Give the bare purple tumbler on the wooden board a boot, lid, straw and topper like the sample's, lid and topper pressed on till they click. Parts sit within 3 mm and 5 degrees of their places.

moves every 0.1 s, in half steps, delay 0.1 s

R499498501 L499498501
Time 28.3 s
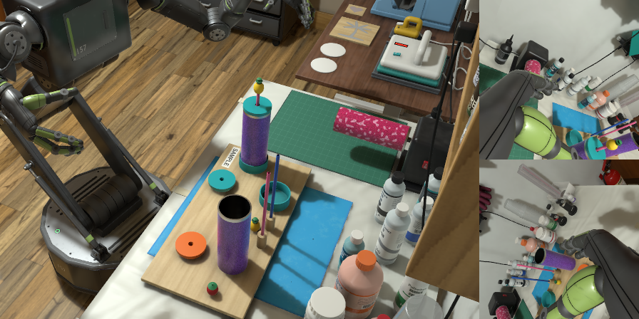C544 R422672452594519528519542411096t515488623i521606624m504606625r487607622l472604602e337719467 L538679576476532408403487521096t515512623i521394624m504394625r487393622l472396602e487725640

B501497501
B505490505
B511479510
B517468515
B522459519
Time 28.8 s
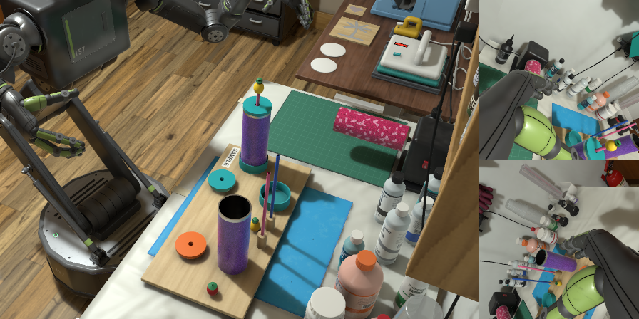C544 R424671445593519531521541411096t515488623i521606624m504606625r487607622l472604602e338719457 L536679572478532408403487518096t515512623i521394624m504394625r487393622l472396602e484725634

B526452523
B528448526
B530444527
B532442528
B532442528
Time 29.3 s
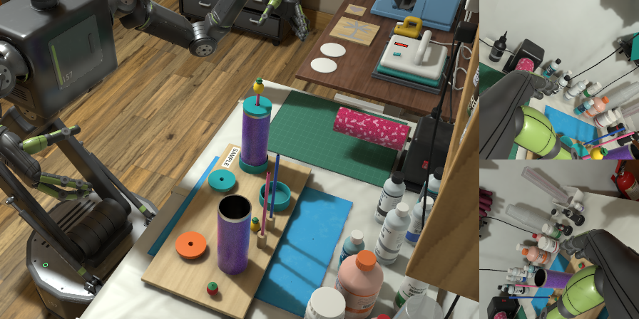C544 R433671417590519540529541414096t515488623i521606624m504606625r487607622l472604602e346719421 L533679554487532406401487509096t515512623i521394624m504394625r487393622l472396602e475725611

B530444527
B527449525
B524455522
B521462519
B516471514
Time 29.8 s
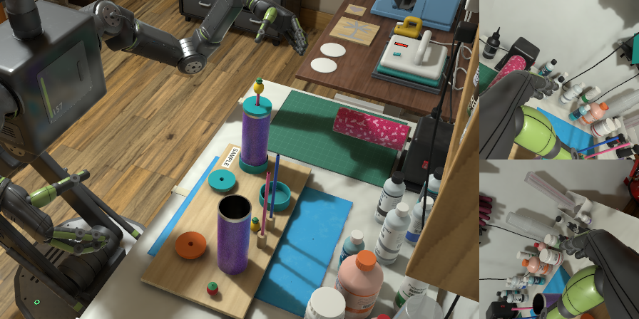C544 R444672391586519548537542417096t515488623i521606624m504606625r487607622l472604602e357719389 L531679536496532406401487500096t515512623i521394624m504394625r487393622l472396602e468725590

B510480510
B504491504
hold
hold
hold
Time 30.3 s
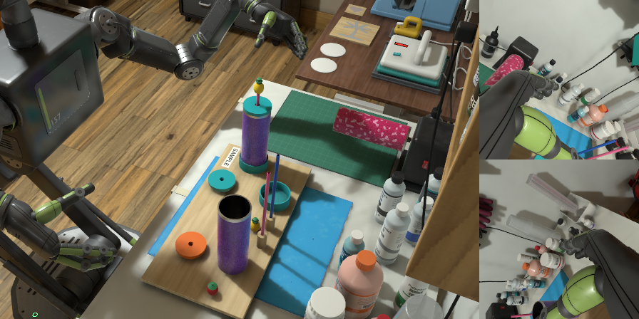C544 R446671387585519549538541417096t515488623i521606624m504606625r487607622l472604602e359719383 L531679534497532405401487498096t515512623i521394624m504394625r487393622l472396602e467725586

hold
hold
hold
hold
hold
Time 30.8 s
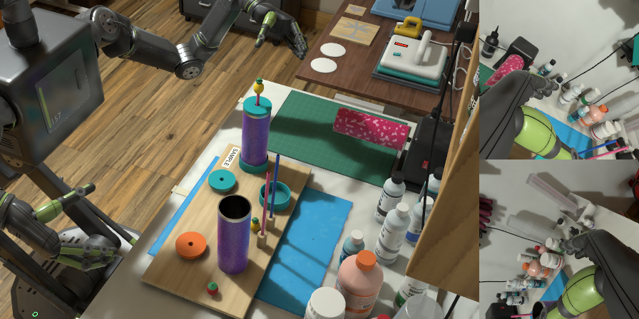C544 R446672387585519549538542417096t515488623i521606624m504606625r487607622l472604602e359719383 L531679533497532405401487498096t515512623i521394624m504394625r487393622l472396602e467725585

L492494491503498500500
L484490475506494500500
L474484450513490501500
L465478428517486502500
L461478412520484502500
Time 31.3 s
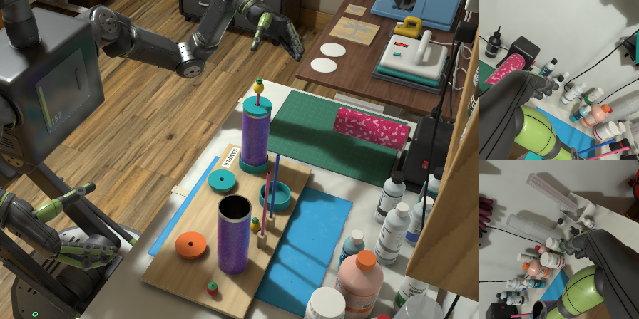C544 R446671387585519549538542417096t515488623i521606624m504606625r487607622l472604602e359719383 L526677524503540408401486490096t515512623i521394624m504394625r487393622l472396602e470722585

L460482403520482502500e548460468
L462488399521482500500e555456447
L463492394520482502500e556442446
L464496393520484502500e555424450
L463500394520484502500e552412445
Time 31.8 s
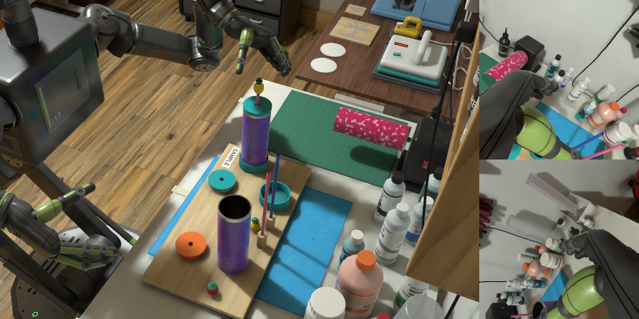C544 R446672387585519549538542417096t515488623i521606624m504606625r487607622l472604602e359719383 L516675497518557420405490471096t515512623i521394624m504394625r487393622l472396602e483707573

L464506393520484502500e547410429
L464510390519484503500e539408414
L464516393519484503500e529410408
L466520397518486500500e516414404
L467526401517488502500e506422406
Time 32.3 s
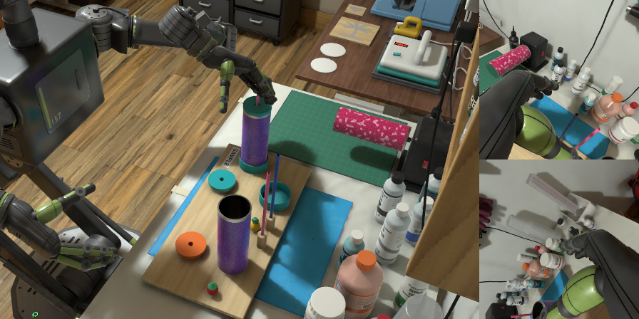C544 R446672386585519549538542417096t515488623i521606624m504606625r487607622l472604602e359719383 L507679469529570435411496456096t515512623i521394624m504394625r487393622l472396602e492683550

L469534403517488502500e494426404
L472546411517488502500e486438407
L474556421514488502500e480448415
L481560437511488502500e477458426
L486564455510490501500e480476442
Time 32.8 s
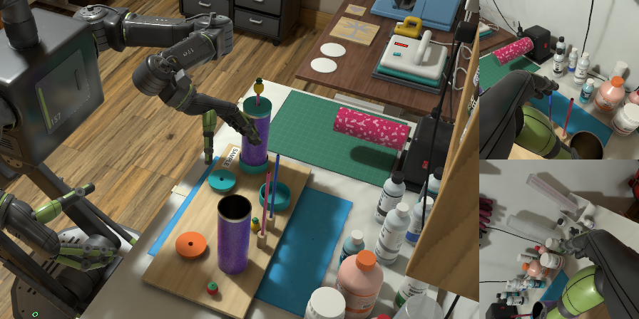C544 R446672386585519549538542417096t515488623i521606624m504606625r487607622l472604602e359719383 L500692446535579450417502445096t515512623i521394624m504394625r487393622l472396602e488668527

L492550476507494501500e486494461
L495532490504496501500e492502476
L499514499e497506489
hold
L497498503
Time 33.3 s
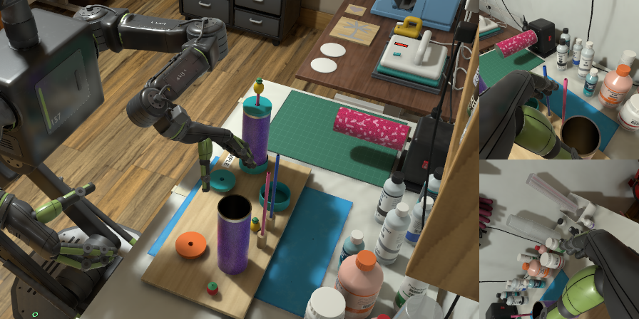C544 R446672387585519549538542417096t515488623i521606624m504606625r487607622l472604602e359719382 L499701443537581454419504442096t515512623i521394624m504394625r487393622l472396602e486667521

hold
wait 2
L499496504
L498496506
hold
hold
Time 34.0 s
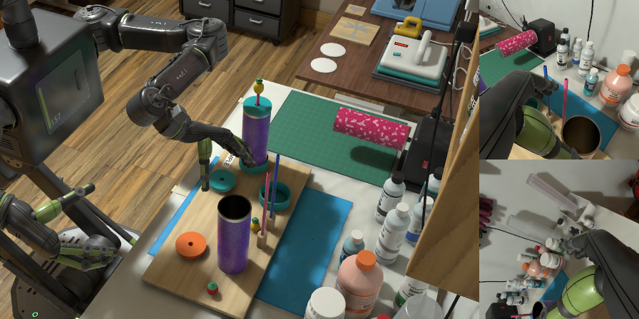C544 R446672387585519549538542417096t515488623i521606624m504606625r487607622l472604602e359719383 L499700443537581454419504442096t515512623i521394624m504394625r487393622l472396602e486667522

hold
L501510499501504499500
L504524493501508499500
L506546484500514500500
L510562480500518500500
L511564478500518500500e503532500
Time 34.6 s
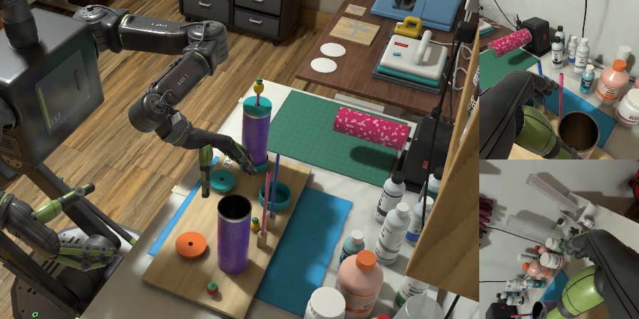C544 R446672387585519549538542417096t515488623i521606624m504606625r487607622l472604602e359719383 L500708440533581452414505449096t515512623i521394624m504394625r487393622l472396602e487673522

L510558480500516500500e501526499
L507546483500510500500e498520493
L505534488500504500500
L504520493
L501510496
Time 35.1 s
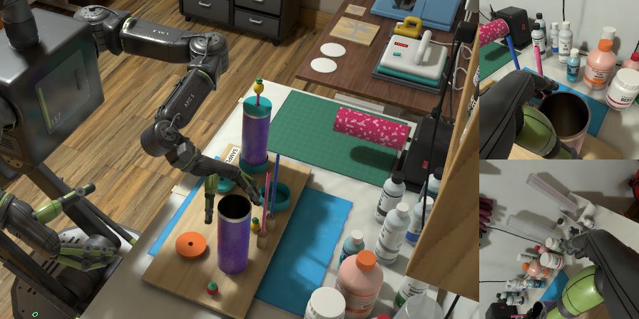C544 R446672386585519549538542417096t515488623i521606624m504606625r487607622l472604602e359719382 L502721435528581449410505457096t515512623i521394624m504394625r487393622l472396602e486678521

hold
hold
hold
Lt500496501i500505501m500505500r500505500l500503502
hold
Li500507501m500505500r500505500l500503502
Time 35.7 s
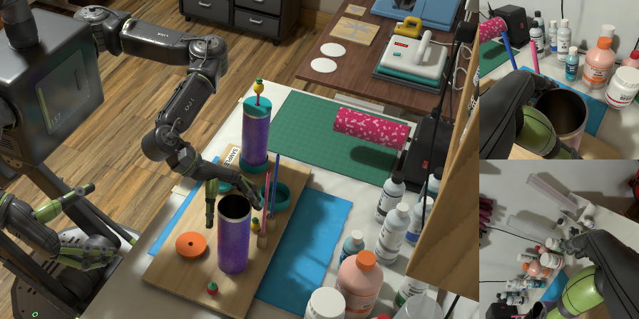C544 R446672387585519549538542417096t515488623i521606624m504606625r487607622l472604602e359719383 L502722434528581449410505457096t515509624i521399625m504398625r488397622l472398604e486678521

Lt500493500i500506500m500505500r500505500l500504502
Lt500494500i500505500m500505500r500505500
Lt500495500i500504500m500505500r500505500l500503501
Lt500495500i500505500m500505500r500505500
Lt500494500m500505500r500505500
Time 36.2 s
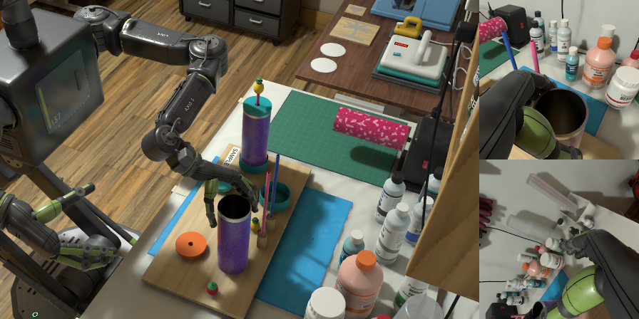C544 R446672387585519549538542417096t515488623i521606624m504606625r487607622l472604602e359719383 L502722434528581449410505457081t515501624i521407626m504405625r488404622l472403606e486678521

Lt500494500i500504500m500505500r500505500l501509504
Lt500494500i500499500m500505500r500505500l501515504
Lt500494500i500499500m500505500r500505500l501513503
Lt500499500i500501500m499500500r500505500l500504500
Lt500482499i500511500m500505499l500496500
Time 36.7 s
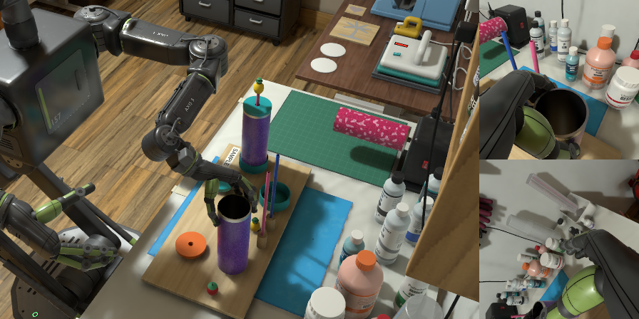C544 R446672387585519549538542417096t515488623i521606624m504606625r487607622l472604602e359719383 L502722434528581449410505457071t515495624i521408625m504409625r488412622l473417609e486678521

Lt502463494i500521499m500510499
Lt504449487i499527498m501515498
Lm501515498r500501500
L499494501t504450485i499530496m501519497r500507500l500503500
L499490501i499531496m501519498
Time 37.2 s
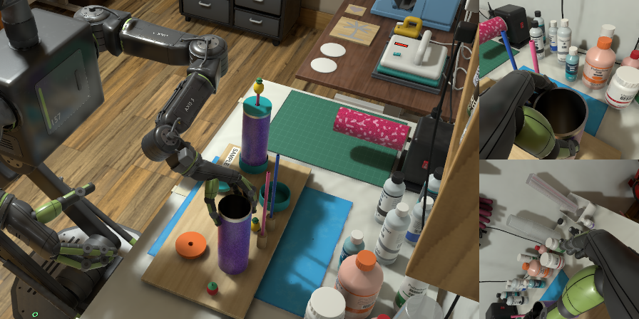C544 R446672387585519549538542417096t515488623i521606624m504606625r487607622l472604602e359719383 L502722434528582449410504457067t516491625i521410625m504409625r487414622l473413610e486678521

L499478504r500507500
L495466509
L489458522500502500500
L483452541500504500500
L481454561500504500500t503450484r501507499e514474550
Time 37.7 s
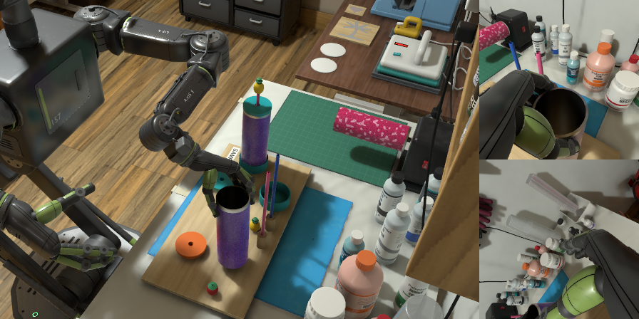C544 R446672386585519549538542418096t515488623i521606624m504606625r487607622l472604602e359719383 L501714438527582449409504458066t516492625i521411625m504410625r487415622l473415610e488675525

L480460576499504499500e515472564
L489466587500506500500
L505468593500506500500
L522472595500506500500
L536478591500506500500e501494610
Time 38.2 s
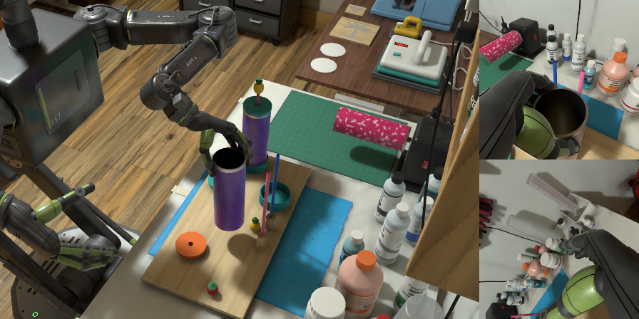C544 R446672387585519549538542417096t515488623i521606624m504606625r487607622l472604602e359719382 L501706460525581447407505463066t516492625i521411625m504410625r487416622l473415610e492670548

L549486584500508500500e492496608
L558494576500508500500e486506603
L566506567500506500500e482514589
L574514558500506500500e480516579
L575520551501508499500e481516561
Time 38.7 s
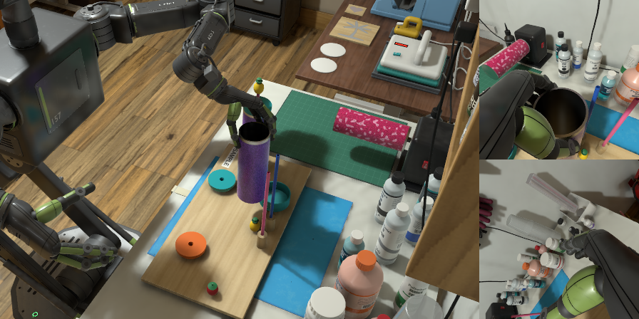C544 R446672387585519549538542417096t515488623i521606624m504606625r487607622l472604602e359719383 L518707479521582446405504469066t516492624i521411625m504410625r487416621l473415610e489672574

L570520541500508497500e483516549
L556520531t502450484
L538514520500502500500
L520506510500502500500
hold
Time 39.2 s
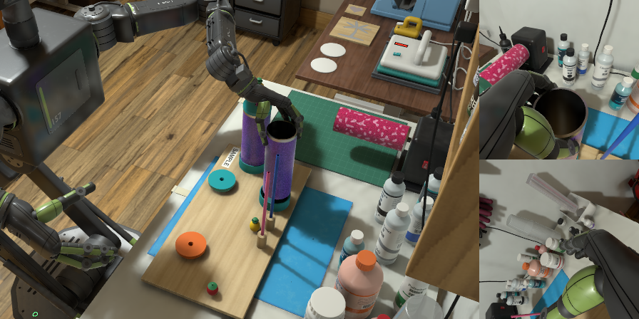C544 R446672387585519549538542417096t515488623i521606624m504606625r487607622l472604602e359719383 L531712485519582445404504474066t515492624i521411625m504410625r487416621l473415610e486676581

hold
hold
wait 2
L497496500
hold
hold
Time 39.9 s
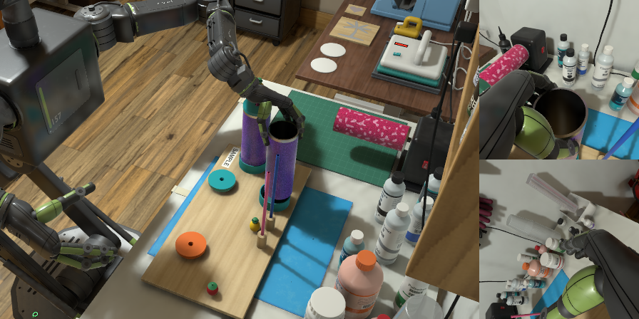C544 R446672387585519549538542417096t515488623i521606624m504606625r487607622l472604602e359719383 L531712485519582445404505474066t515492624i521411625m504410625r487416621l473415610e486676581

hold
L499498501
L497502500501500501500
L499506499502500504500
L499508499502500504500
L497508500501500501500
L497508503
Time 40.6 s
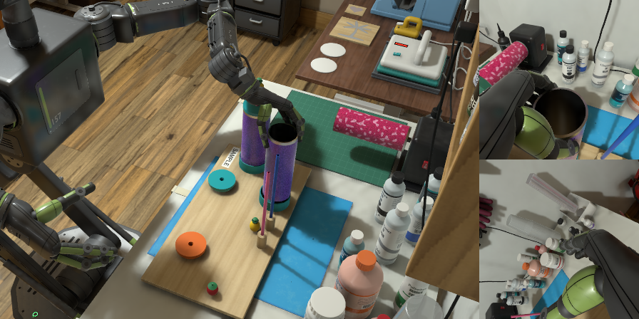C544 R446672387585519549538542417096t515488623i521606624m504606625r487607622l472604602e359719383 L531714485517583446404503474066t515492624i522411625m504410625r487416621l473415610e486676580

L497508503
L497508503
L499510501
L499508501
L499508501
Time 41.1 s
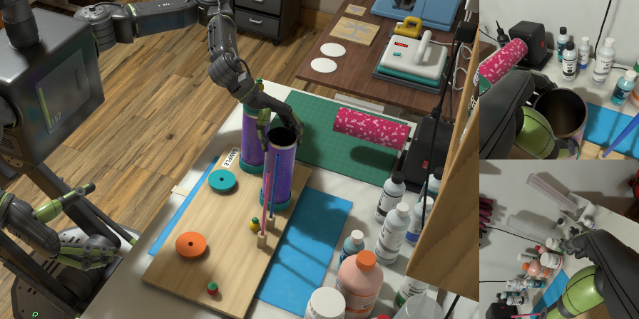C544 R446672387585519549538542417096t515488623i521606624m504606625r487607622l472604602e359719383 L531717485517583447404503474066t515492624i522411625m504410625r487416621l473415610e487678580

L499508501
L499508501
L497508503
L497508503
L499508501
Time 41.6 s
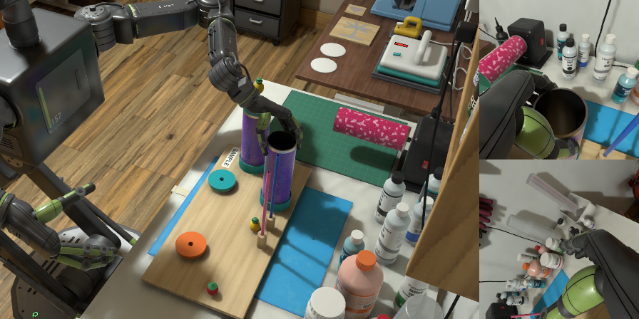C544 R446672387585519549538542417096t515488623i521606624m504606625r487607622l472604602e359719383 L531720485517583447404503474066t515492624i522411625m504410625r487416621l473415610e487679580

L499508501
L499508501
L497506503
L499506504
L500496503500500500500
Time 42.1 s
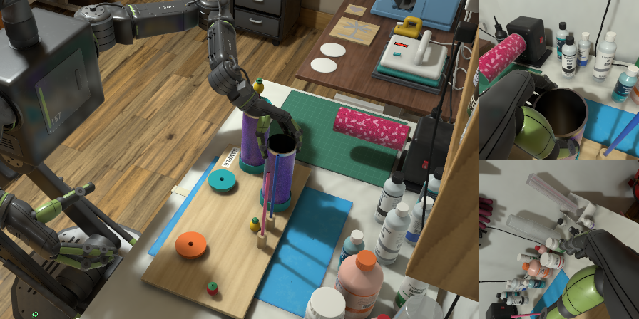C544 R446672387585519549538542417096t515488623i521606624m504606625r487607622l472604602e359719383 L531722484517582446404503474066t516492624i522411625m504410625r487416621l473415610e487680580

hold
hold
L497498503
hold
hold
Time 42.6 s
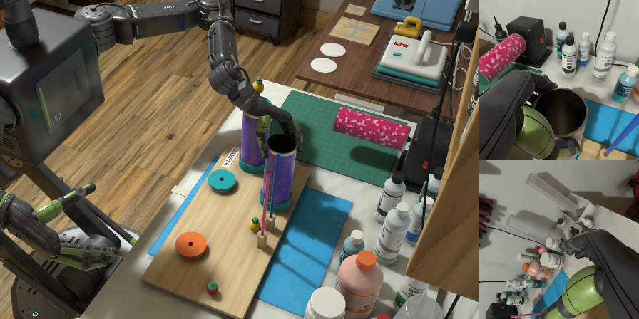C544 R446672387585519549538542417096t515488623i521606624m504606625r487607622l472604602e359719383 L531722485517583446404503474066t516492624i522411625m504410625r487416621l473415610e487680580

Lt500463493i498521499m501513499r501505500
Lt500489500i499506500m500504500r500501500
Lt500501500i500499500m500499500r500499500l500499500
Lt500503499i500497500m500496500r500496500
Lt500504499i500494500m500494500r500494500l500494499
Lt500519498i500484498m500484499r500485500l500485495
Lt500517499m500487500
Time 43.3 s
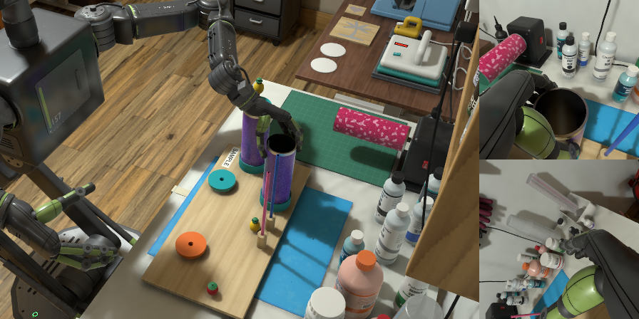C544 R446672387585519549538542417096t515488623i521606624m504606625r487607622l472604602e359719383 L531722485517583446404503474077t515497624i521406625m504405625r487411622l472410609e486680580

Lt500509500i500493500m500494500r500490500
Lt500499501i499503501m500503500
Ll499498499
Lt500498501
L500494503
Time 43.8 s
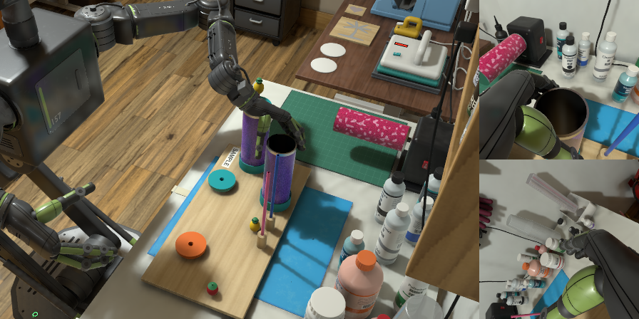C544 R446672387585519549538542417096t515488623i521606624m504606625r487607622l472604602e359719383 L531722485517583446404503474096t515509624i521398625m504398625r487398622l472401605e486680580

L502488504t500499500
L502476507
L499462507501500501500
L492442500501498501500
L481430491501496501500
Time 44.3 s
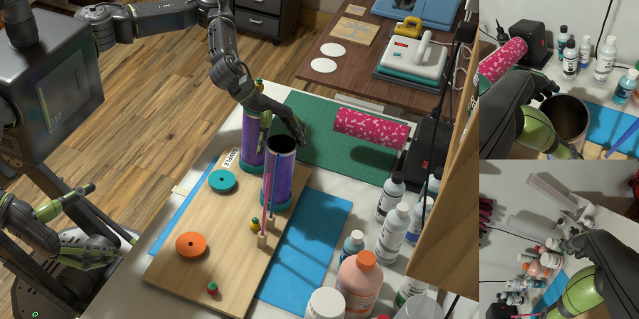C544 R446672387585519549538542417096t515488623i521606624m504606625r487607622l472604602e359719383 L531716486517583447404503474094t515508624i521399625m504398625r487398622l472401605e486677580

L466432475503494503500e511458467
L453442463504492504500
L438462458506492502500
L427486462506492502500
L420516472506490505500
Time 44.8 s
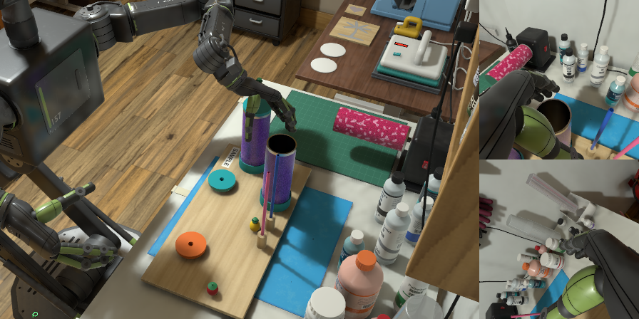C544 R446672387585519549538542417096t515488623i521606624m504606625r487607622l472604602e359719383 L519702478519585451405502467095t515508624i521399625m504398625r487398622l472401605e490669568

L423540485506490505500
L431560500504490504500e508516461
L440570513504490504500e506522473
L449576527506490505500
L455580535506490505500
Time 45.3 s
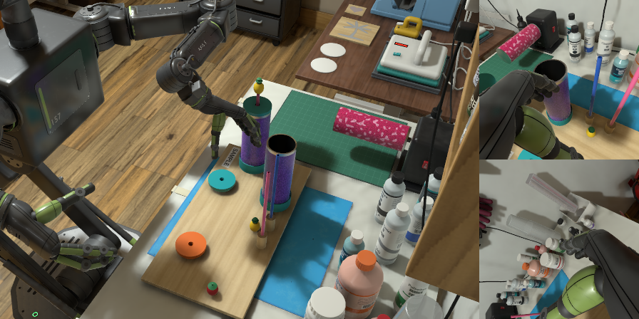C544 R446672387585519549538542417096t515488623i521606624m504606625r487607622l472604602e359719383 L501716477520588458409501458095t515508624i521399625m504398625r487398622l472401605e492674559

L463584545506490505500
L472584553506490505500e497544516
L481582561507488504500e496536526
L487576563507490504500
L492570563504490504500
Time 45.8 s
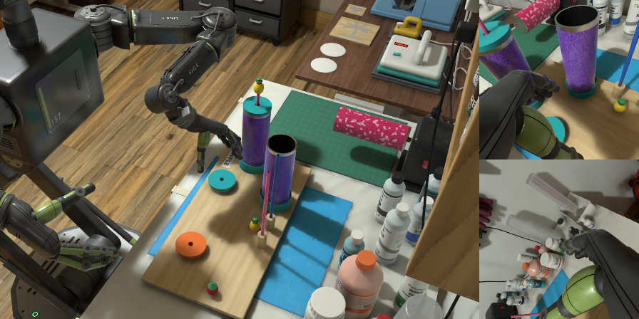C544 R446672387585519549538542417096t515488623i521606624m504606625r487607622l472604602e359719383 L493738490521591465414500450095t515508624i521399625m504398625r487398622l472401605e491685564

L498560560504490504500
L498540544
L500522527501496501500
L499508513501498501500
hold
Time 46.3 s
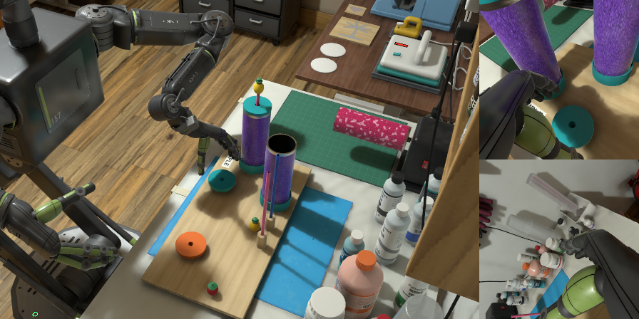C544 R446672387585519549538542417096t515488623i521606624m504606625r487607622l472604602e359719383 L493750502520593469417499444095t515508624i521399625m504398625r487398622l472401605e488690571

hold
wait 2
L501498501
L503498503
hold
hold
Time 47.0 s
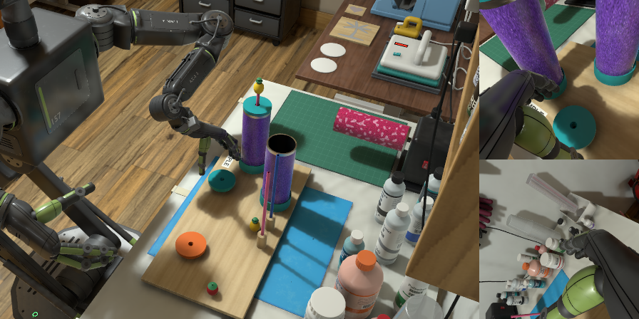C544 R446672387585519549538542417096t515488623i521606624m504606625r487607622l472604602e359719383 L493750502520593469417500444095t515508624i521399625m504398625r487398622l472401605e488690571

L499502501
L501514499e501504493
L502530494e502510486
L504546490499500499500e500522482
L506554487500500497500e500530479
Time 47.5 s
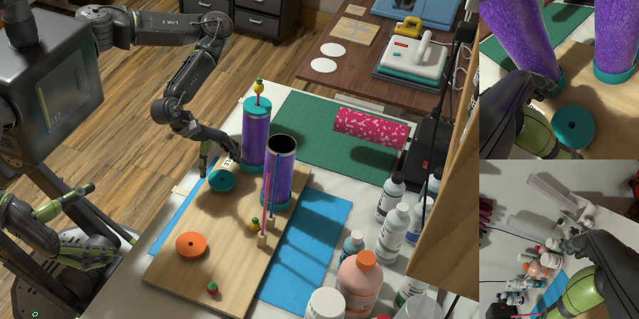C544 R446672387585519549538542417096t515488623i521606624m504606625r487607622l472604602e359719383 L494755501520593469417500444095t515508624i521399625m504398625r487398622l472401605e489693569

L505542491
L503522497
hold
L497502503
hold
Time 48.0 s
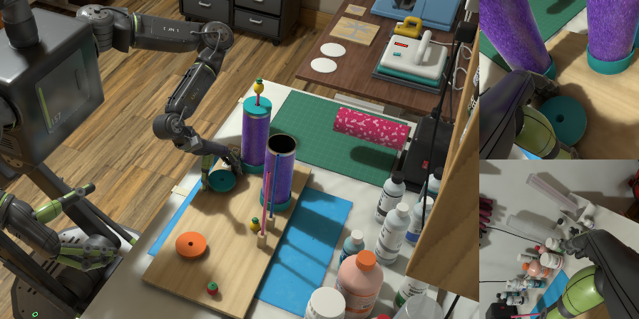C544 R446672387585519549538542417096t515488623i521606624m504606625r487607622l472604602e359719383 L495763499521593469417501444095t515508624i521399625m504398625r487398622l472401605e488696567

L499500501
Lt500494500i500506500m500506500r500505500l500505502
hold
Lt500494500i500506500m500506500r500505500l500505502
Lt500495500i500506500m500506500r500506500l500506502
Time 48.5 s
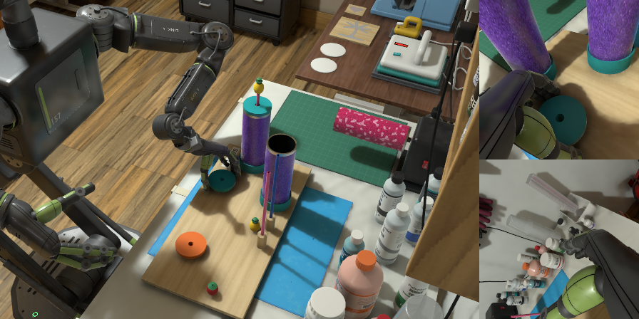C544 R446672387585519549538542417096t515488623i521606624m504606625r487607622l472604602e359719383 L495763499521593470417501445082t515502624i521405625m504404625r488401621l473409608e488696567

Lt500494500i500506500m500506500l500505501
Lt500494500i500506500m500505500r499506500
Lt500494500i500506500m500505500r499506500l499500499
Lt500499500i500501500m500505500r499506501l499498499
Lt500490500i500506500m500502500r500510501l499497498
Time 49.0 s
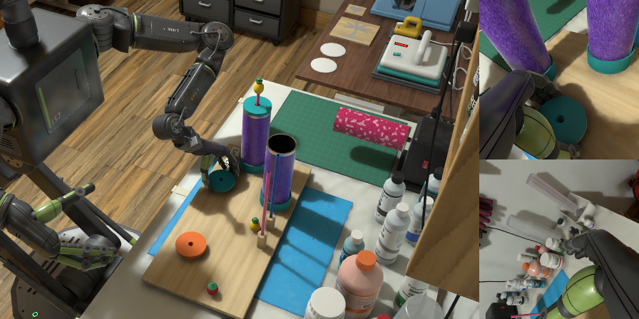C544 R446672387585519549538542417096t515488623i521606624m504606625r487607622l472604602e359719383 L495763499521593470417501445071t515497624i521411625m504411625r488407621l473418611e488696567

Lt501469498i500515500m500506500l499497498
Lt503451490i500525498m501511499r500506500l499496498
Lt504448487i499529497m501515498r499502500l499496498
L499498501t504450486i499532496m501518497r499502500l499498498
L499492501m501519497
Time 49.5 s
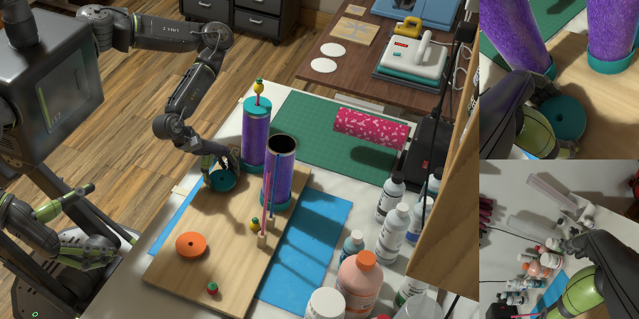C544 R446672387585519549538542417096t515488623i521606624m504606625r487607622l472604602e359719383 L495763499521593470417501445067t516492625i521410625m504409625r488413621l473417611e488696567

L499482501
L500464494i499533495r501504500
L501448487500502500500
L501436469500506500500e511464478
L503428454500508500500e514460467
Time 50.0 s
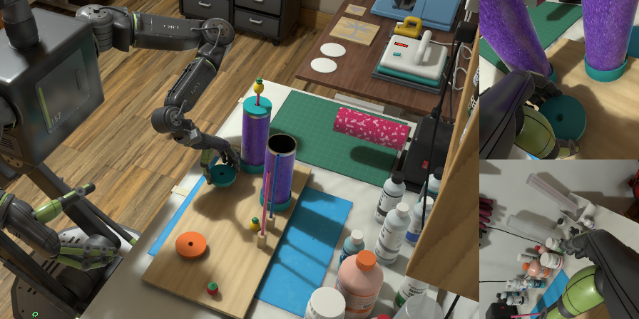C544 R446672387585519549538542417096t515488623i521606624m504606625r487607622l472604602e359719383 L495753495520593469416500446067t516492625i522411625m504409625r488414622l472416609e490691565

L505420446500508500500e513456461
L508414443500510500500e511454461
L514406448499512499500e507452471
Re500500500 L519404458499514499500e503448484
L525402469499516501500e498442496
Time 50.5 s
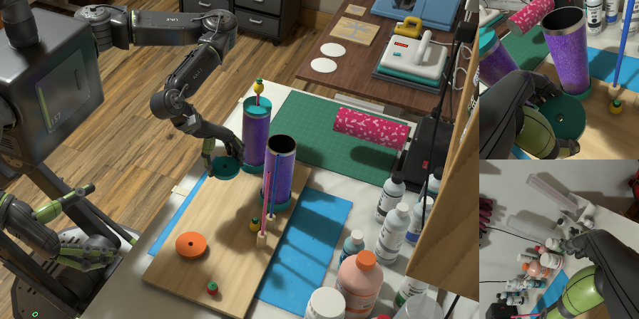C544 R446672386585519549538542418096t515488623i521606624m504606625r487607622l472604602e359719383 L498730481517593467411501455067t516492625i522411625m504409625r488414622l472416609e492679556

L531400477500516500500
L539404489499518499500
L545408500499518499500
L557418514499518499500
L567430524499520499500
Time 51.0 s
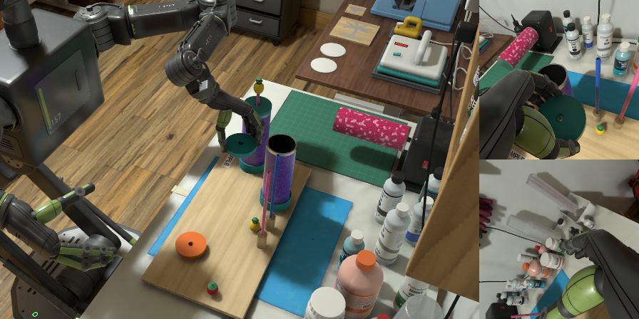C544 R446672387585519549538542417096t515488623i521606624m504606625r487607622l472604602e359719382 L509705478512593464405500470067t516492625i522411625m504409625r488414622l472416609e490667563

L573458535500522500500e485488559
L575486542500522500500
L573514544499522499500
L563534540499520499500
L544534529500514497500
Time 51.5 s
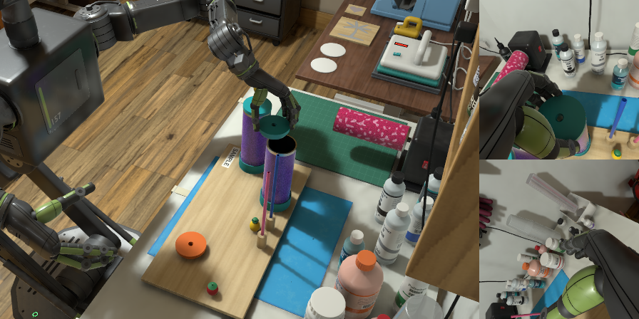C544 R446672387585519549538542417096t515488623i521606624m504606625r487607622l472604602e359719383 L528704487503593462401500490067t516492625i522411625m504409625r488414622l472416609e487670578

L527524518500508497500
L510512509500504500500
L500502503500502500500
hold
hold
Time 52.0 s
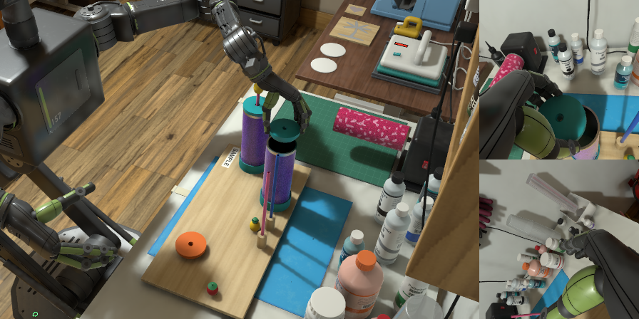C544 R446672387585519549538542417096t515488623i521606624m504606625r487607622l472604602e359719383 L532707489503593463400500494067t516492625i522411625m504409625r488414622l472416609e486672580

hold
hold
hold
Lt502451485i498533495r501504500
L496498502
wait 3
L500500500
L498502496
L497502492
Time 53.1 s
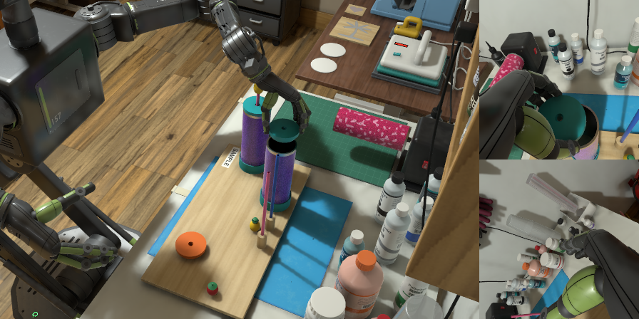C544 R446672387585519549538542417096t515488623i521606624m504606625r487607622l472604602e359719383 L532708489503593463400500494067t516492624i521411625m504409625r488415622l472416609e486672580

L497502492
L497502492
L497504492501500499500
L497504492
L497504492
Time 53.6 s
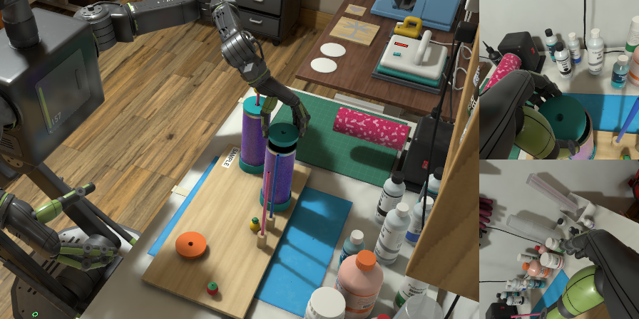C544 R446672387585519549538542417096t515488623i521606624m504606625r487607622l472604602e359719383 L531709486503593463400501494067t516492624i521411625m504409625r488415622l472416609e487673577

L498504493
L498504496
L499506499
L499508501
L499510501
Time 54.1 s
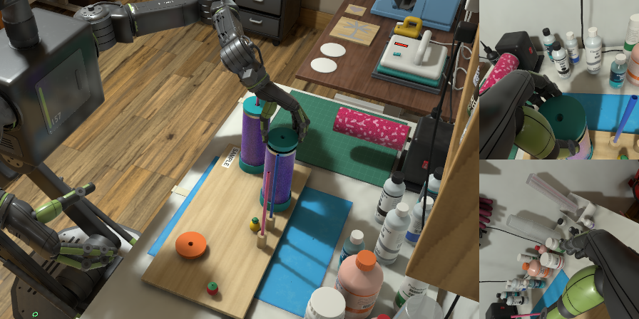C544 R446672387585519549538542417096t515488623i521606624m504606625r487607622l472604602e359719383 L531711484503593463400501494067t516492624i521411625m504409625r488415622l472416609e488674576

L497510503
L497510503
L500510503
L500510503
L500514503501500501500
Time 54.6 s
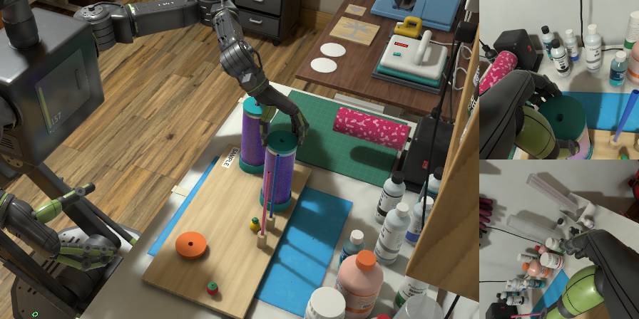C544 R446672387585519549538542417096t515488623i521606624m504606625r487607622l472604602e359719383 L531713484503593463400501494067t516492624i521411625m504410625r488415622l472416609e488675576

L500518503
L499522501e500500500
L499526504
L499530504
L500534503t503450486i499530496m500516498r499507499
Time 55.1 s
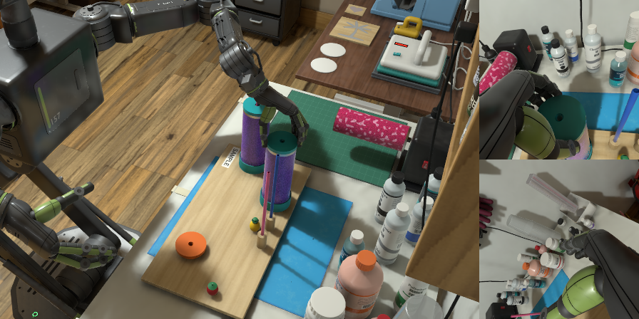C544 R446671387585519549538542417096t515488623i521606624m504606625r487607622l472604602e359719383 L531714484504593462400502494067t517492624i521411625m504410625r488415622l472416609e488675576

L501500501501500501500
hold
hold
Lr501507500
hold
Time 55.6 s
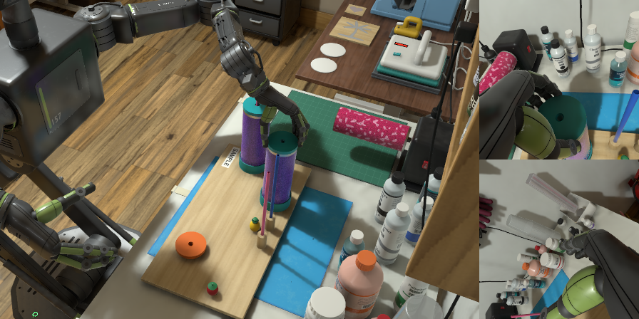C544 R446672387585519549538542417096t515488623i521606624m504606625r487607622l472604602e359719383 L531714484503593463400501495067t518492624i521411625m503410625r487417621l472416609e488674576

hold
L497502503501498501500t500466494i500520499m501510499r501504500
L497500503t500492500i500505500m500503500r500501500
L499494501t500501500i500498500m500499500r500498500l500498500
L500488503t500503500i499496500m500496500r500496500
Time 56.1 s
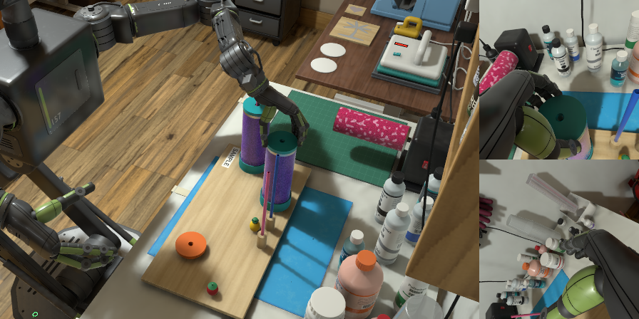C544 R446672387585519549538542417096t515488623i521606624m504606625r487607622l472604602e359719383 L531714484503593464400501494069t518494624i521410625m503410625r487417622l472416609e488674576

L499474501t500507499i500494500m500493500r500493500l500493499
L497460503t499519498i500484499m500484500r500484499l500487496
L497460503t498515499i500489499m500488500
L499470501t498507500i500497500m501496500r500490500
L499482501t498498501m501503500l500497499
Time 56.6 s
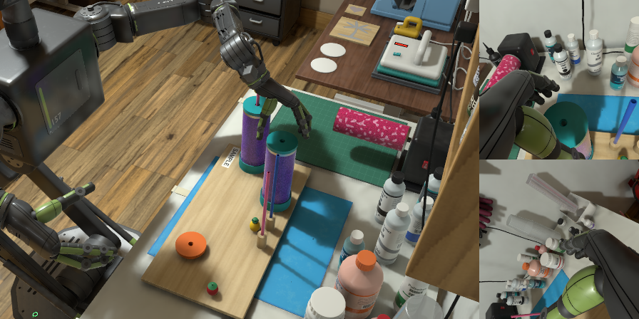C544 R446672387585519549538542417096t515488623i521606624m504606625r487607622l472604602e359719383 L531706484503593464400501494096t516512623i521396625m503395625r487400621l472402606e488671575

Lt499496501r501499500l500498499
L499498501m500502500l500498499
hold
L499498501t500494500i500498499m500506500r500506500l500505502
L497496497500502500500t500487500i500505499m500512500r500513500l500511504
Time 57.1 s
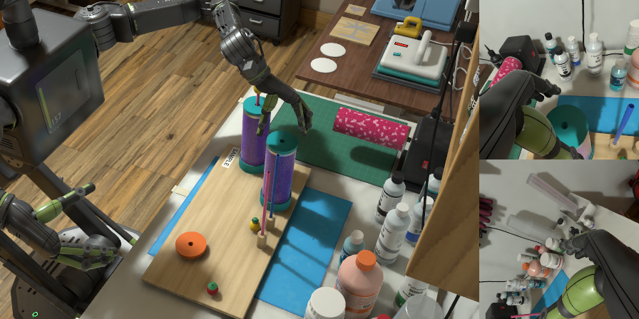C544 R446672387585519549538542417096t515488623i521606624m504606625r487607622l472604602e359719383 L531705484503593464400501494092t515508624i521403627m504398625r488399621l473401605e488671575

L495492490503506500500m500512500r500513500l500512503
L494486476505514497500t500489500i500504498m500512500r500512500l499513501
L491482465507520495500t500488500i500506499m500512500r500512500l499507499
L487482454510524495500t500488500i500510499m500512500r500512500e508480464
L487484448510528495500t500489500i500512500m500512500r500512500l500507499
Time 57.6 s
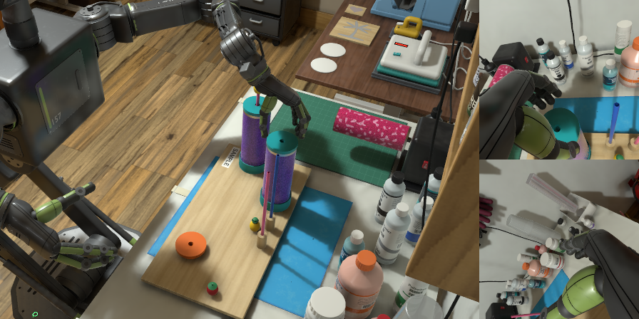C544 R446672387585519549538542417096t515488623i521606624m504606625r487607622l472604602e359719383 L529703478501595467400503505060t515489625i521411625m504418625r488419621l473422610e489668569

L485484444510530495500t500490500i500512500m500512500r500511500l500504500
L485486444511530494500t500491500i500512500m500505500r500505500l500505500
L484484443511530494500t500497500i500511500m500505500r500503500l500503500
L484484443511530494500t500497500i500505500r500501500
L484484446509530492500t500497499m500501500
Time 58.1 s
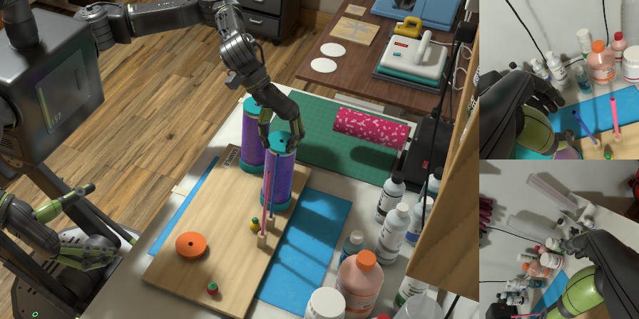C544 R446672387585519549538542417096t515488623i521606624m504606625r487607622l472604602e359719383 L525699463498597478406505533032t515477625i521430625m504430625r488430621l472428609e491665556

L484486448508530494500t501482495i500507498m500505498
L487486451510528495500t500493498i500504499m500502499e497484455
L489488455508524497500t501486496i500509498m500505499
L490490469505516497500t499509503i500497501m500498501
L492494482503510497500t499510503
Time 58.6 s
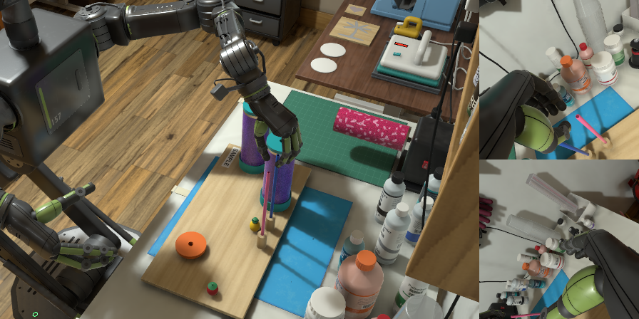C544 R446672386585519549538542417096t515488623i521606624m504606625r487607622l472604602e359719383 L522696449498599487417505556012t516463621i521437624m504435624r488431621l472429609e490662545

L497494495
L500496500500502500500
hold
hold
L495510503
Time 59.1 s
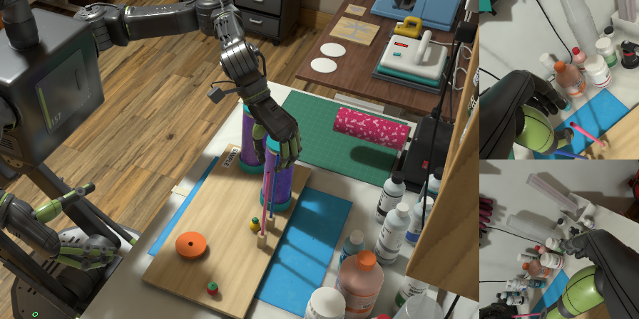C544 R446672387585519549538542417096t515488623i521606624m504606625r487607622l472604602e359719383 L521696448498599488419505559028t515475624i521432625m504432625r488431621l472429609e490662543

L492524503
L493544505499498499500
L495554506
L498544506
L499524501
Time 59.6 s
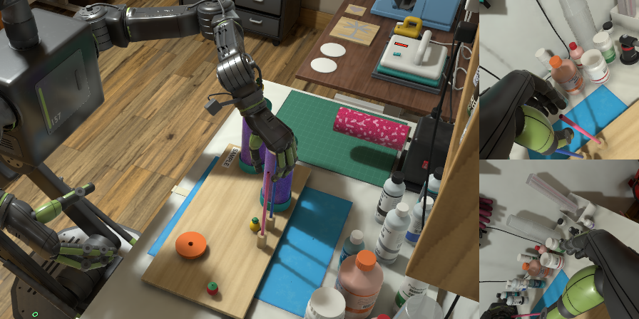C544 R446672387585519549538542417096t515488623i521606624m504606625r487607622l472604602e359719383 L520706448499599488419506558028t515475624i521432625m504432625r488431621l472429609e491668545

L499508501
hold
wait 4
L499498504
hold
hold
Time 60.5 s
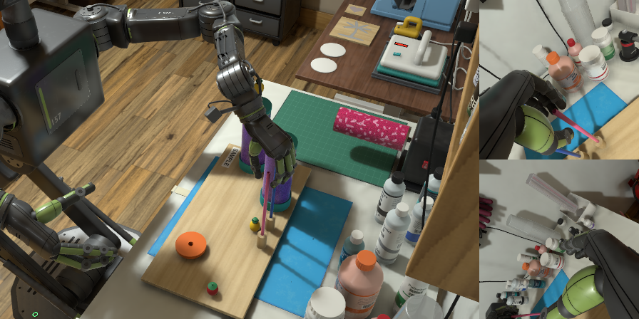C544 R446672387585519549538542417096t515488623i521606624m504606625r487607622l472604602e359719383 L520708448499599488419506558028t515475624i521432625m504432625r488431621l472429609e491669545

L500498503
hold
Lt500494500i500504500m500504500r500504500l500505500
hold
Lt500494500i500504500m500504500r500505500l500505500
Lt500495500i500504500m500504500r500504500l500505500
Lt500495500i500504500m500504500r500504500l500505500
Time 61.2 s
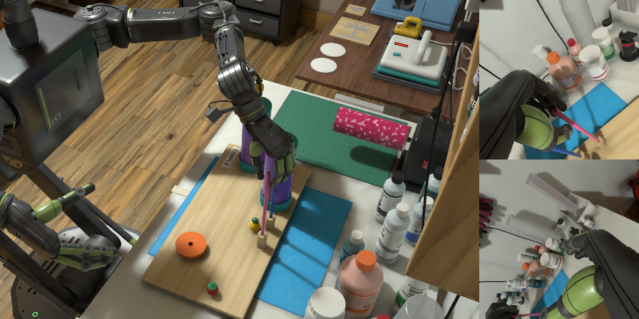C544 R446672387585519549538542417096t515488623i521606624m504606625r487607622l472604602e359719383 L520708448499599488419506558016t515468625i521437625m504437625r488436621l472435609e491669545

Lt500495500i500504500m500504500r500505500l500506500
Lt500495500i500504500m500505500r500505500l500506500
Lt500495500i500504500m500504500r500505500l500506500
Lt500495500i500505500m500505500r500505500l500506500
Lt500495500i500505500m500505500r500505500
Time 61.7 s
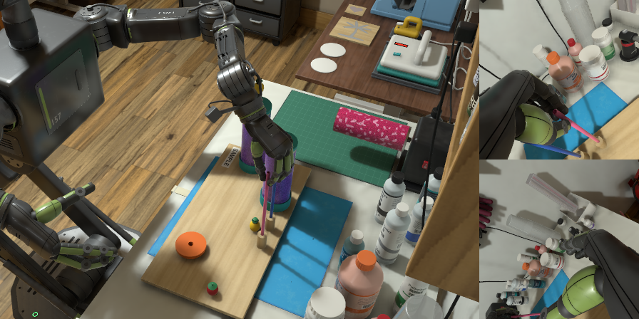C544 R446672387585519549538542417096t515488623i521606624m504606625r487607622l472604602e359719383 L520708448499599488419506558004t515461625i521442626m504444625r488444622l472444609e491669545

Lt500500499i501500500m500505500r500505500l501503500
Lt500496499i500502499m500499500r500505500l501502500
Lt501493498i500504499m500499500
hold
L497496503t501495499
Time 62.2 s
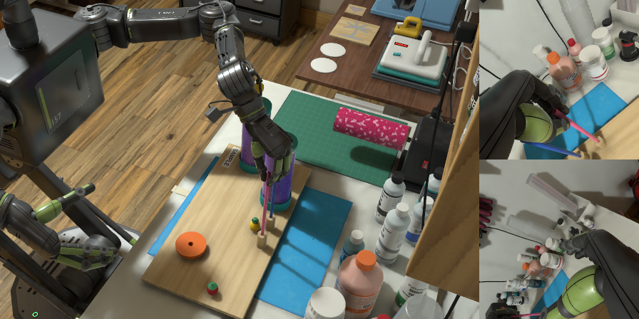C544 R446672387585519549538542417096t515488623i521606624m504606625r487607622l472604602e359719383 L520708448499599488419506558000t515459625i521442626m504446625r488450622l473448609e491669545

L497488503i499505498
L500478503
L500460503
L497442503e494468495
L497430503e493462493
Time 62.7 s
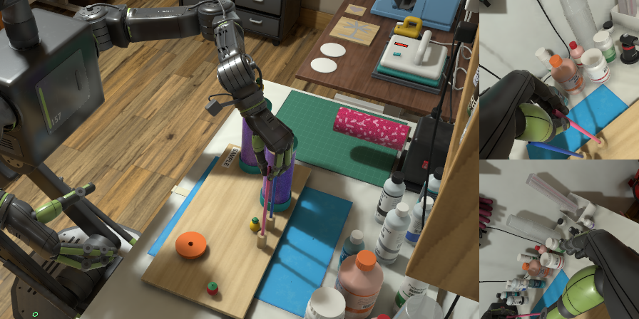C544 R446672387585519549538542417096t515488623i521606624m504606625r487607622l472604602e359719383 L520700448499599487419506558000t514460625i521443626m504446625r488450622l473448609e491665545

L498428506e492464491
L496426510500496500500e490460496
L493426517500488500500e490460496
L489424528500478500500e487458502
L489424536500470500500
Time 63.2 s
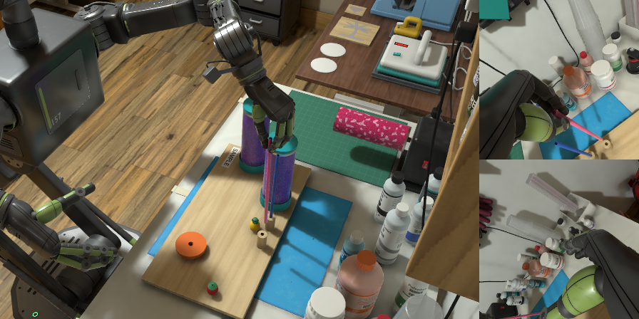C544 R446672386585519549538542417096t515488623i521606624m504606625r487607622l472604602e359719383 L519681451500599488414506551000t514460625i521443626m504446625r488450622l473448609e488654544

L493424544500466500500
L497424546500464500500
L503428548500464500500
L507432549500464500500t502495499
L512434553500464500500
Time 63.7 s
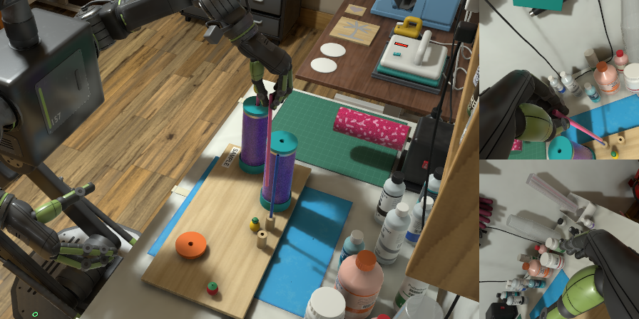C544 R446672387585519549538542417096t515488623i521606624m504606625r487607622l472604602e359719383 L520662463504599488402507520000t514460625i521443626m504446625r488450622l473448609e483643546

L517438556500464500500e477460501
L523446561500464500500
L526454564500464500500
L530470562501468499500
L532484558501472499500
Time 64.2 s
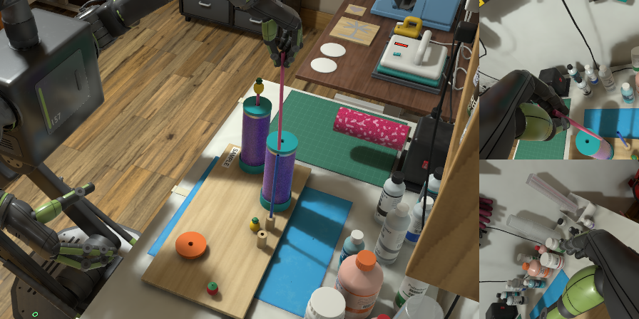C544 R446672387585519549538542417096t515488623i521606624m504606625r487607622l472604602e359719382 L527649478508599490401507488000t514459625i521443626m504446625r488450622l473448609e479635547

L525496544500478500500
L514500529500486500500
L505500515500494500500
hold
hold
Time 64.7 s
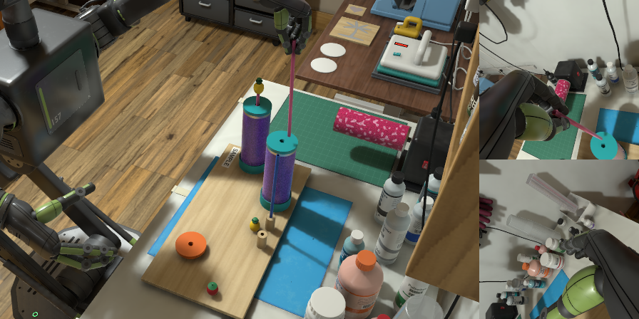C544 R446672387585519549538542417096t515488623i521606624m504606625r487607622l472604602e359719383 L531648485509599491403507476000t514459625i521443626m504446625r488450622l473448609e479636549

hold
L499502501
L499504501500500503500
L500510503500500506500
L500512503502500507500
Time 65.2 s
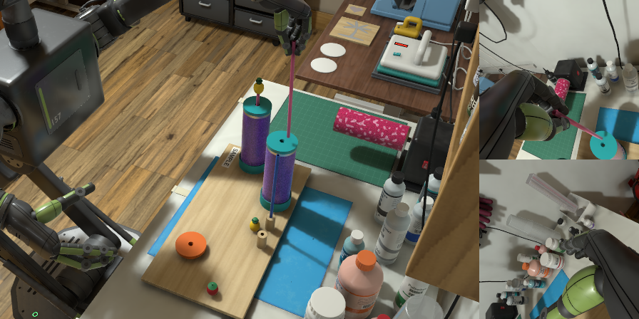C544 R446672387585519549538542417096t515488623i521606624m504606625r487607622l472604602e359719383 L531650484507599491403505476000t514459625i521443626m504446625r488450622l473448609e480636549

L499510504502500507500
L497506503t503495498
hold
L500498503500500500500
hold
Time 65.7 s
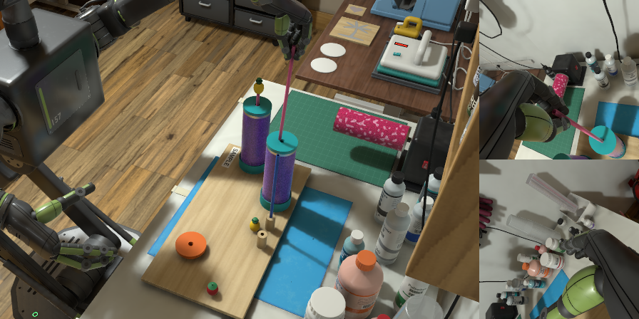C544 R446672387585519549538542417096t515488623i521606624m504606625r487607622l472604602e359719383 L531652484504600492403502476000t515460625i521443626m504446625r488450622l473448609e480637548

hold
L497498503500500497500
L496498504501500496500
L498498506501500496500
L498498506501500496500
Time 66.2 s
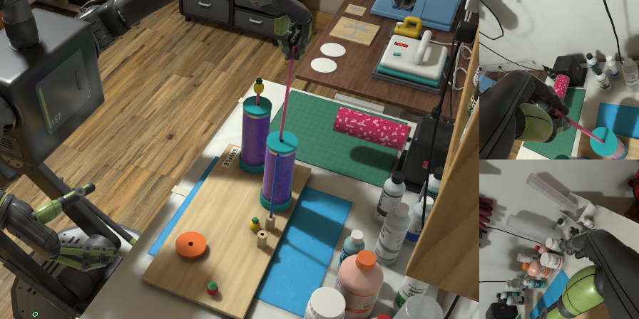C544 R446672387585519549538542417096t515488623i521606624m504606625r487607622l472604602e359719383 L531652485506600493403504476000t515460625i521443626m504446625r488450622l473448609e480637548

hold
hold
hold
L500502503
L501506501
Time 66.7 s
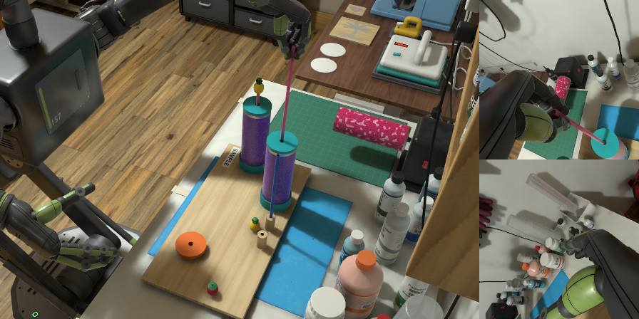C544 R446672387585519549538542417096t515488623i521606624m504606625r487607622l472604602e359719383 L531652485507600493403506476000t515460625i521443626m504446625r488450622l473448609e480637549

L501512501
L500516503
L499518504e502504510
L499516504
hold
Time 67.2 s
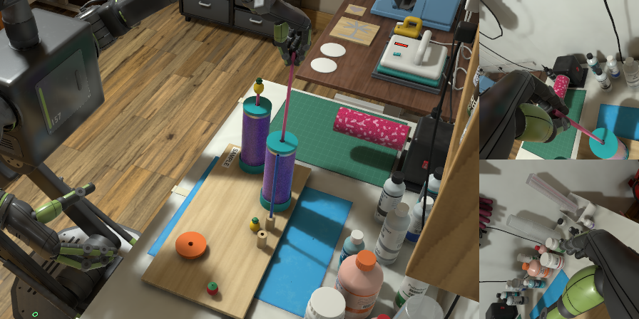C544 R446672387585519549538542417096t515488623i521606624m504606625r487607622l472604602e359719383 L531656485507600493403506476000t515460625i521443626m504446625r488450622l473448609e481638550

L499502501t501496499
hold
hold
L497510503
L497528503
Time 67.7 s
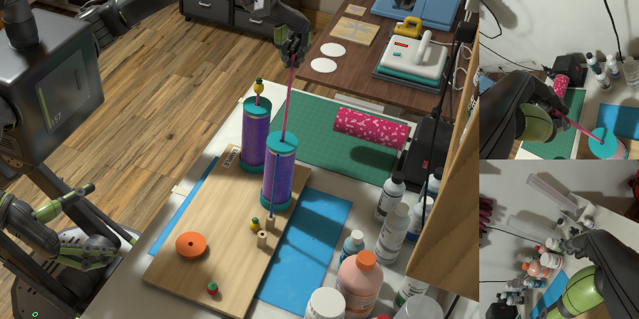C544 R446672386585519549538542417096t515488623i521606624m504606625r487607622l472604602e359719383 L531658484507600493403506476001t515460625i521443626m504446625r488450622l473448609e481639551

L499554504
L499572504499500499500
L499584501e517536520
L497588500e515536516
L496590502e515538513
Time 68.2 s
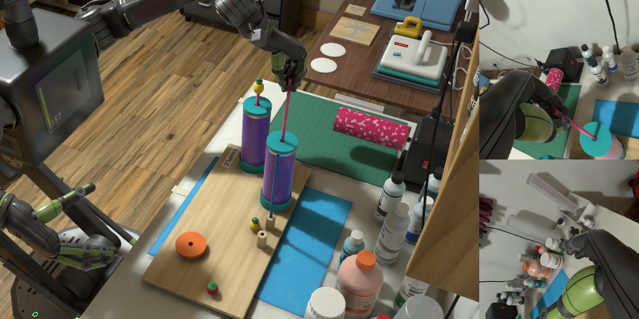C544 R446672387585519549538542417096t515488623i521606624m504606625r487607622l472604602e359719383 L531677484508599493403506476001t515460625i521443626m504446625r488450622l473448609e486648555

L496588502e513538512
L497582503
L497574503
L499558501
L499542501
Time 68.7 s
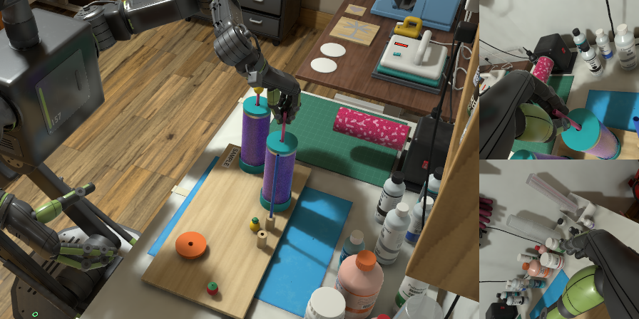C544 R446672387585519549538542417096t515488623i521606624m504606625r487607622l472604602e359719383 L530699484508599493403506476001t515460625i521443626m504446625r488450622l473448609e489657558

L497530503
L497524503
L499516504
L500510503
hold
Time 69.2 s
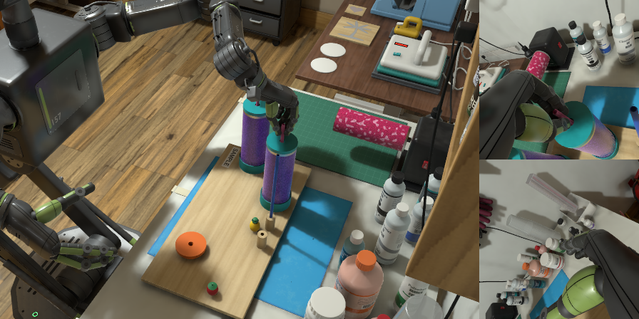C544 R446672387585519549538542417096t515488623i521606624m504606625r487607622l472604602e359719383 L530705484508599493403506476001t515460625i521443626m504446625r488450622l473448609e490660558

L499500501
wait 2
Lt500498499i500502499
Lt500501500i500501500
Lt500502500i500498500m500498500r500498500l500498500
Lt500504500i500496500m500495500r500495500l500495500
Lt501512500i500489500m500489500r500488500l499487500
Lt500522500i500480500m500485500r500477501l500477500
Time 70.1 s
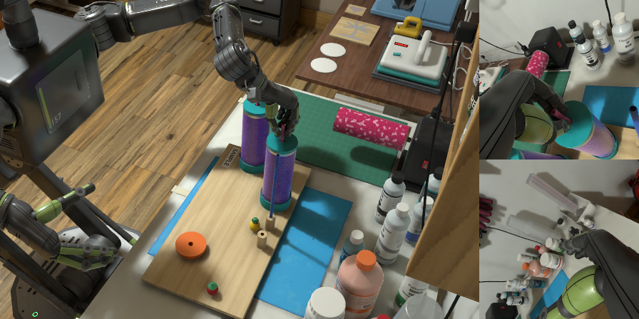C544 R446672387585519549538542417096t515488623i521606624m504606625r487607622l472604602e359719383 L530705484508599493403506476010t515465625i521438626m504441625r488445621l473442609e490661558

Lt500518500i500485500m500483500r500482500l500480500
Li500492499l500487499
Lr500494499l500495499
hold
hold
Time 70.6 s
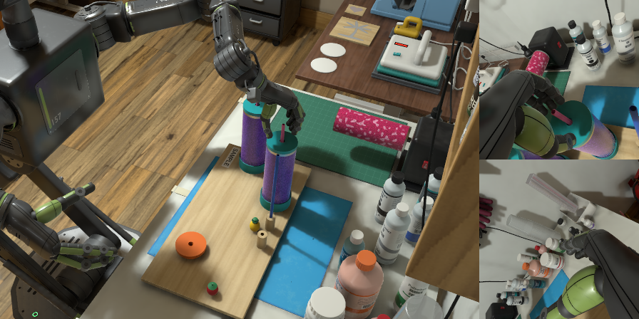C544 R446672387585519549538542417096t515488623i521606624m504606625r487607622l472604602e359719383 L530705484508599493403506476044t515483625i521424625m504424625r488424621l472421609e490661558

hold
L499494504
L499486504
L497472503e496482499
L496458502
L486456498499494499500
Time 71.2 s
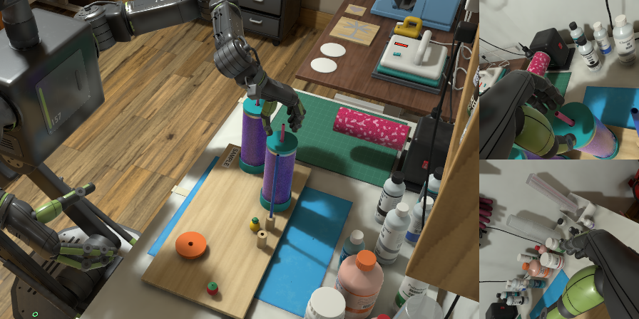C544 R446672387585519549538542417096t515488623i521606624m504606625r487607622l472604602e359719383 L530701484508599493403506476044t515483625i521424625m504424625r488424621l472421609e489657558

L469460496499488499500
L449482492497482500500
L433512485496474499500e500492470
L428542481494468500500e498486458
L435564480494466500500e493474448
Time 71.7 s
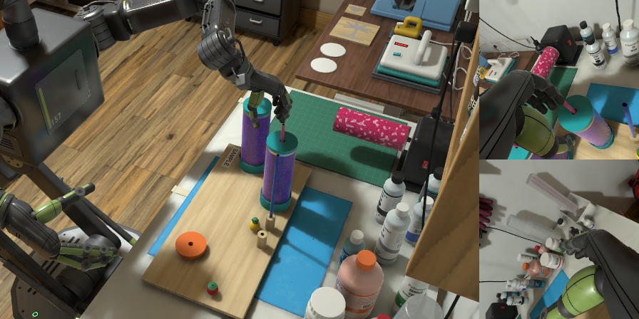C544 R446672387585519549538542417096t515488623i521606624m504606625r487607622l472604602e359719383 L518698481510599492408506461044t515483625i521423625m504424625r488424621l472421609e488653551

L446582479494466500500e491478438
L460592475493464499500e497508431
L476596473494464500500e506542430
L490598469494464500500e507560429
L502598467494464498500e503568430
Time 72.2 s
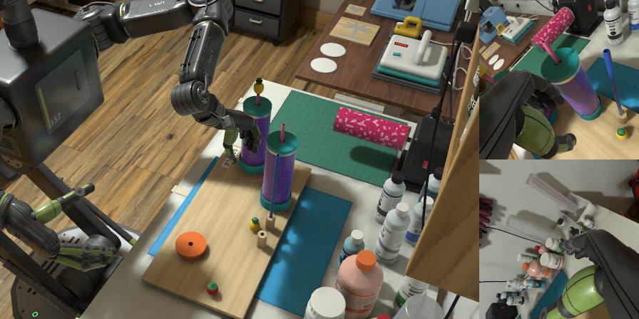C544 R446672386585519549538542417096t515488623i521606624m504606625r487607622l472604602e359719382 L507721474514599491426504433044t515483625i521424625m504424625r488424621l472421609e488658534

L515594462494464498500e496570429
L523586462494466500500e490570433
L529576462493468499500
L528560469494476498500
L520540480496484499500
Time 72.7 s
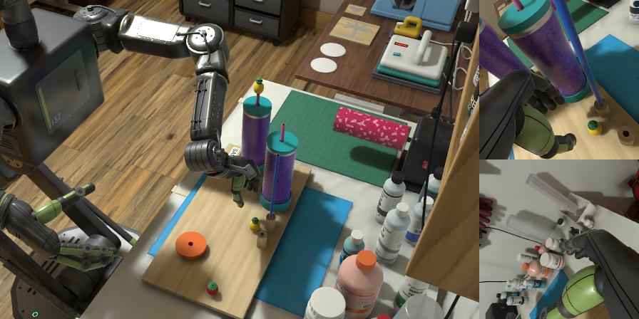C544 R446672386585519549538542417096t515488623i521606624m504606625r487607622l472604602e359719383 L513745464518598491451501413044t515483625i521424625m504424625r488424621l472421609e484676516

L511520491499490499500
hold
hold
L500496503
hold
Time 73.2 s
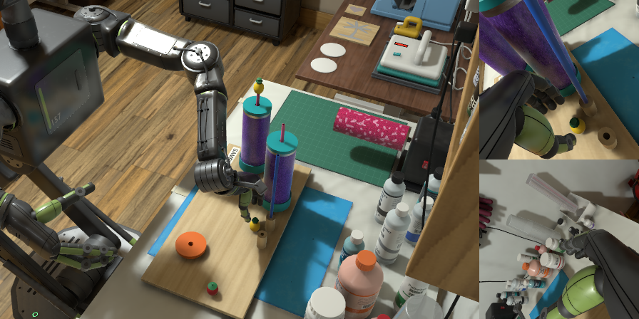C544 R446672387585519549538542417096t515488623i521606624m504606625r487607622l472604602e359719383 L515749461519598491456501410044t515483625i521424625m504424625r488424621l472421609e483679514

L501506501
L504524501
L508542500499502501500e495538493
L510556498e493560493
L508552500e491560492
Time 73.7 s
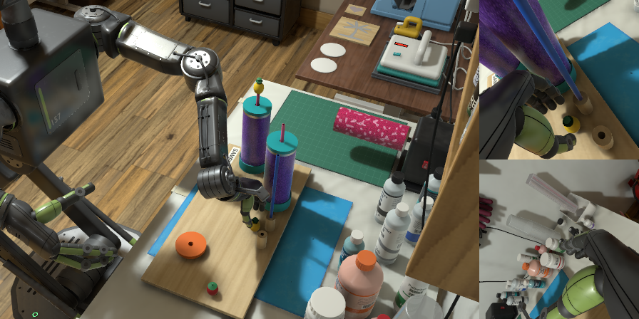C544 R446672386585519549538542417096t515488623i521606624m504606625r487607622l472604602e359719382 L517758461518598491455500411044t515483625i521424625m504424625r488424621l472421609e482687513

L506536500e490542496
L503514500e494522495
L499502501
L497500503
hold
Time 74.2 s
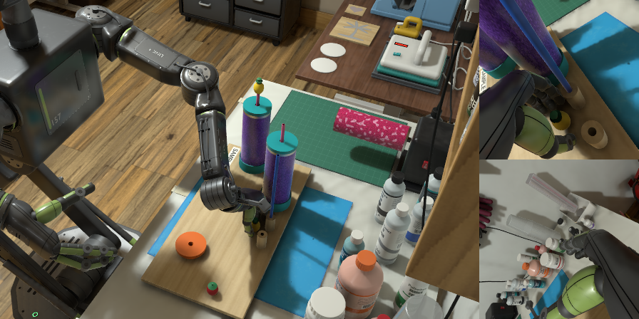C544 R446672387585519549538542417096t515488623i521606624m504606625r487607622l472604602e359719382 L518763460519598490455500411044t515483625i521424625m504424625r488424621l472421609e481693512

L500498503
Lt500492499i500504500m500505500r500505500l500506500
hold
Lt500494500i500504500m500505500l500506500
Lt500497500i500504500m500505500r500504500l500506500
Lt500497500i500504500m500505500r500504500l500505500
Lt500496500i500504500m500505500r500504500l500505500
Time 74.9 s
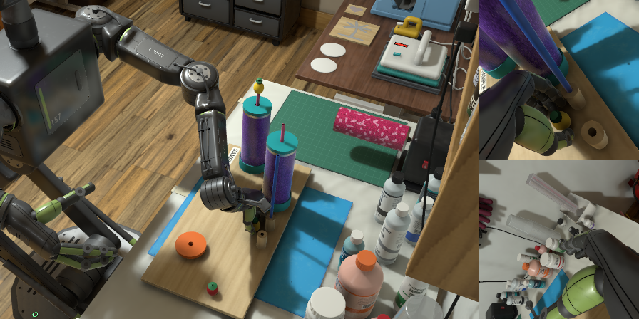C544 R446672387585519549538542417096t515488623i521606624m504606625r487607622l472604602e359719382 L518763460519598490455500411030t515475624i521429625m504431625r488430621l472430609e481692512

Li500504500m500505500r500504500l500505500
Lt500497500i500504500m500505500r500504500l500505500
Lt500501500i500504500m499500500r500504500l501505500
Li500504501m500499500r500504500l501505500
Li500504501r500504500l500504500
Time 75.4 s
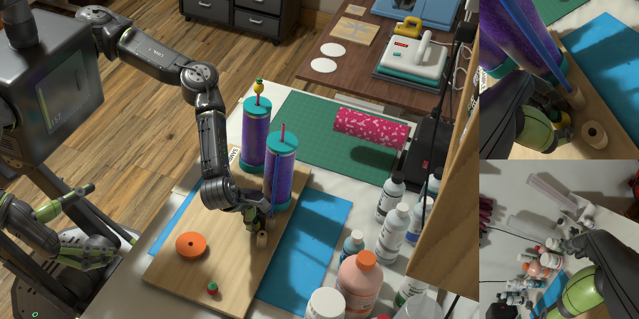C544 R446672387585519549538542417096t515488623i521606624m504606625r487607622l472604602e359719382 L518763460519598490455500411024t515473625i521435625m504435626r488436621l472437609e481692512

Li500505500r500504500l500504500
Li500507500r500504500l500504500
Lt500497499i500503499m500501499r500504500l500501500
Lt501492498i500503498m500502499l500499500
Lt501491498i500502498
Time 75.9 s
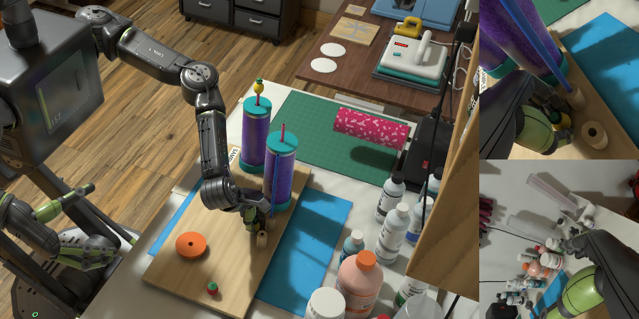C544 R446672387585519549538542417096t515488623i521606624m504606625r487607622l472604602e359719382 L518763460519598490455500411022t515474624i521440626m504435625r488442621l472442609e481692512

L499494501i500504499m500502500
L499488501
L499476504t501493499i499506499
L496462507500502500500t501491498i499506498m500503499
L487446512500508500500i499507498r500501500l500501500
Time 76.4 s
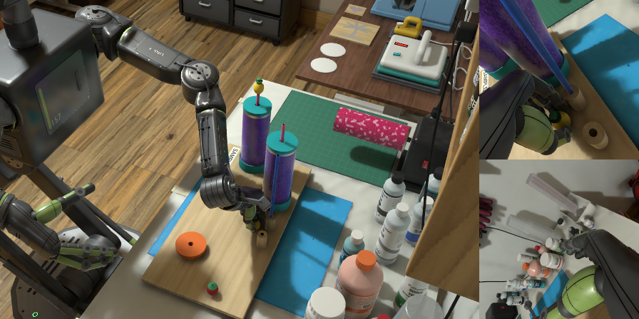C544 R446672386585519549538542417096t515488623i521606624m504606625r487607622l472604602e359719382 L518760460519598491455500411020t515472624i521439626m504435625r488443621l472441609e482690514

L477432520500514500500m500504499
L470422527500520500500t501490498
L467416535500524500500t501489498i500507498
L468410539500528500500t501488497i500508497
L471406541499530501500t501486496i500509497m500504498e515430564
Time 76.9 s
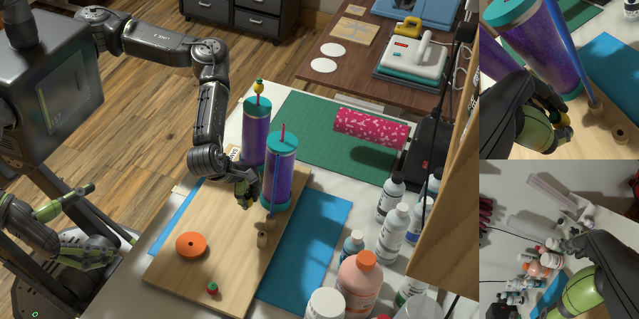C544 R446672387585519549538542418096t515488623i521606624m504606625r487607622l472604602e359719382 L511740467517598487440500420019t515472624i521439626m504436625r488444621l472442609e489677528

L480404541499530501500e505408561
L489404539500530500500t501487497e498412562
L499404537501530501500e494432564
L512402538501530501500e491444570
L523404537500530500500t501489497i499507498
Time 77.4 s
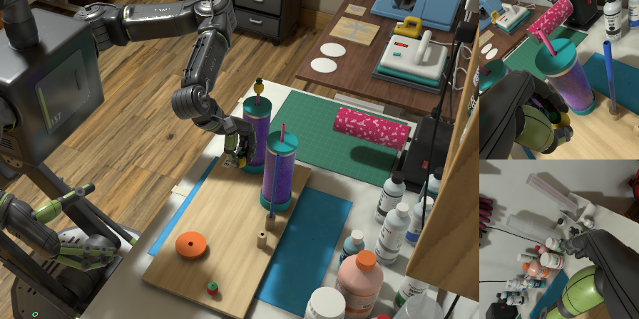C544 R446672387585519549538542418096t515488623i521606624m504606625r487607622l472604602e359719383 L508715477512598483420499440019t515472624i522440626m504436625r488444621l472442609e489657547

L536410535500530500500t501491498i499506498
L546416533500530500500
L557424529500528500500
L564438527500526497500m501503499
L567456524500526497500
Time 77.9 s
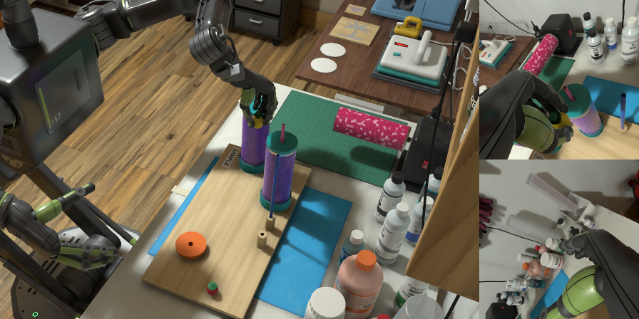C544 R446672387585519549538542417096t515488623i521606624m504606625r487607622l472604602e359719383 L520693484507598481407499463019t515472624i521440626m504436625r488444621l472442609e486652562

L556476521500520500500
L538492515500514500500
L519498509
L506498505
hold
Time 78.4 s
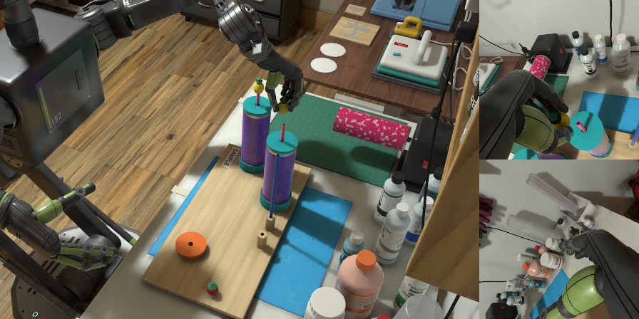C544 R446672387585519549538542417096t515488623i521606624m504606625r487607622l472604602e359719383 L531689488504598480403499476019t515472624i521440626m504436625r488444621l472442609e486653566

L499498501499500499500
hold
hold
L501506490500500506500t501492498i499505499
L503514479502500510500t501493498
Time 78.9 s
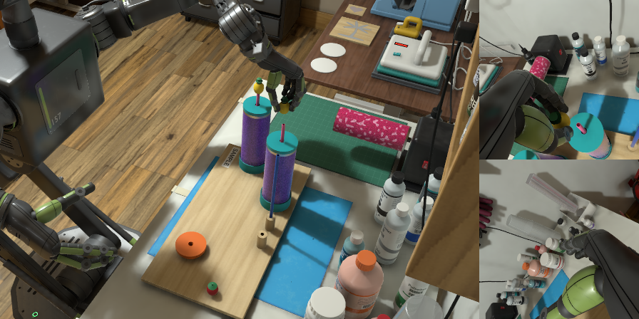C544 R446672387585519549538542417096t515488623i521606624m504606625r487607622l472604602e359719383 L531689487504598479403499476019t515472624i521440626m504436625r488444621l472442609e487653565

L503518479502500507500i500504499
L501516487t501494499
L500514497m500502500
L497512503t501494499
L499514504i499503499
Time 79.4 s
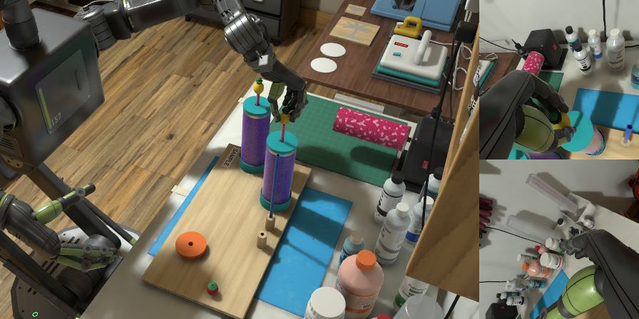C544 R446672386585519549538542417096t515488623i521606624m504606625r487607622l472604602e359719383 L532694483500598481403495476020t515473625i522440626m504436625r488444621l472442609e488655561

L500516503m500502499
L502512504
L502506507
L502502507
L500502506
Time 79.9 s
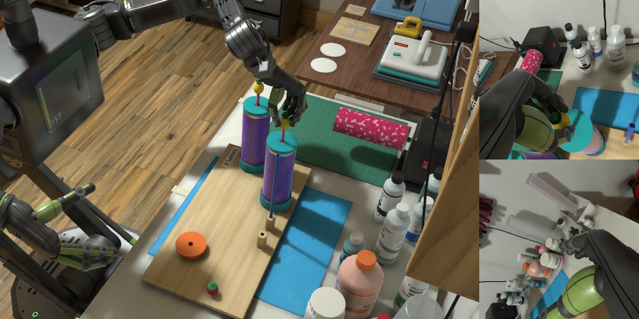C544 R446672386585519549538542417096t515488623i521606624m504606625r487607622l472604602e359719383 L532697484500598480403495476020t515473625i521439626m504436625r488444621l472442609e488657562

hold
hold
hold
L499500504
L499500507
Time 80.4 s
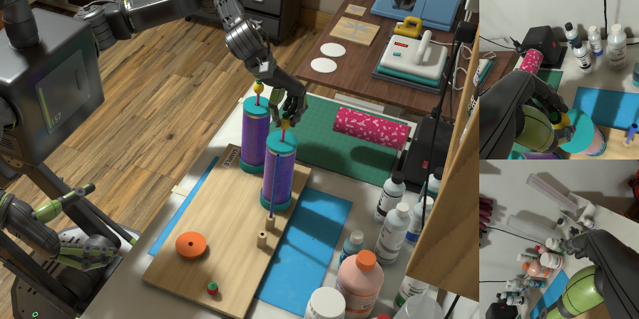C544 R446672387585519549538542417096t515488623i521606624m504606625r487607622l472604602e359719383 L532697484500598480403495476020t515473625i521439626m504436625r488444621l472442609e488657562

hold
hold
hold
Lt500497500i500502500m500501500
Lt500501500i500501500m500501500
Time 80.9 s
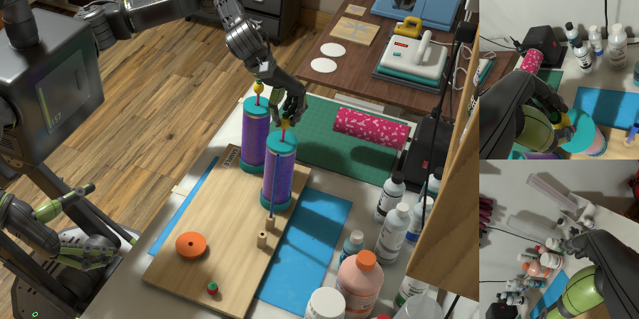C544 R446672387585519549538542417096t515488623i521606624m504606625r487607622l472604602e359719383 L532698484500598480403495476020t515473625i521439626m504436625r488444621l472442609e488657563

Lt500502500i500498500m500498500r500498500l500498500
Lt500504500i500496500m500496500r500495500l500495500
Lt500508499i500486499m500490499r500489500l499486500
Lt500505500i500489500m500493500r500489500l500489501
Lt500502499i500493499m500496500r500488500l500489500
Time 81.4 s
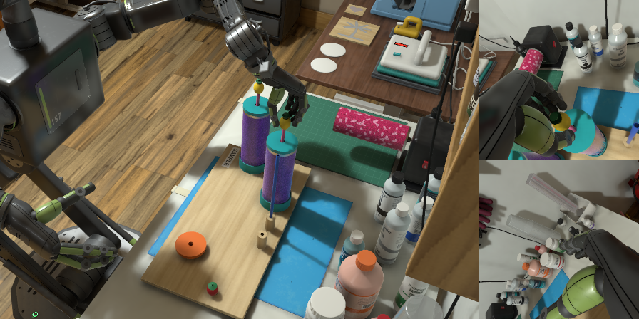C544 R446672387585519549538542417096t515488623i521606624m504606625r487607622l472604602e359719383 L532698484500598480403495476037t515480624i521428626m504428625r488434621l472431609e488657563

Lt500499500
L499492504
L499480507
L499462510
L498446511i500501500l501500500
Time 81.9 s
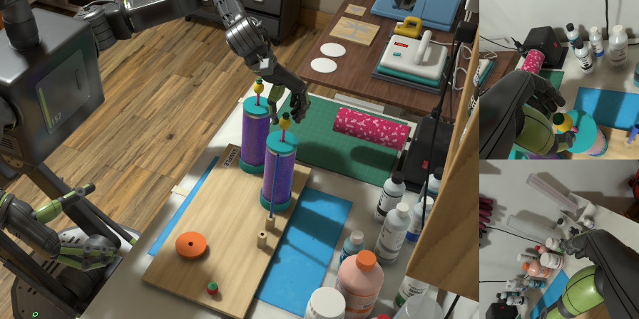C544 R446672387585519549538542417096t515488623i521606624m504606625r487607622l472604602e359719383 L532694485500598480403495476037t515479624i521427625m504427625r488427621l472425609e488656563

L498444511
L498456511
L499472507
hold
hold
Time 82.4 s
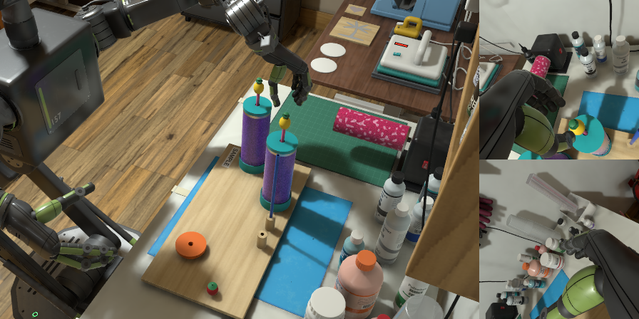C544 R446672387585519549538542417096t515488623i521606624m504606625r487607622l472604602e359719383 L532684487500598480403495476037t515479624i521428625m504427625r488427621l473425609e487652563

hold
hold
hold
L497498503
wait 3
Lt504498500i500495501m500499500
Lt529484498i501480500m500487503r499495501l499499500
Lt548463485i503455491m500465502r498479502l497491499
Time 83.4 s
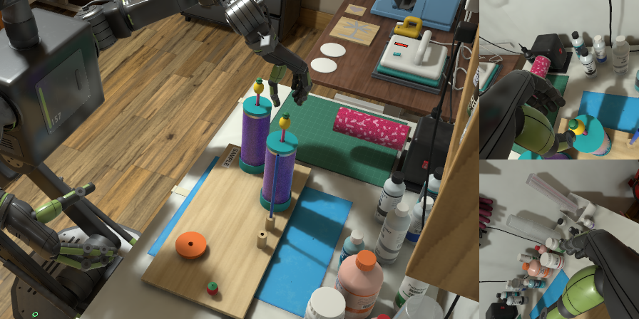C544 R446672387585519549538542417096t515488623i521606624m504606625r487607622l472604602e359719383 L532684487500598480403495476038t523476625i521421626m504424626r488426621l473425609e487652563

Lt547445468i505442478m500434487r497455496l493477495
Lt520438456i504454476m500437477r496444483l490462484
Lt492449462m501463481r497456480l491463479
Lt485469476i501491492m501483486r498477484
Lt490487490i501494494m500493492r499490491l498490491
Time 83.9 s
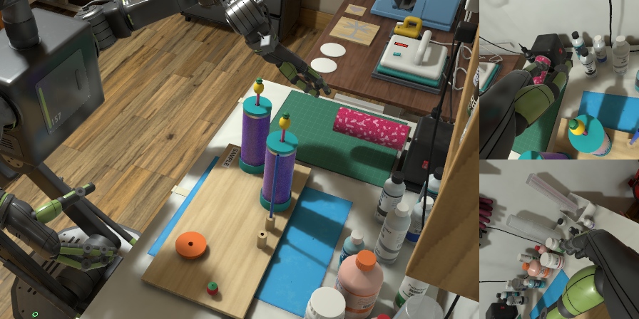C544 R446672387585519549538542417096t515488623i521606624m504606625r487607622l472604602e359719383 L532684487500598480403495476028t560399576i526361601m505352607r483362605l461380589e487652563

Lt496497498r500493493l499497497
L500502503501500499500t498500502l499498497
L501508501505500494500t499500501m500499499r500497497
L504520498509500487500l500499498e500496492
L507530495513498479500
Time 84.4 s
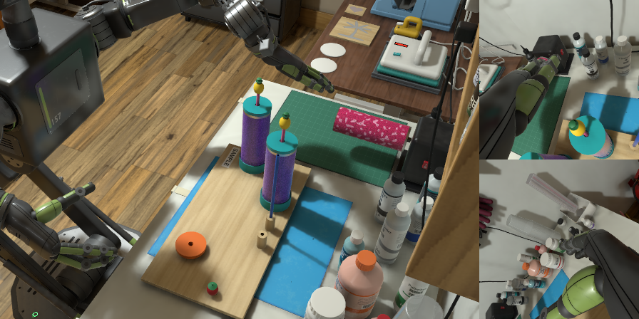C544 R446672387585519549538542417096t515488623i521606624m504606625r487607622l472604602e359719383 L533687487505599484403501476029t556396574i527357597m504347601r482355598l460379588e487652562

L508536494517498475500t499500500
L511540494520498472500
L512542495520498472500
L511542497518498473500
L510542495517498472500
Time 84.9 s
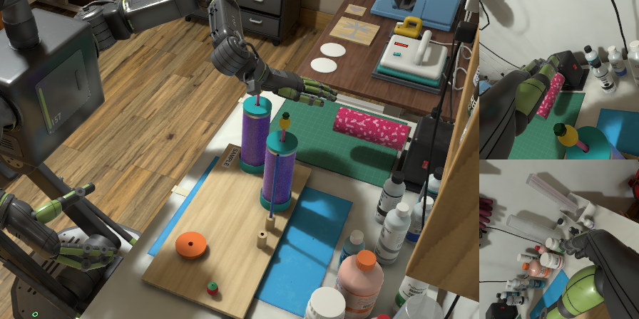C544 R446672386585519549538542417096t515488623i521606624m504606625r487607622l472604602e359719382 L537698485529596501407529477029t555396574i527357597m504347602r482355598l461379588e488654556

L510542495517496472500
L508542497514498478500e507516466
L504540498509500487500e504512477
L501536501504500493500
L500528503
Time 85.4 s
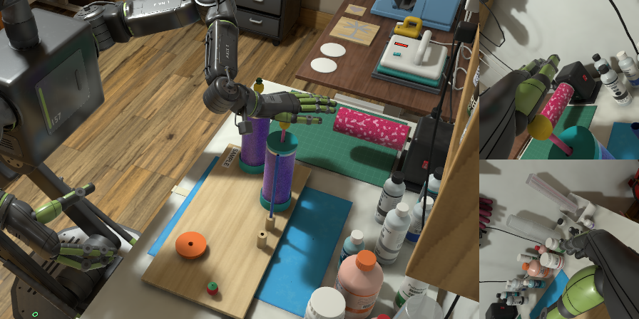C544 R446672386585519549538542417096t515488623i521606624m504606625r487607622l472604602e359719383 L540709484545588511414547480029t555396574i527357597m504347602r482355598l461379588e490659549

L499520504
L497516503
L497518503
L500522503
L502528504501500501500
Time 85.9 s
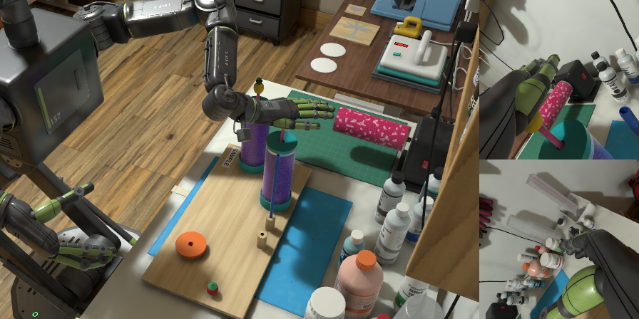C544 R446672387585519549538542417096t515488623i521606624m504606625r487607622l472604602e359719383 L540711484546588510414547479029t555396574i527357597m504347602r482355598l461379588e490661548

L500534503
L500536503
L500538503
hold
hold
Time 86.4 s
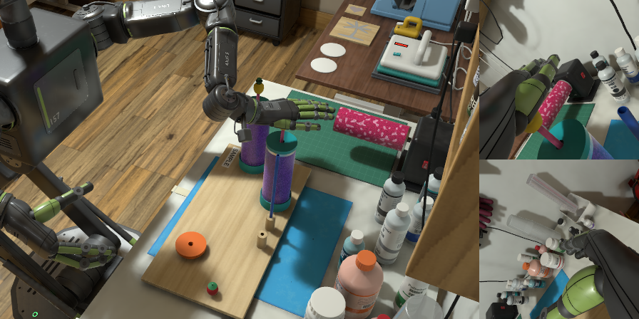C544 R445671387585519549538541417096t515488623i521606624m504606625r487607622l472604602e359719383 L540711484545589510414546479029t555396574i527357597m504347602r482355598l461379588e490661548

L500540506
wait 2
L502536504
L502532504
L502522504
L502512504
L500494503e497488497
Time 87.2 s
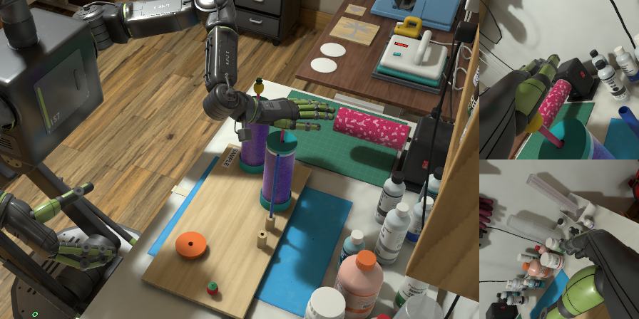C544 R446671387585519549538542417096t515488623i521606624m504606625r487607622l472604602e359719383 L540711484544589511413546480029t555396574i527357597m504347602r482355598l461379587e490661549

L497476503
L484454499
L464438498
L437434492
L420438488e485456487
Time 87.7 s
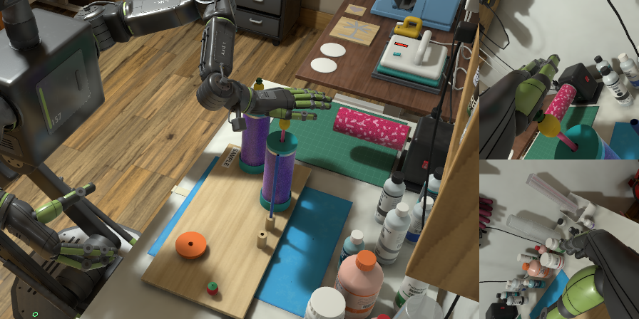C544 R446672387585519549538542417096t515488623i521606624m504606625r487607622l472604602e359719383 L533700483546588511414547480029t555396574i527357597m504347602r482355598l461378587e488654549

L411442485e475434477
L409446485e462416471
L413450487e450408469
L421454489e443412471
L442464493e449432476
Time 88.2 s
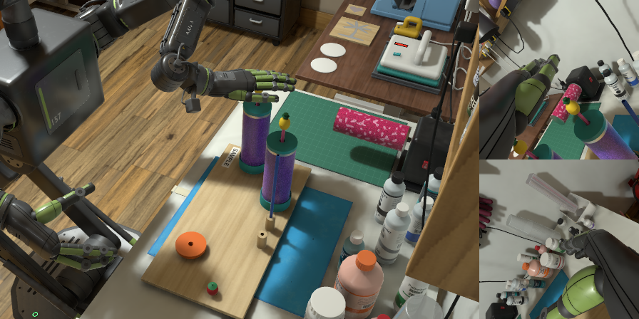C544 R446672386585519549538542418096t515488623i521606624m504606625r487607622l472604602e359719383 L510686479546588511414548480029t555396574i527357597m504347602r482355598l460378587e477633542

L464478498e462454485
L484490499e478476491
hold
L500498503
hold
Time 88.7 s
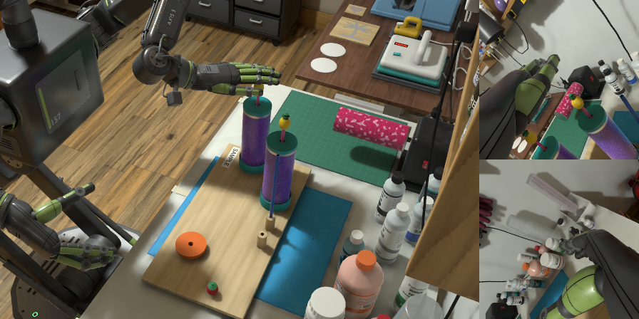C544 R446672387585519549538542417096t515488623i521606624m504606625r487607622l472604602e359719382 L506683479546588511414547479029t555396574i527357597m504347602r482355598l460378587e472627540

Ll500498498
L506496505497500503500
L515494508493500507500
L532492512488502513500l499499498
L545490516484504521500
L555488520482504524500l500501500
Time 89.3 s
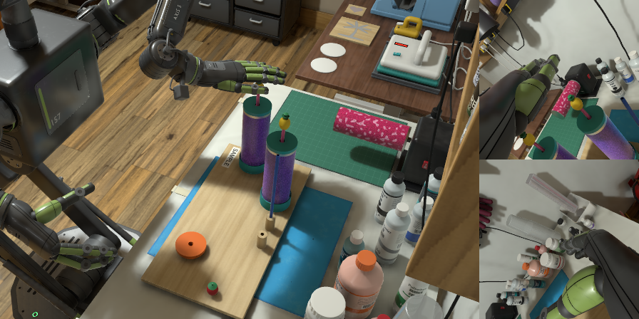C544 R446672386585519549538542418096t515488623i521606624m504606625r487607622l472604602e359719382 L510682480539592506411539478029t555396574i527357597m504347602r482355598l460376584e475629548

L559490521480502525500l500501501
L558488519480502525500
L558488519479502524500
L555488520480504522500e509520535
L551490518481504521500
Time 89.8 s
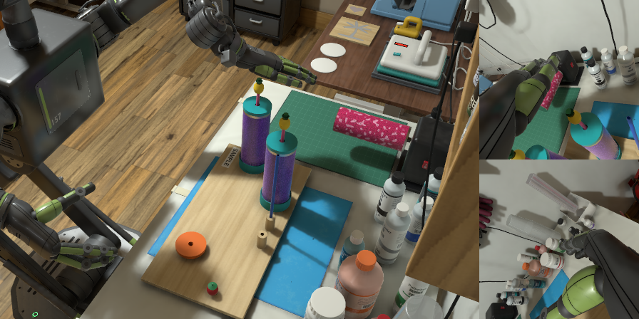C544 R446672387585519549538542417096t515488623i521606624m504606625r487607622l472604602e359719382 L525680483515598488404512476029t555396574i527357597m504347602r482355598l460377585e479636560

L536492513487502515500
L520496510492500509500
L509496505
hold
hold
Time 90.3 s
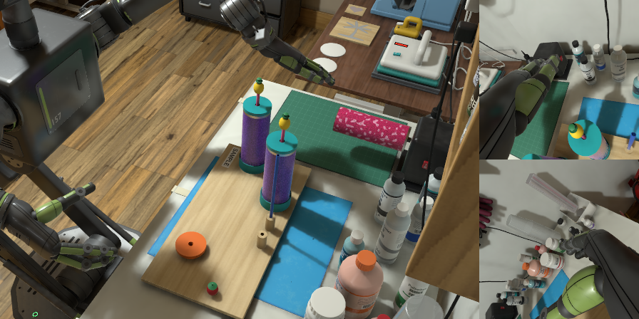C544 R446672387585519549538542417096t515488623i521606624m504606625r487607622l472604602e359719383 L532679485505598480403500476029t555396574i527357597m504347602r482355598l460377585e480639562

hold
hold
Lt511508505i499504506m500502503r500501500
Lt523533521i497514514m500513512r501506506l501501502
Lt514563539i495529523m500529520r503517514l503503504
Lt480586545i496530520m500534518r504527519l507509510
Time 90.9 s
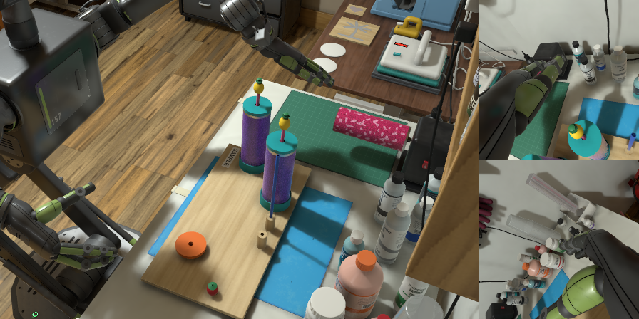C544 R446672387585519549538542417096t515488623i521606624m504606625r487607622l472604602e359719383 L532679485505598480403500476039t572413586i525365607m504355610r483359601l460377586e480639562

Lt442586530i497520512m500533511r504526516l510516514
Lt445557512i499512505r502520510l508512511
Lt466530499r501512505
Ll502504503
Lt496504499l501503502
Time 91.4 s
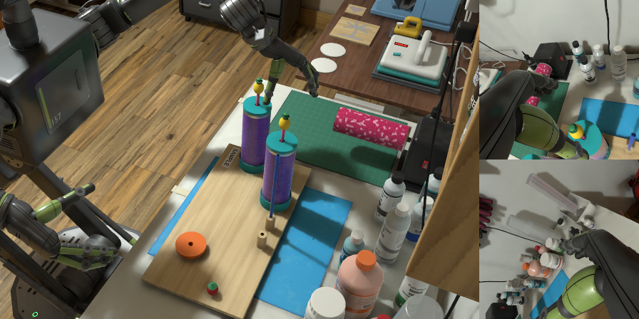C544 R446672387585519549538542417096t515488623i521606624m504606625r487607622l472604602e359719383 L532679485505598480403500476096t518510624i521394624m504393625r487392621l471394601e480639562

Lr500501500
Lt498495501i500508502m500507500r500506500l501504502
L497504503t499488501i500517501m500513500r500512500l501510505
L499512501t499485501i500516501m500513500r500511500l500511505
L500520503t500488500i500512500m500513500r500511500l500512503
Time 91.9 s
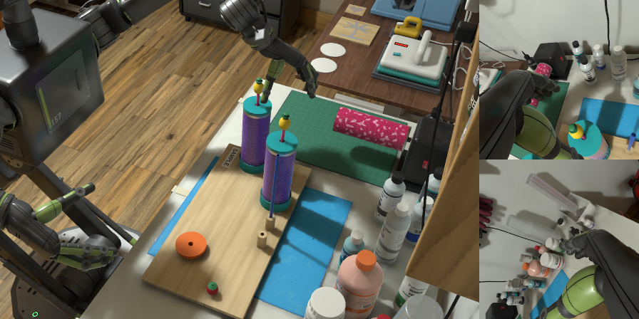C544 R446672387585519549538542417096t515488623i521606624m504606625r487607622l472604602e359719383 L532680485505598480403500476084t515504625i521407625m504403625r487402622l473405607e481639562

L500524503t500489500i500513500m500512500r500511500l500512502
L497520503t500488500i500512500m500512500r500511500l500511500
L497516503t500488500i500505500m500512500r500511500l500504500
L499508501t500496500i500503500m500505500r500506500l500503500
Lt500497500m500504500r500505500
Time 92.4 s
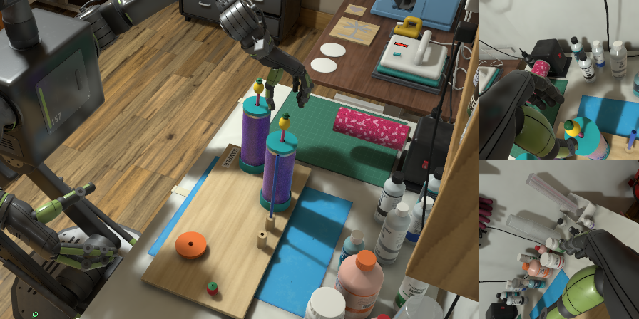C544 R446672387585519549538542417096t515488623i521606624m504606625r487607622l472604602e359719383 L532686485505598480403500476049t515485625i521422625m504421625r487418622l473420609e482642563

Lt500501500i500501500m499500500r500504500
Lt500495500i500503500m500502500
Lt500498500i500501500m500501500
L497506503t500500499m500500501
L499516504t500500499i500499500m500501500
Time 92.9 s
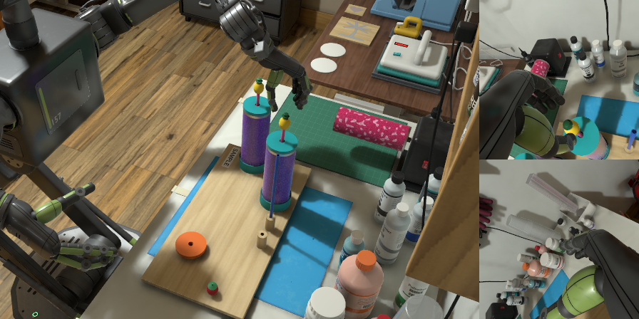C544 R446672387585519549538542417096t515488623i521606624m504606625r487607622l472604602e359719383 L532686485505598480403500476044t515483624i521424625m504423625r488423622l473421609e482642563

L499530504t500499500
L500542503t500499501m500501500
L500544503e506514502
L499536504e504510501
L499524504e503508503
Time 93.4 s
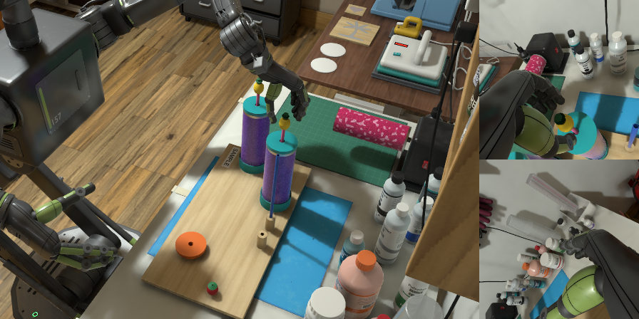C544 R446672387585519549538542417096t515488623i521606624m504606625r487607622l472604602e359719382 L532696485505598480403500476044t515483625i521424625m504424626r488423622l473421609e484645563

L499512501e503506500
L499504501e501502501
hold
hold
hold
Lt500494500i500505500m500506500r500506500l500504500
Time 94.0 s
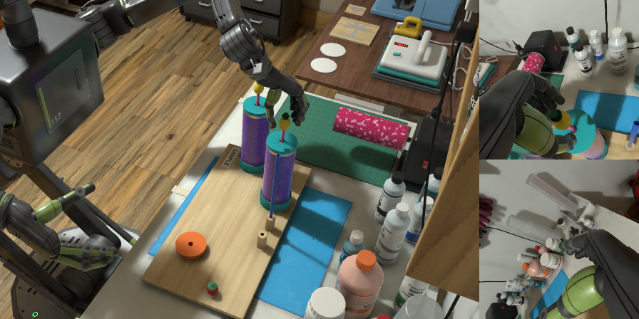C544 R446672387585519549538542417096t515488623i521606624m504606625r487607622l472604602e359719383 L532698485505598480403500476044t515482625i521424625m504424626r488423622l473421609e484646563

hold
Lt500494500i500505500m500506500r500506500
Lt500494500i500505500m500506500r500506500l500504500
Lt500494500i500505500m500506500r500506500l500504500
Lt500494500i500505500m500506500r500506500l500504500
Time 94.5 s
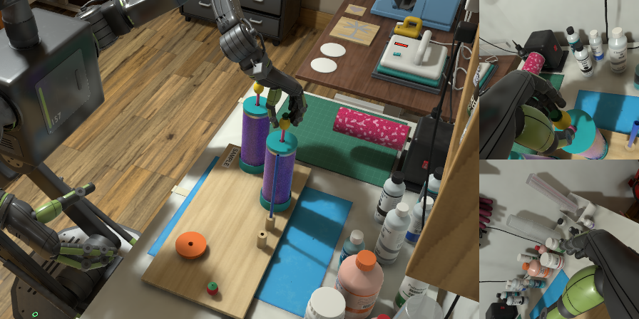C544 R446672387585519549538542417096t515488623i521606624m504606625r487607622l472604602e359719383 L532698485505598480403500476026t515474625i521432625m504433626r488433622l473428609e484646563

Lt500494500i500505500m500506500r500506500l500505500
Lt500499499i500505500m500501499r500506500l500505500
Li500505500r500506500l500505500
Lt500494499i500501500m500503499l500508500
Lt500492499
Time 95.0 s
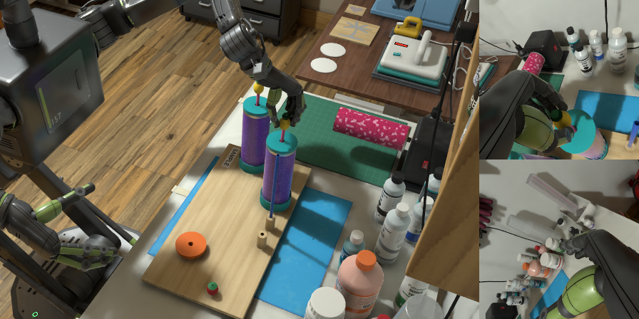C544 R446672387585519549538542417096t515488623i521606624m504606625r487607622l472604602e359719383 L532698485505598480403500476022t515473625i521437626m504436625r488442622l472435610e484646563

hold
Li500502499
L499494504
L499492504
hold
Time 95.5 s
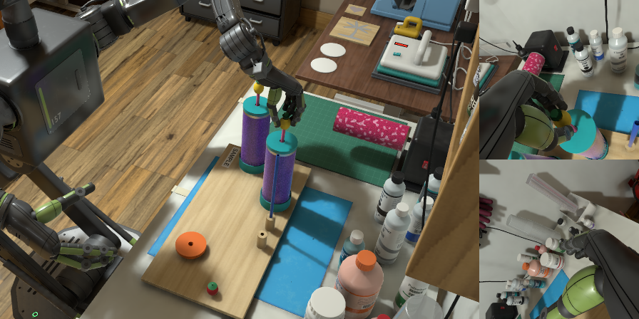C544 R446672387585519549538542417096t515488623i521606624m504606625r487607622l472604602e359719383 L532698485505598480403500476021t516471625i521435626m504435626r488442622l472440609e484646563

L499496501
hold
hold
hold
L497500500500500497500
L494500500501500496500
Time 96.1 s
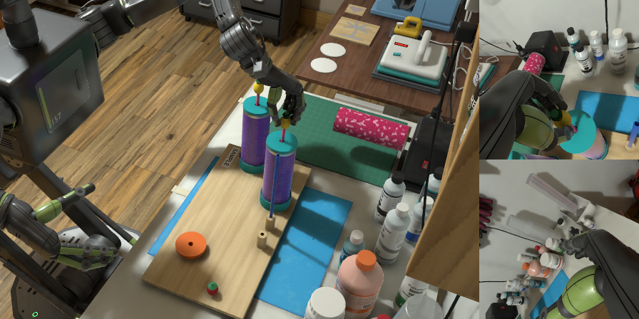C544 R446672387585519549538542417096t515488623i521606624m504606625r487607622l472604602e359719383 L532697485505598480403500476021t516471625i521435626m504435626r488442622l472440609e484646563

L496502502
L499504501
hold
hold
hold
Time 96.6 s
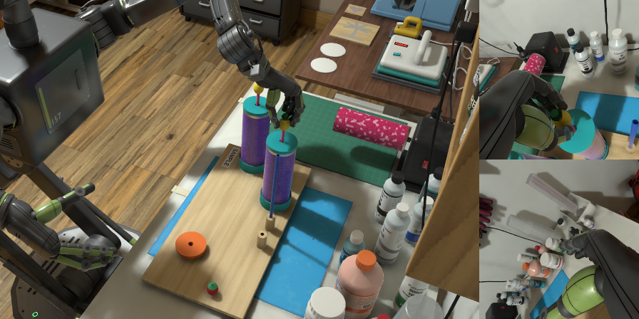C544 R446672387585519549538542417096t515488623i521606624m504606625r487607622l472604602e359719383 L531698484507598481403502476022t516473625i522435626m504435626r488442622l472440609e484646563

Lt500497500i500501500m500502500
Lt500501500i500501500m500501500
Lt500502500i500498500m500498500r500498500l500498500
Lt500504500i500496500m500495500r500495500l500495500
Lt500510499i500489500m500489499r500484500l498484500
Lt500512499i500489500m500488499l500484500
Lt500508499m500492499r500489500l500488500
Lr500493500l501494499
hold
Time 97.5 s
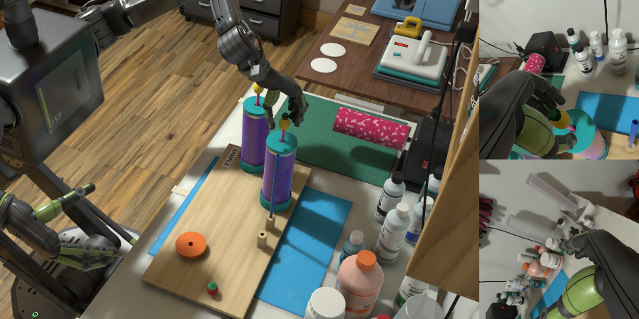C544 R446672387585519549538542417096t515488623i521606624m504606625r487607622l472604602e359719383 L531698484507598481403502476046t515484624i522423626m504422625r487426622l472422610e484646563

hold
L499494504
L499488504
L499476501
L497464500
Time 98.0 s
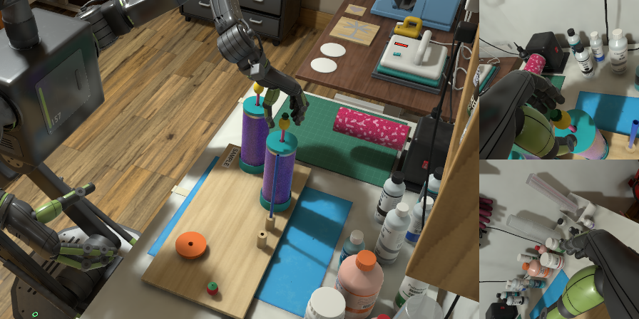C544 R446672387585519549538542417096t515488623i521606624m504606625r487607622l472604602e359719383 L531697485507598481403502476047t515484624i522423626m504422625r487422622l472420609e484645563

L491450495
L482442487e488472484
L473434476e484464475
L464428465500500503500e484464467
L460428461e484466461
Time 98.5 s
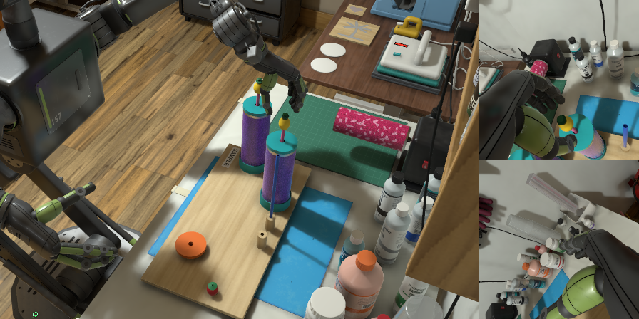C544 R446672387585519549538542417096t515488623i521606624m504606625r487607622l472604602e359719383 L527682480507598481403502476047t515484624i522423626m504422625r487422622l472420609e480637558

L463434464499500501500e484470464
L470448473e486476471
L479464484499500501500
L488480492
L496490499
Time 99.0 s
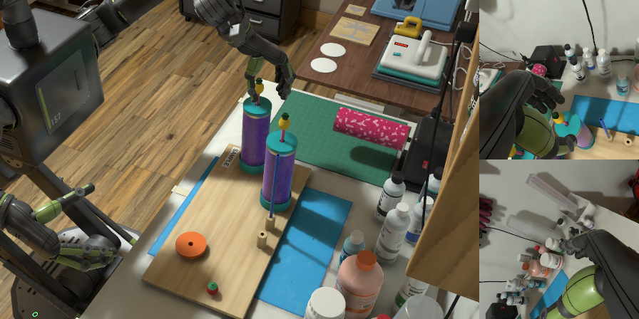C544 R446672386585519549538542417096t515488623i521606624m504606625r487607622l472604602e359719382 L519669472505598480403500476047t515484624i522423626m504422625r487422622l472420609e477632551

hold
hold
hold
hold
hold
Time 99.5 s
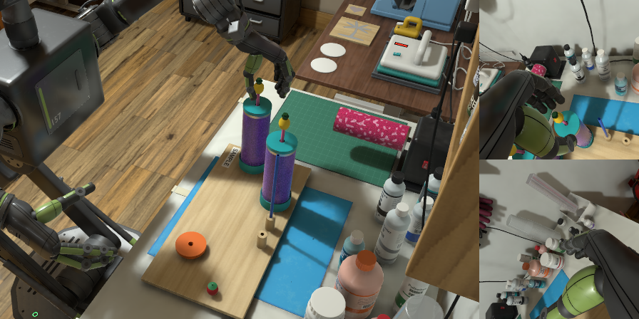C544 R446672387585519549538542417096t515488623i521606624m504606625r487607622l472604602e359719383 L519668472505598480403500476047t515484624i522423626m504422625r487422622l472420609e477632551

hold
hold
hold
hold
hold
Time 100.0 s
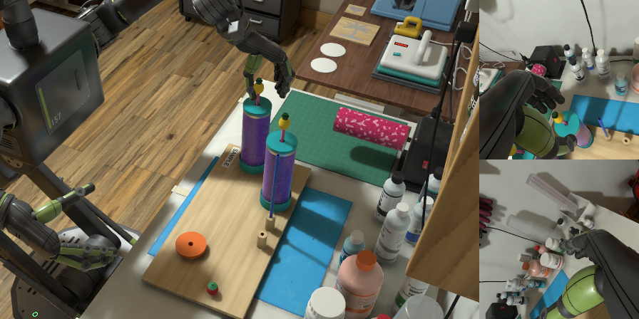C544 R446672387585519549538542417096t515488623i521606624m504606625r487607622l472604602e359719383 L519668472505598480403500476047t515484624i522423626m504422625r487422622l472420609e477632551

done
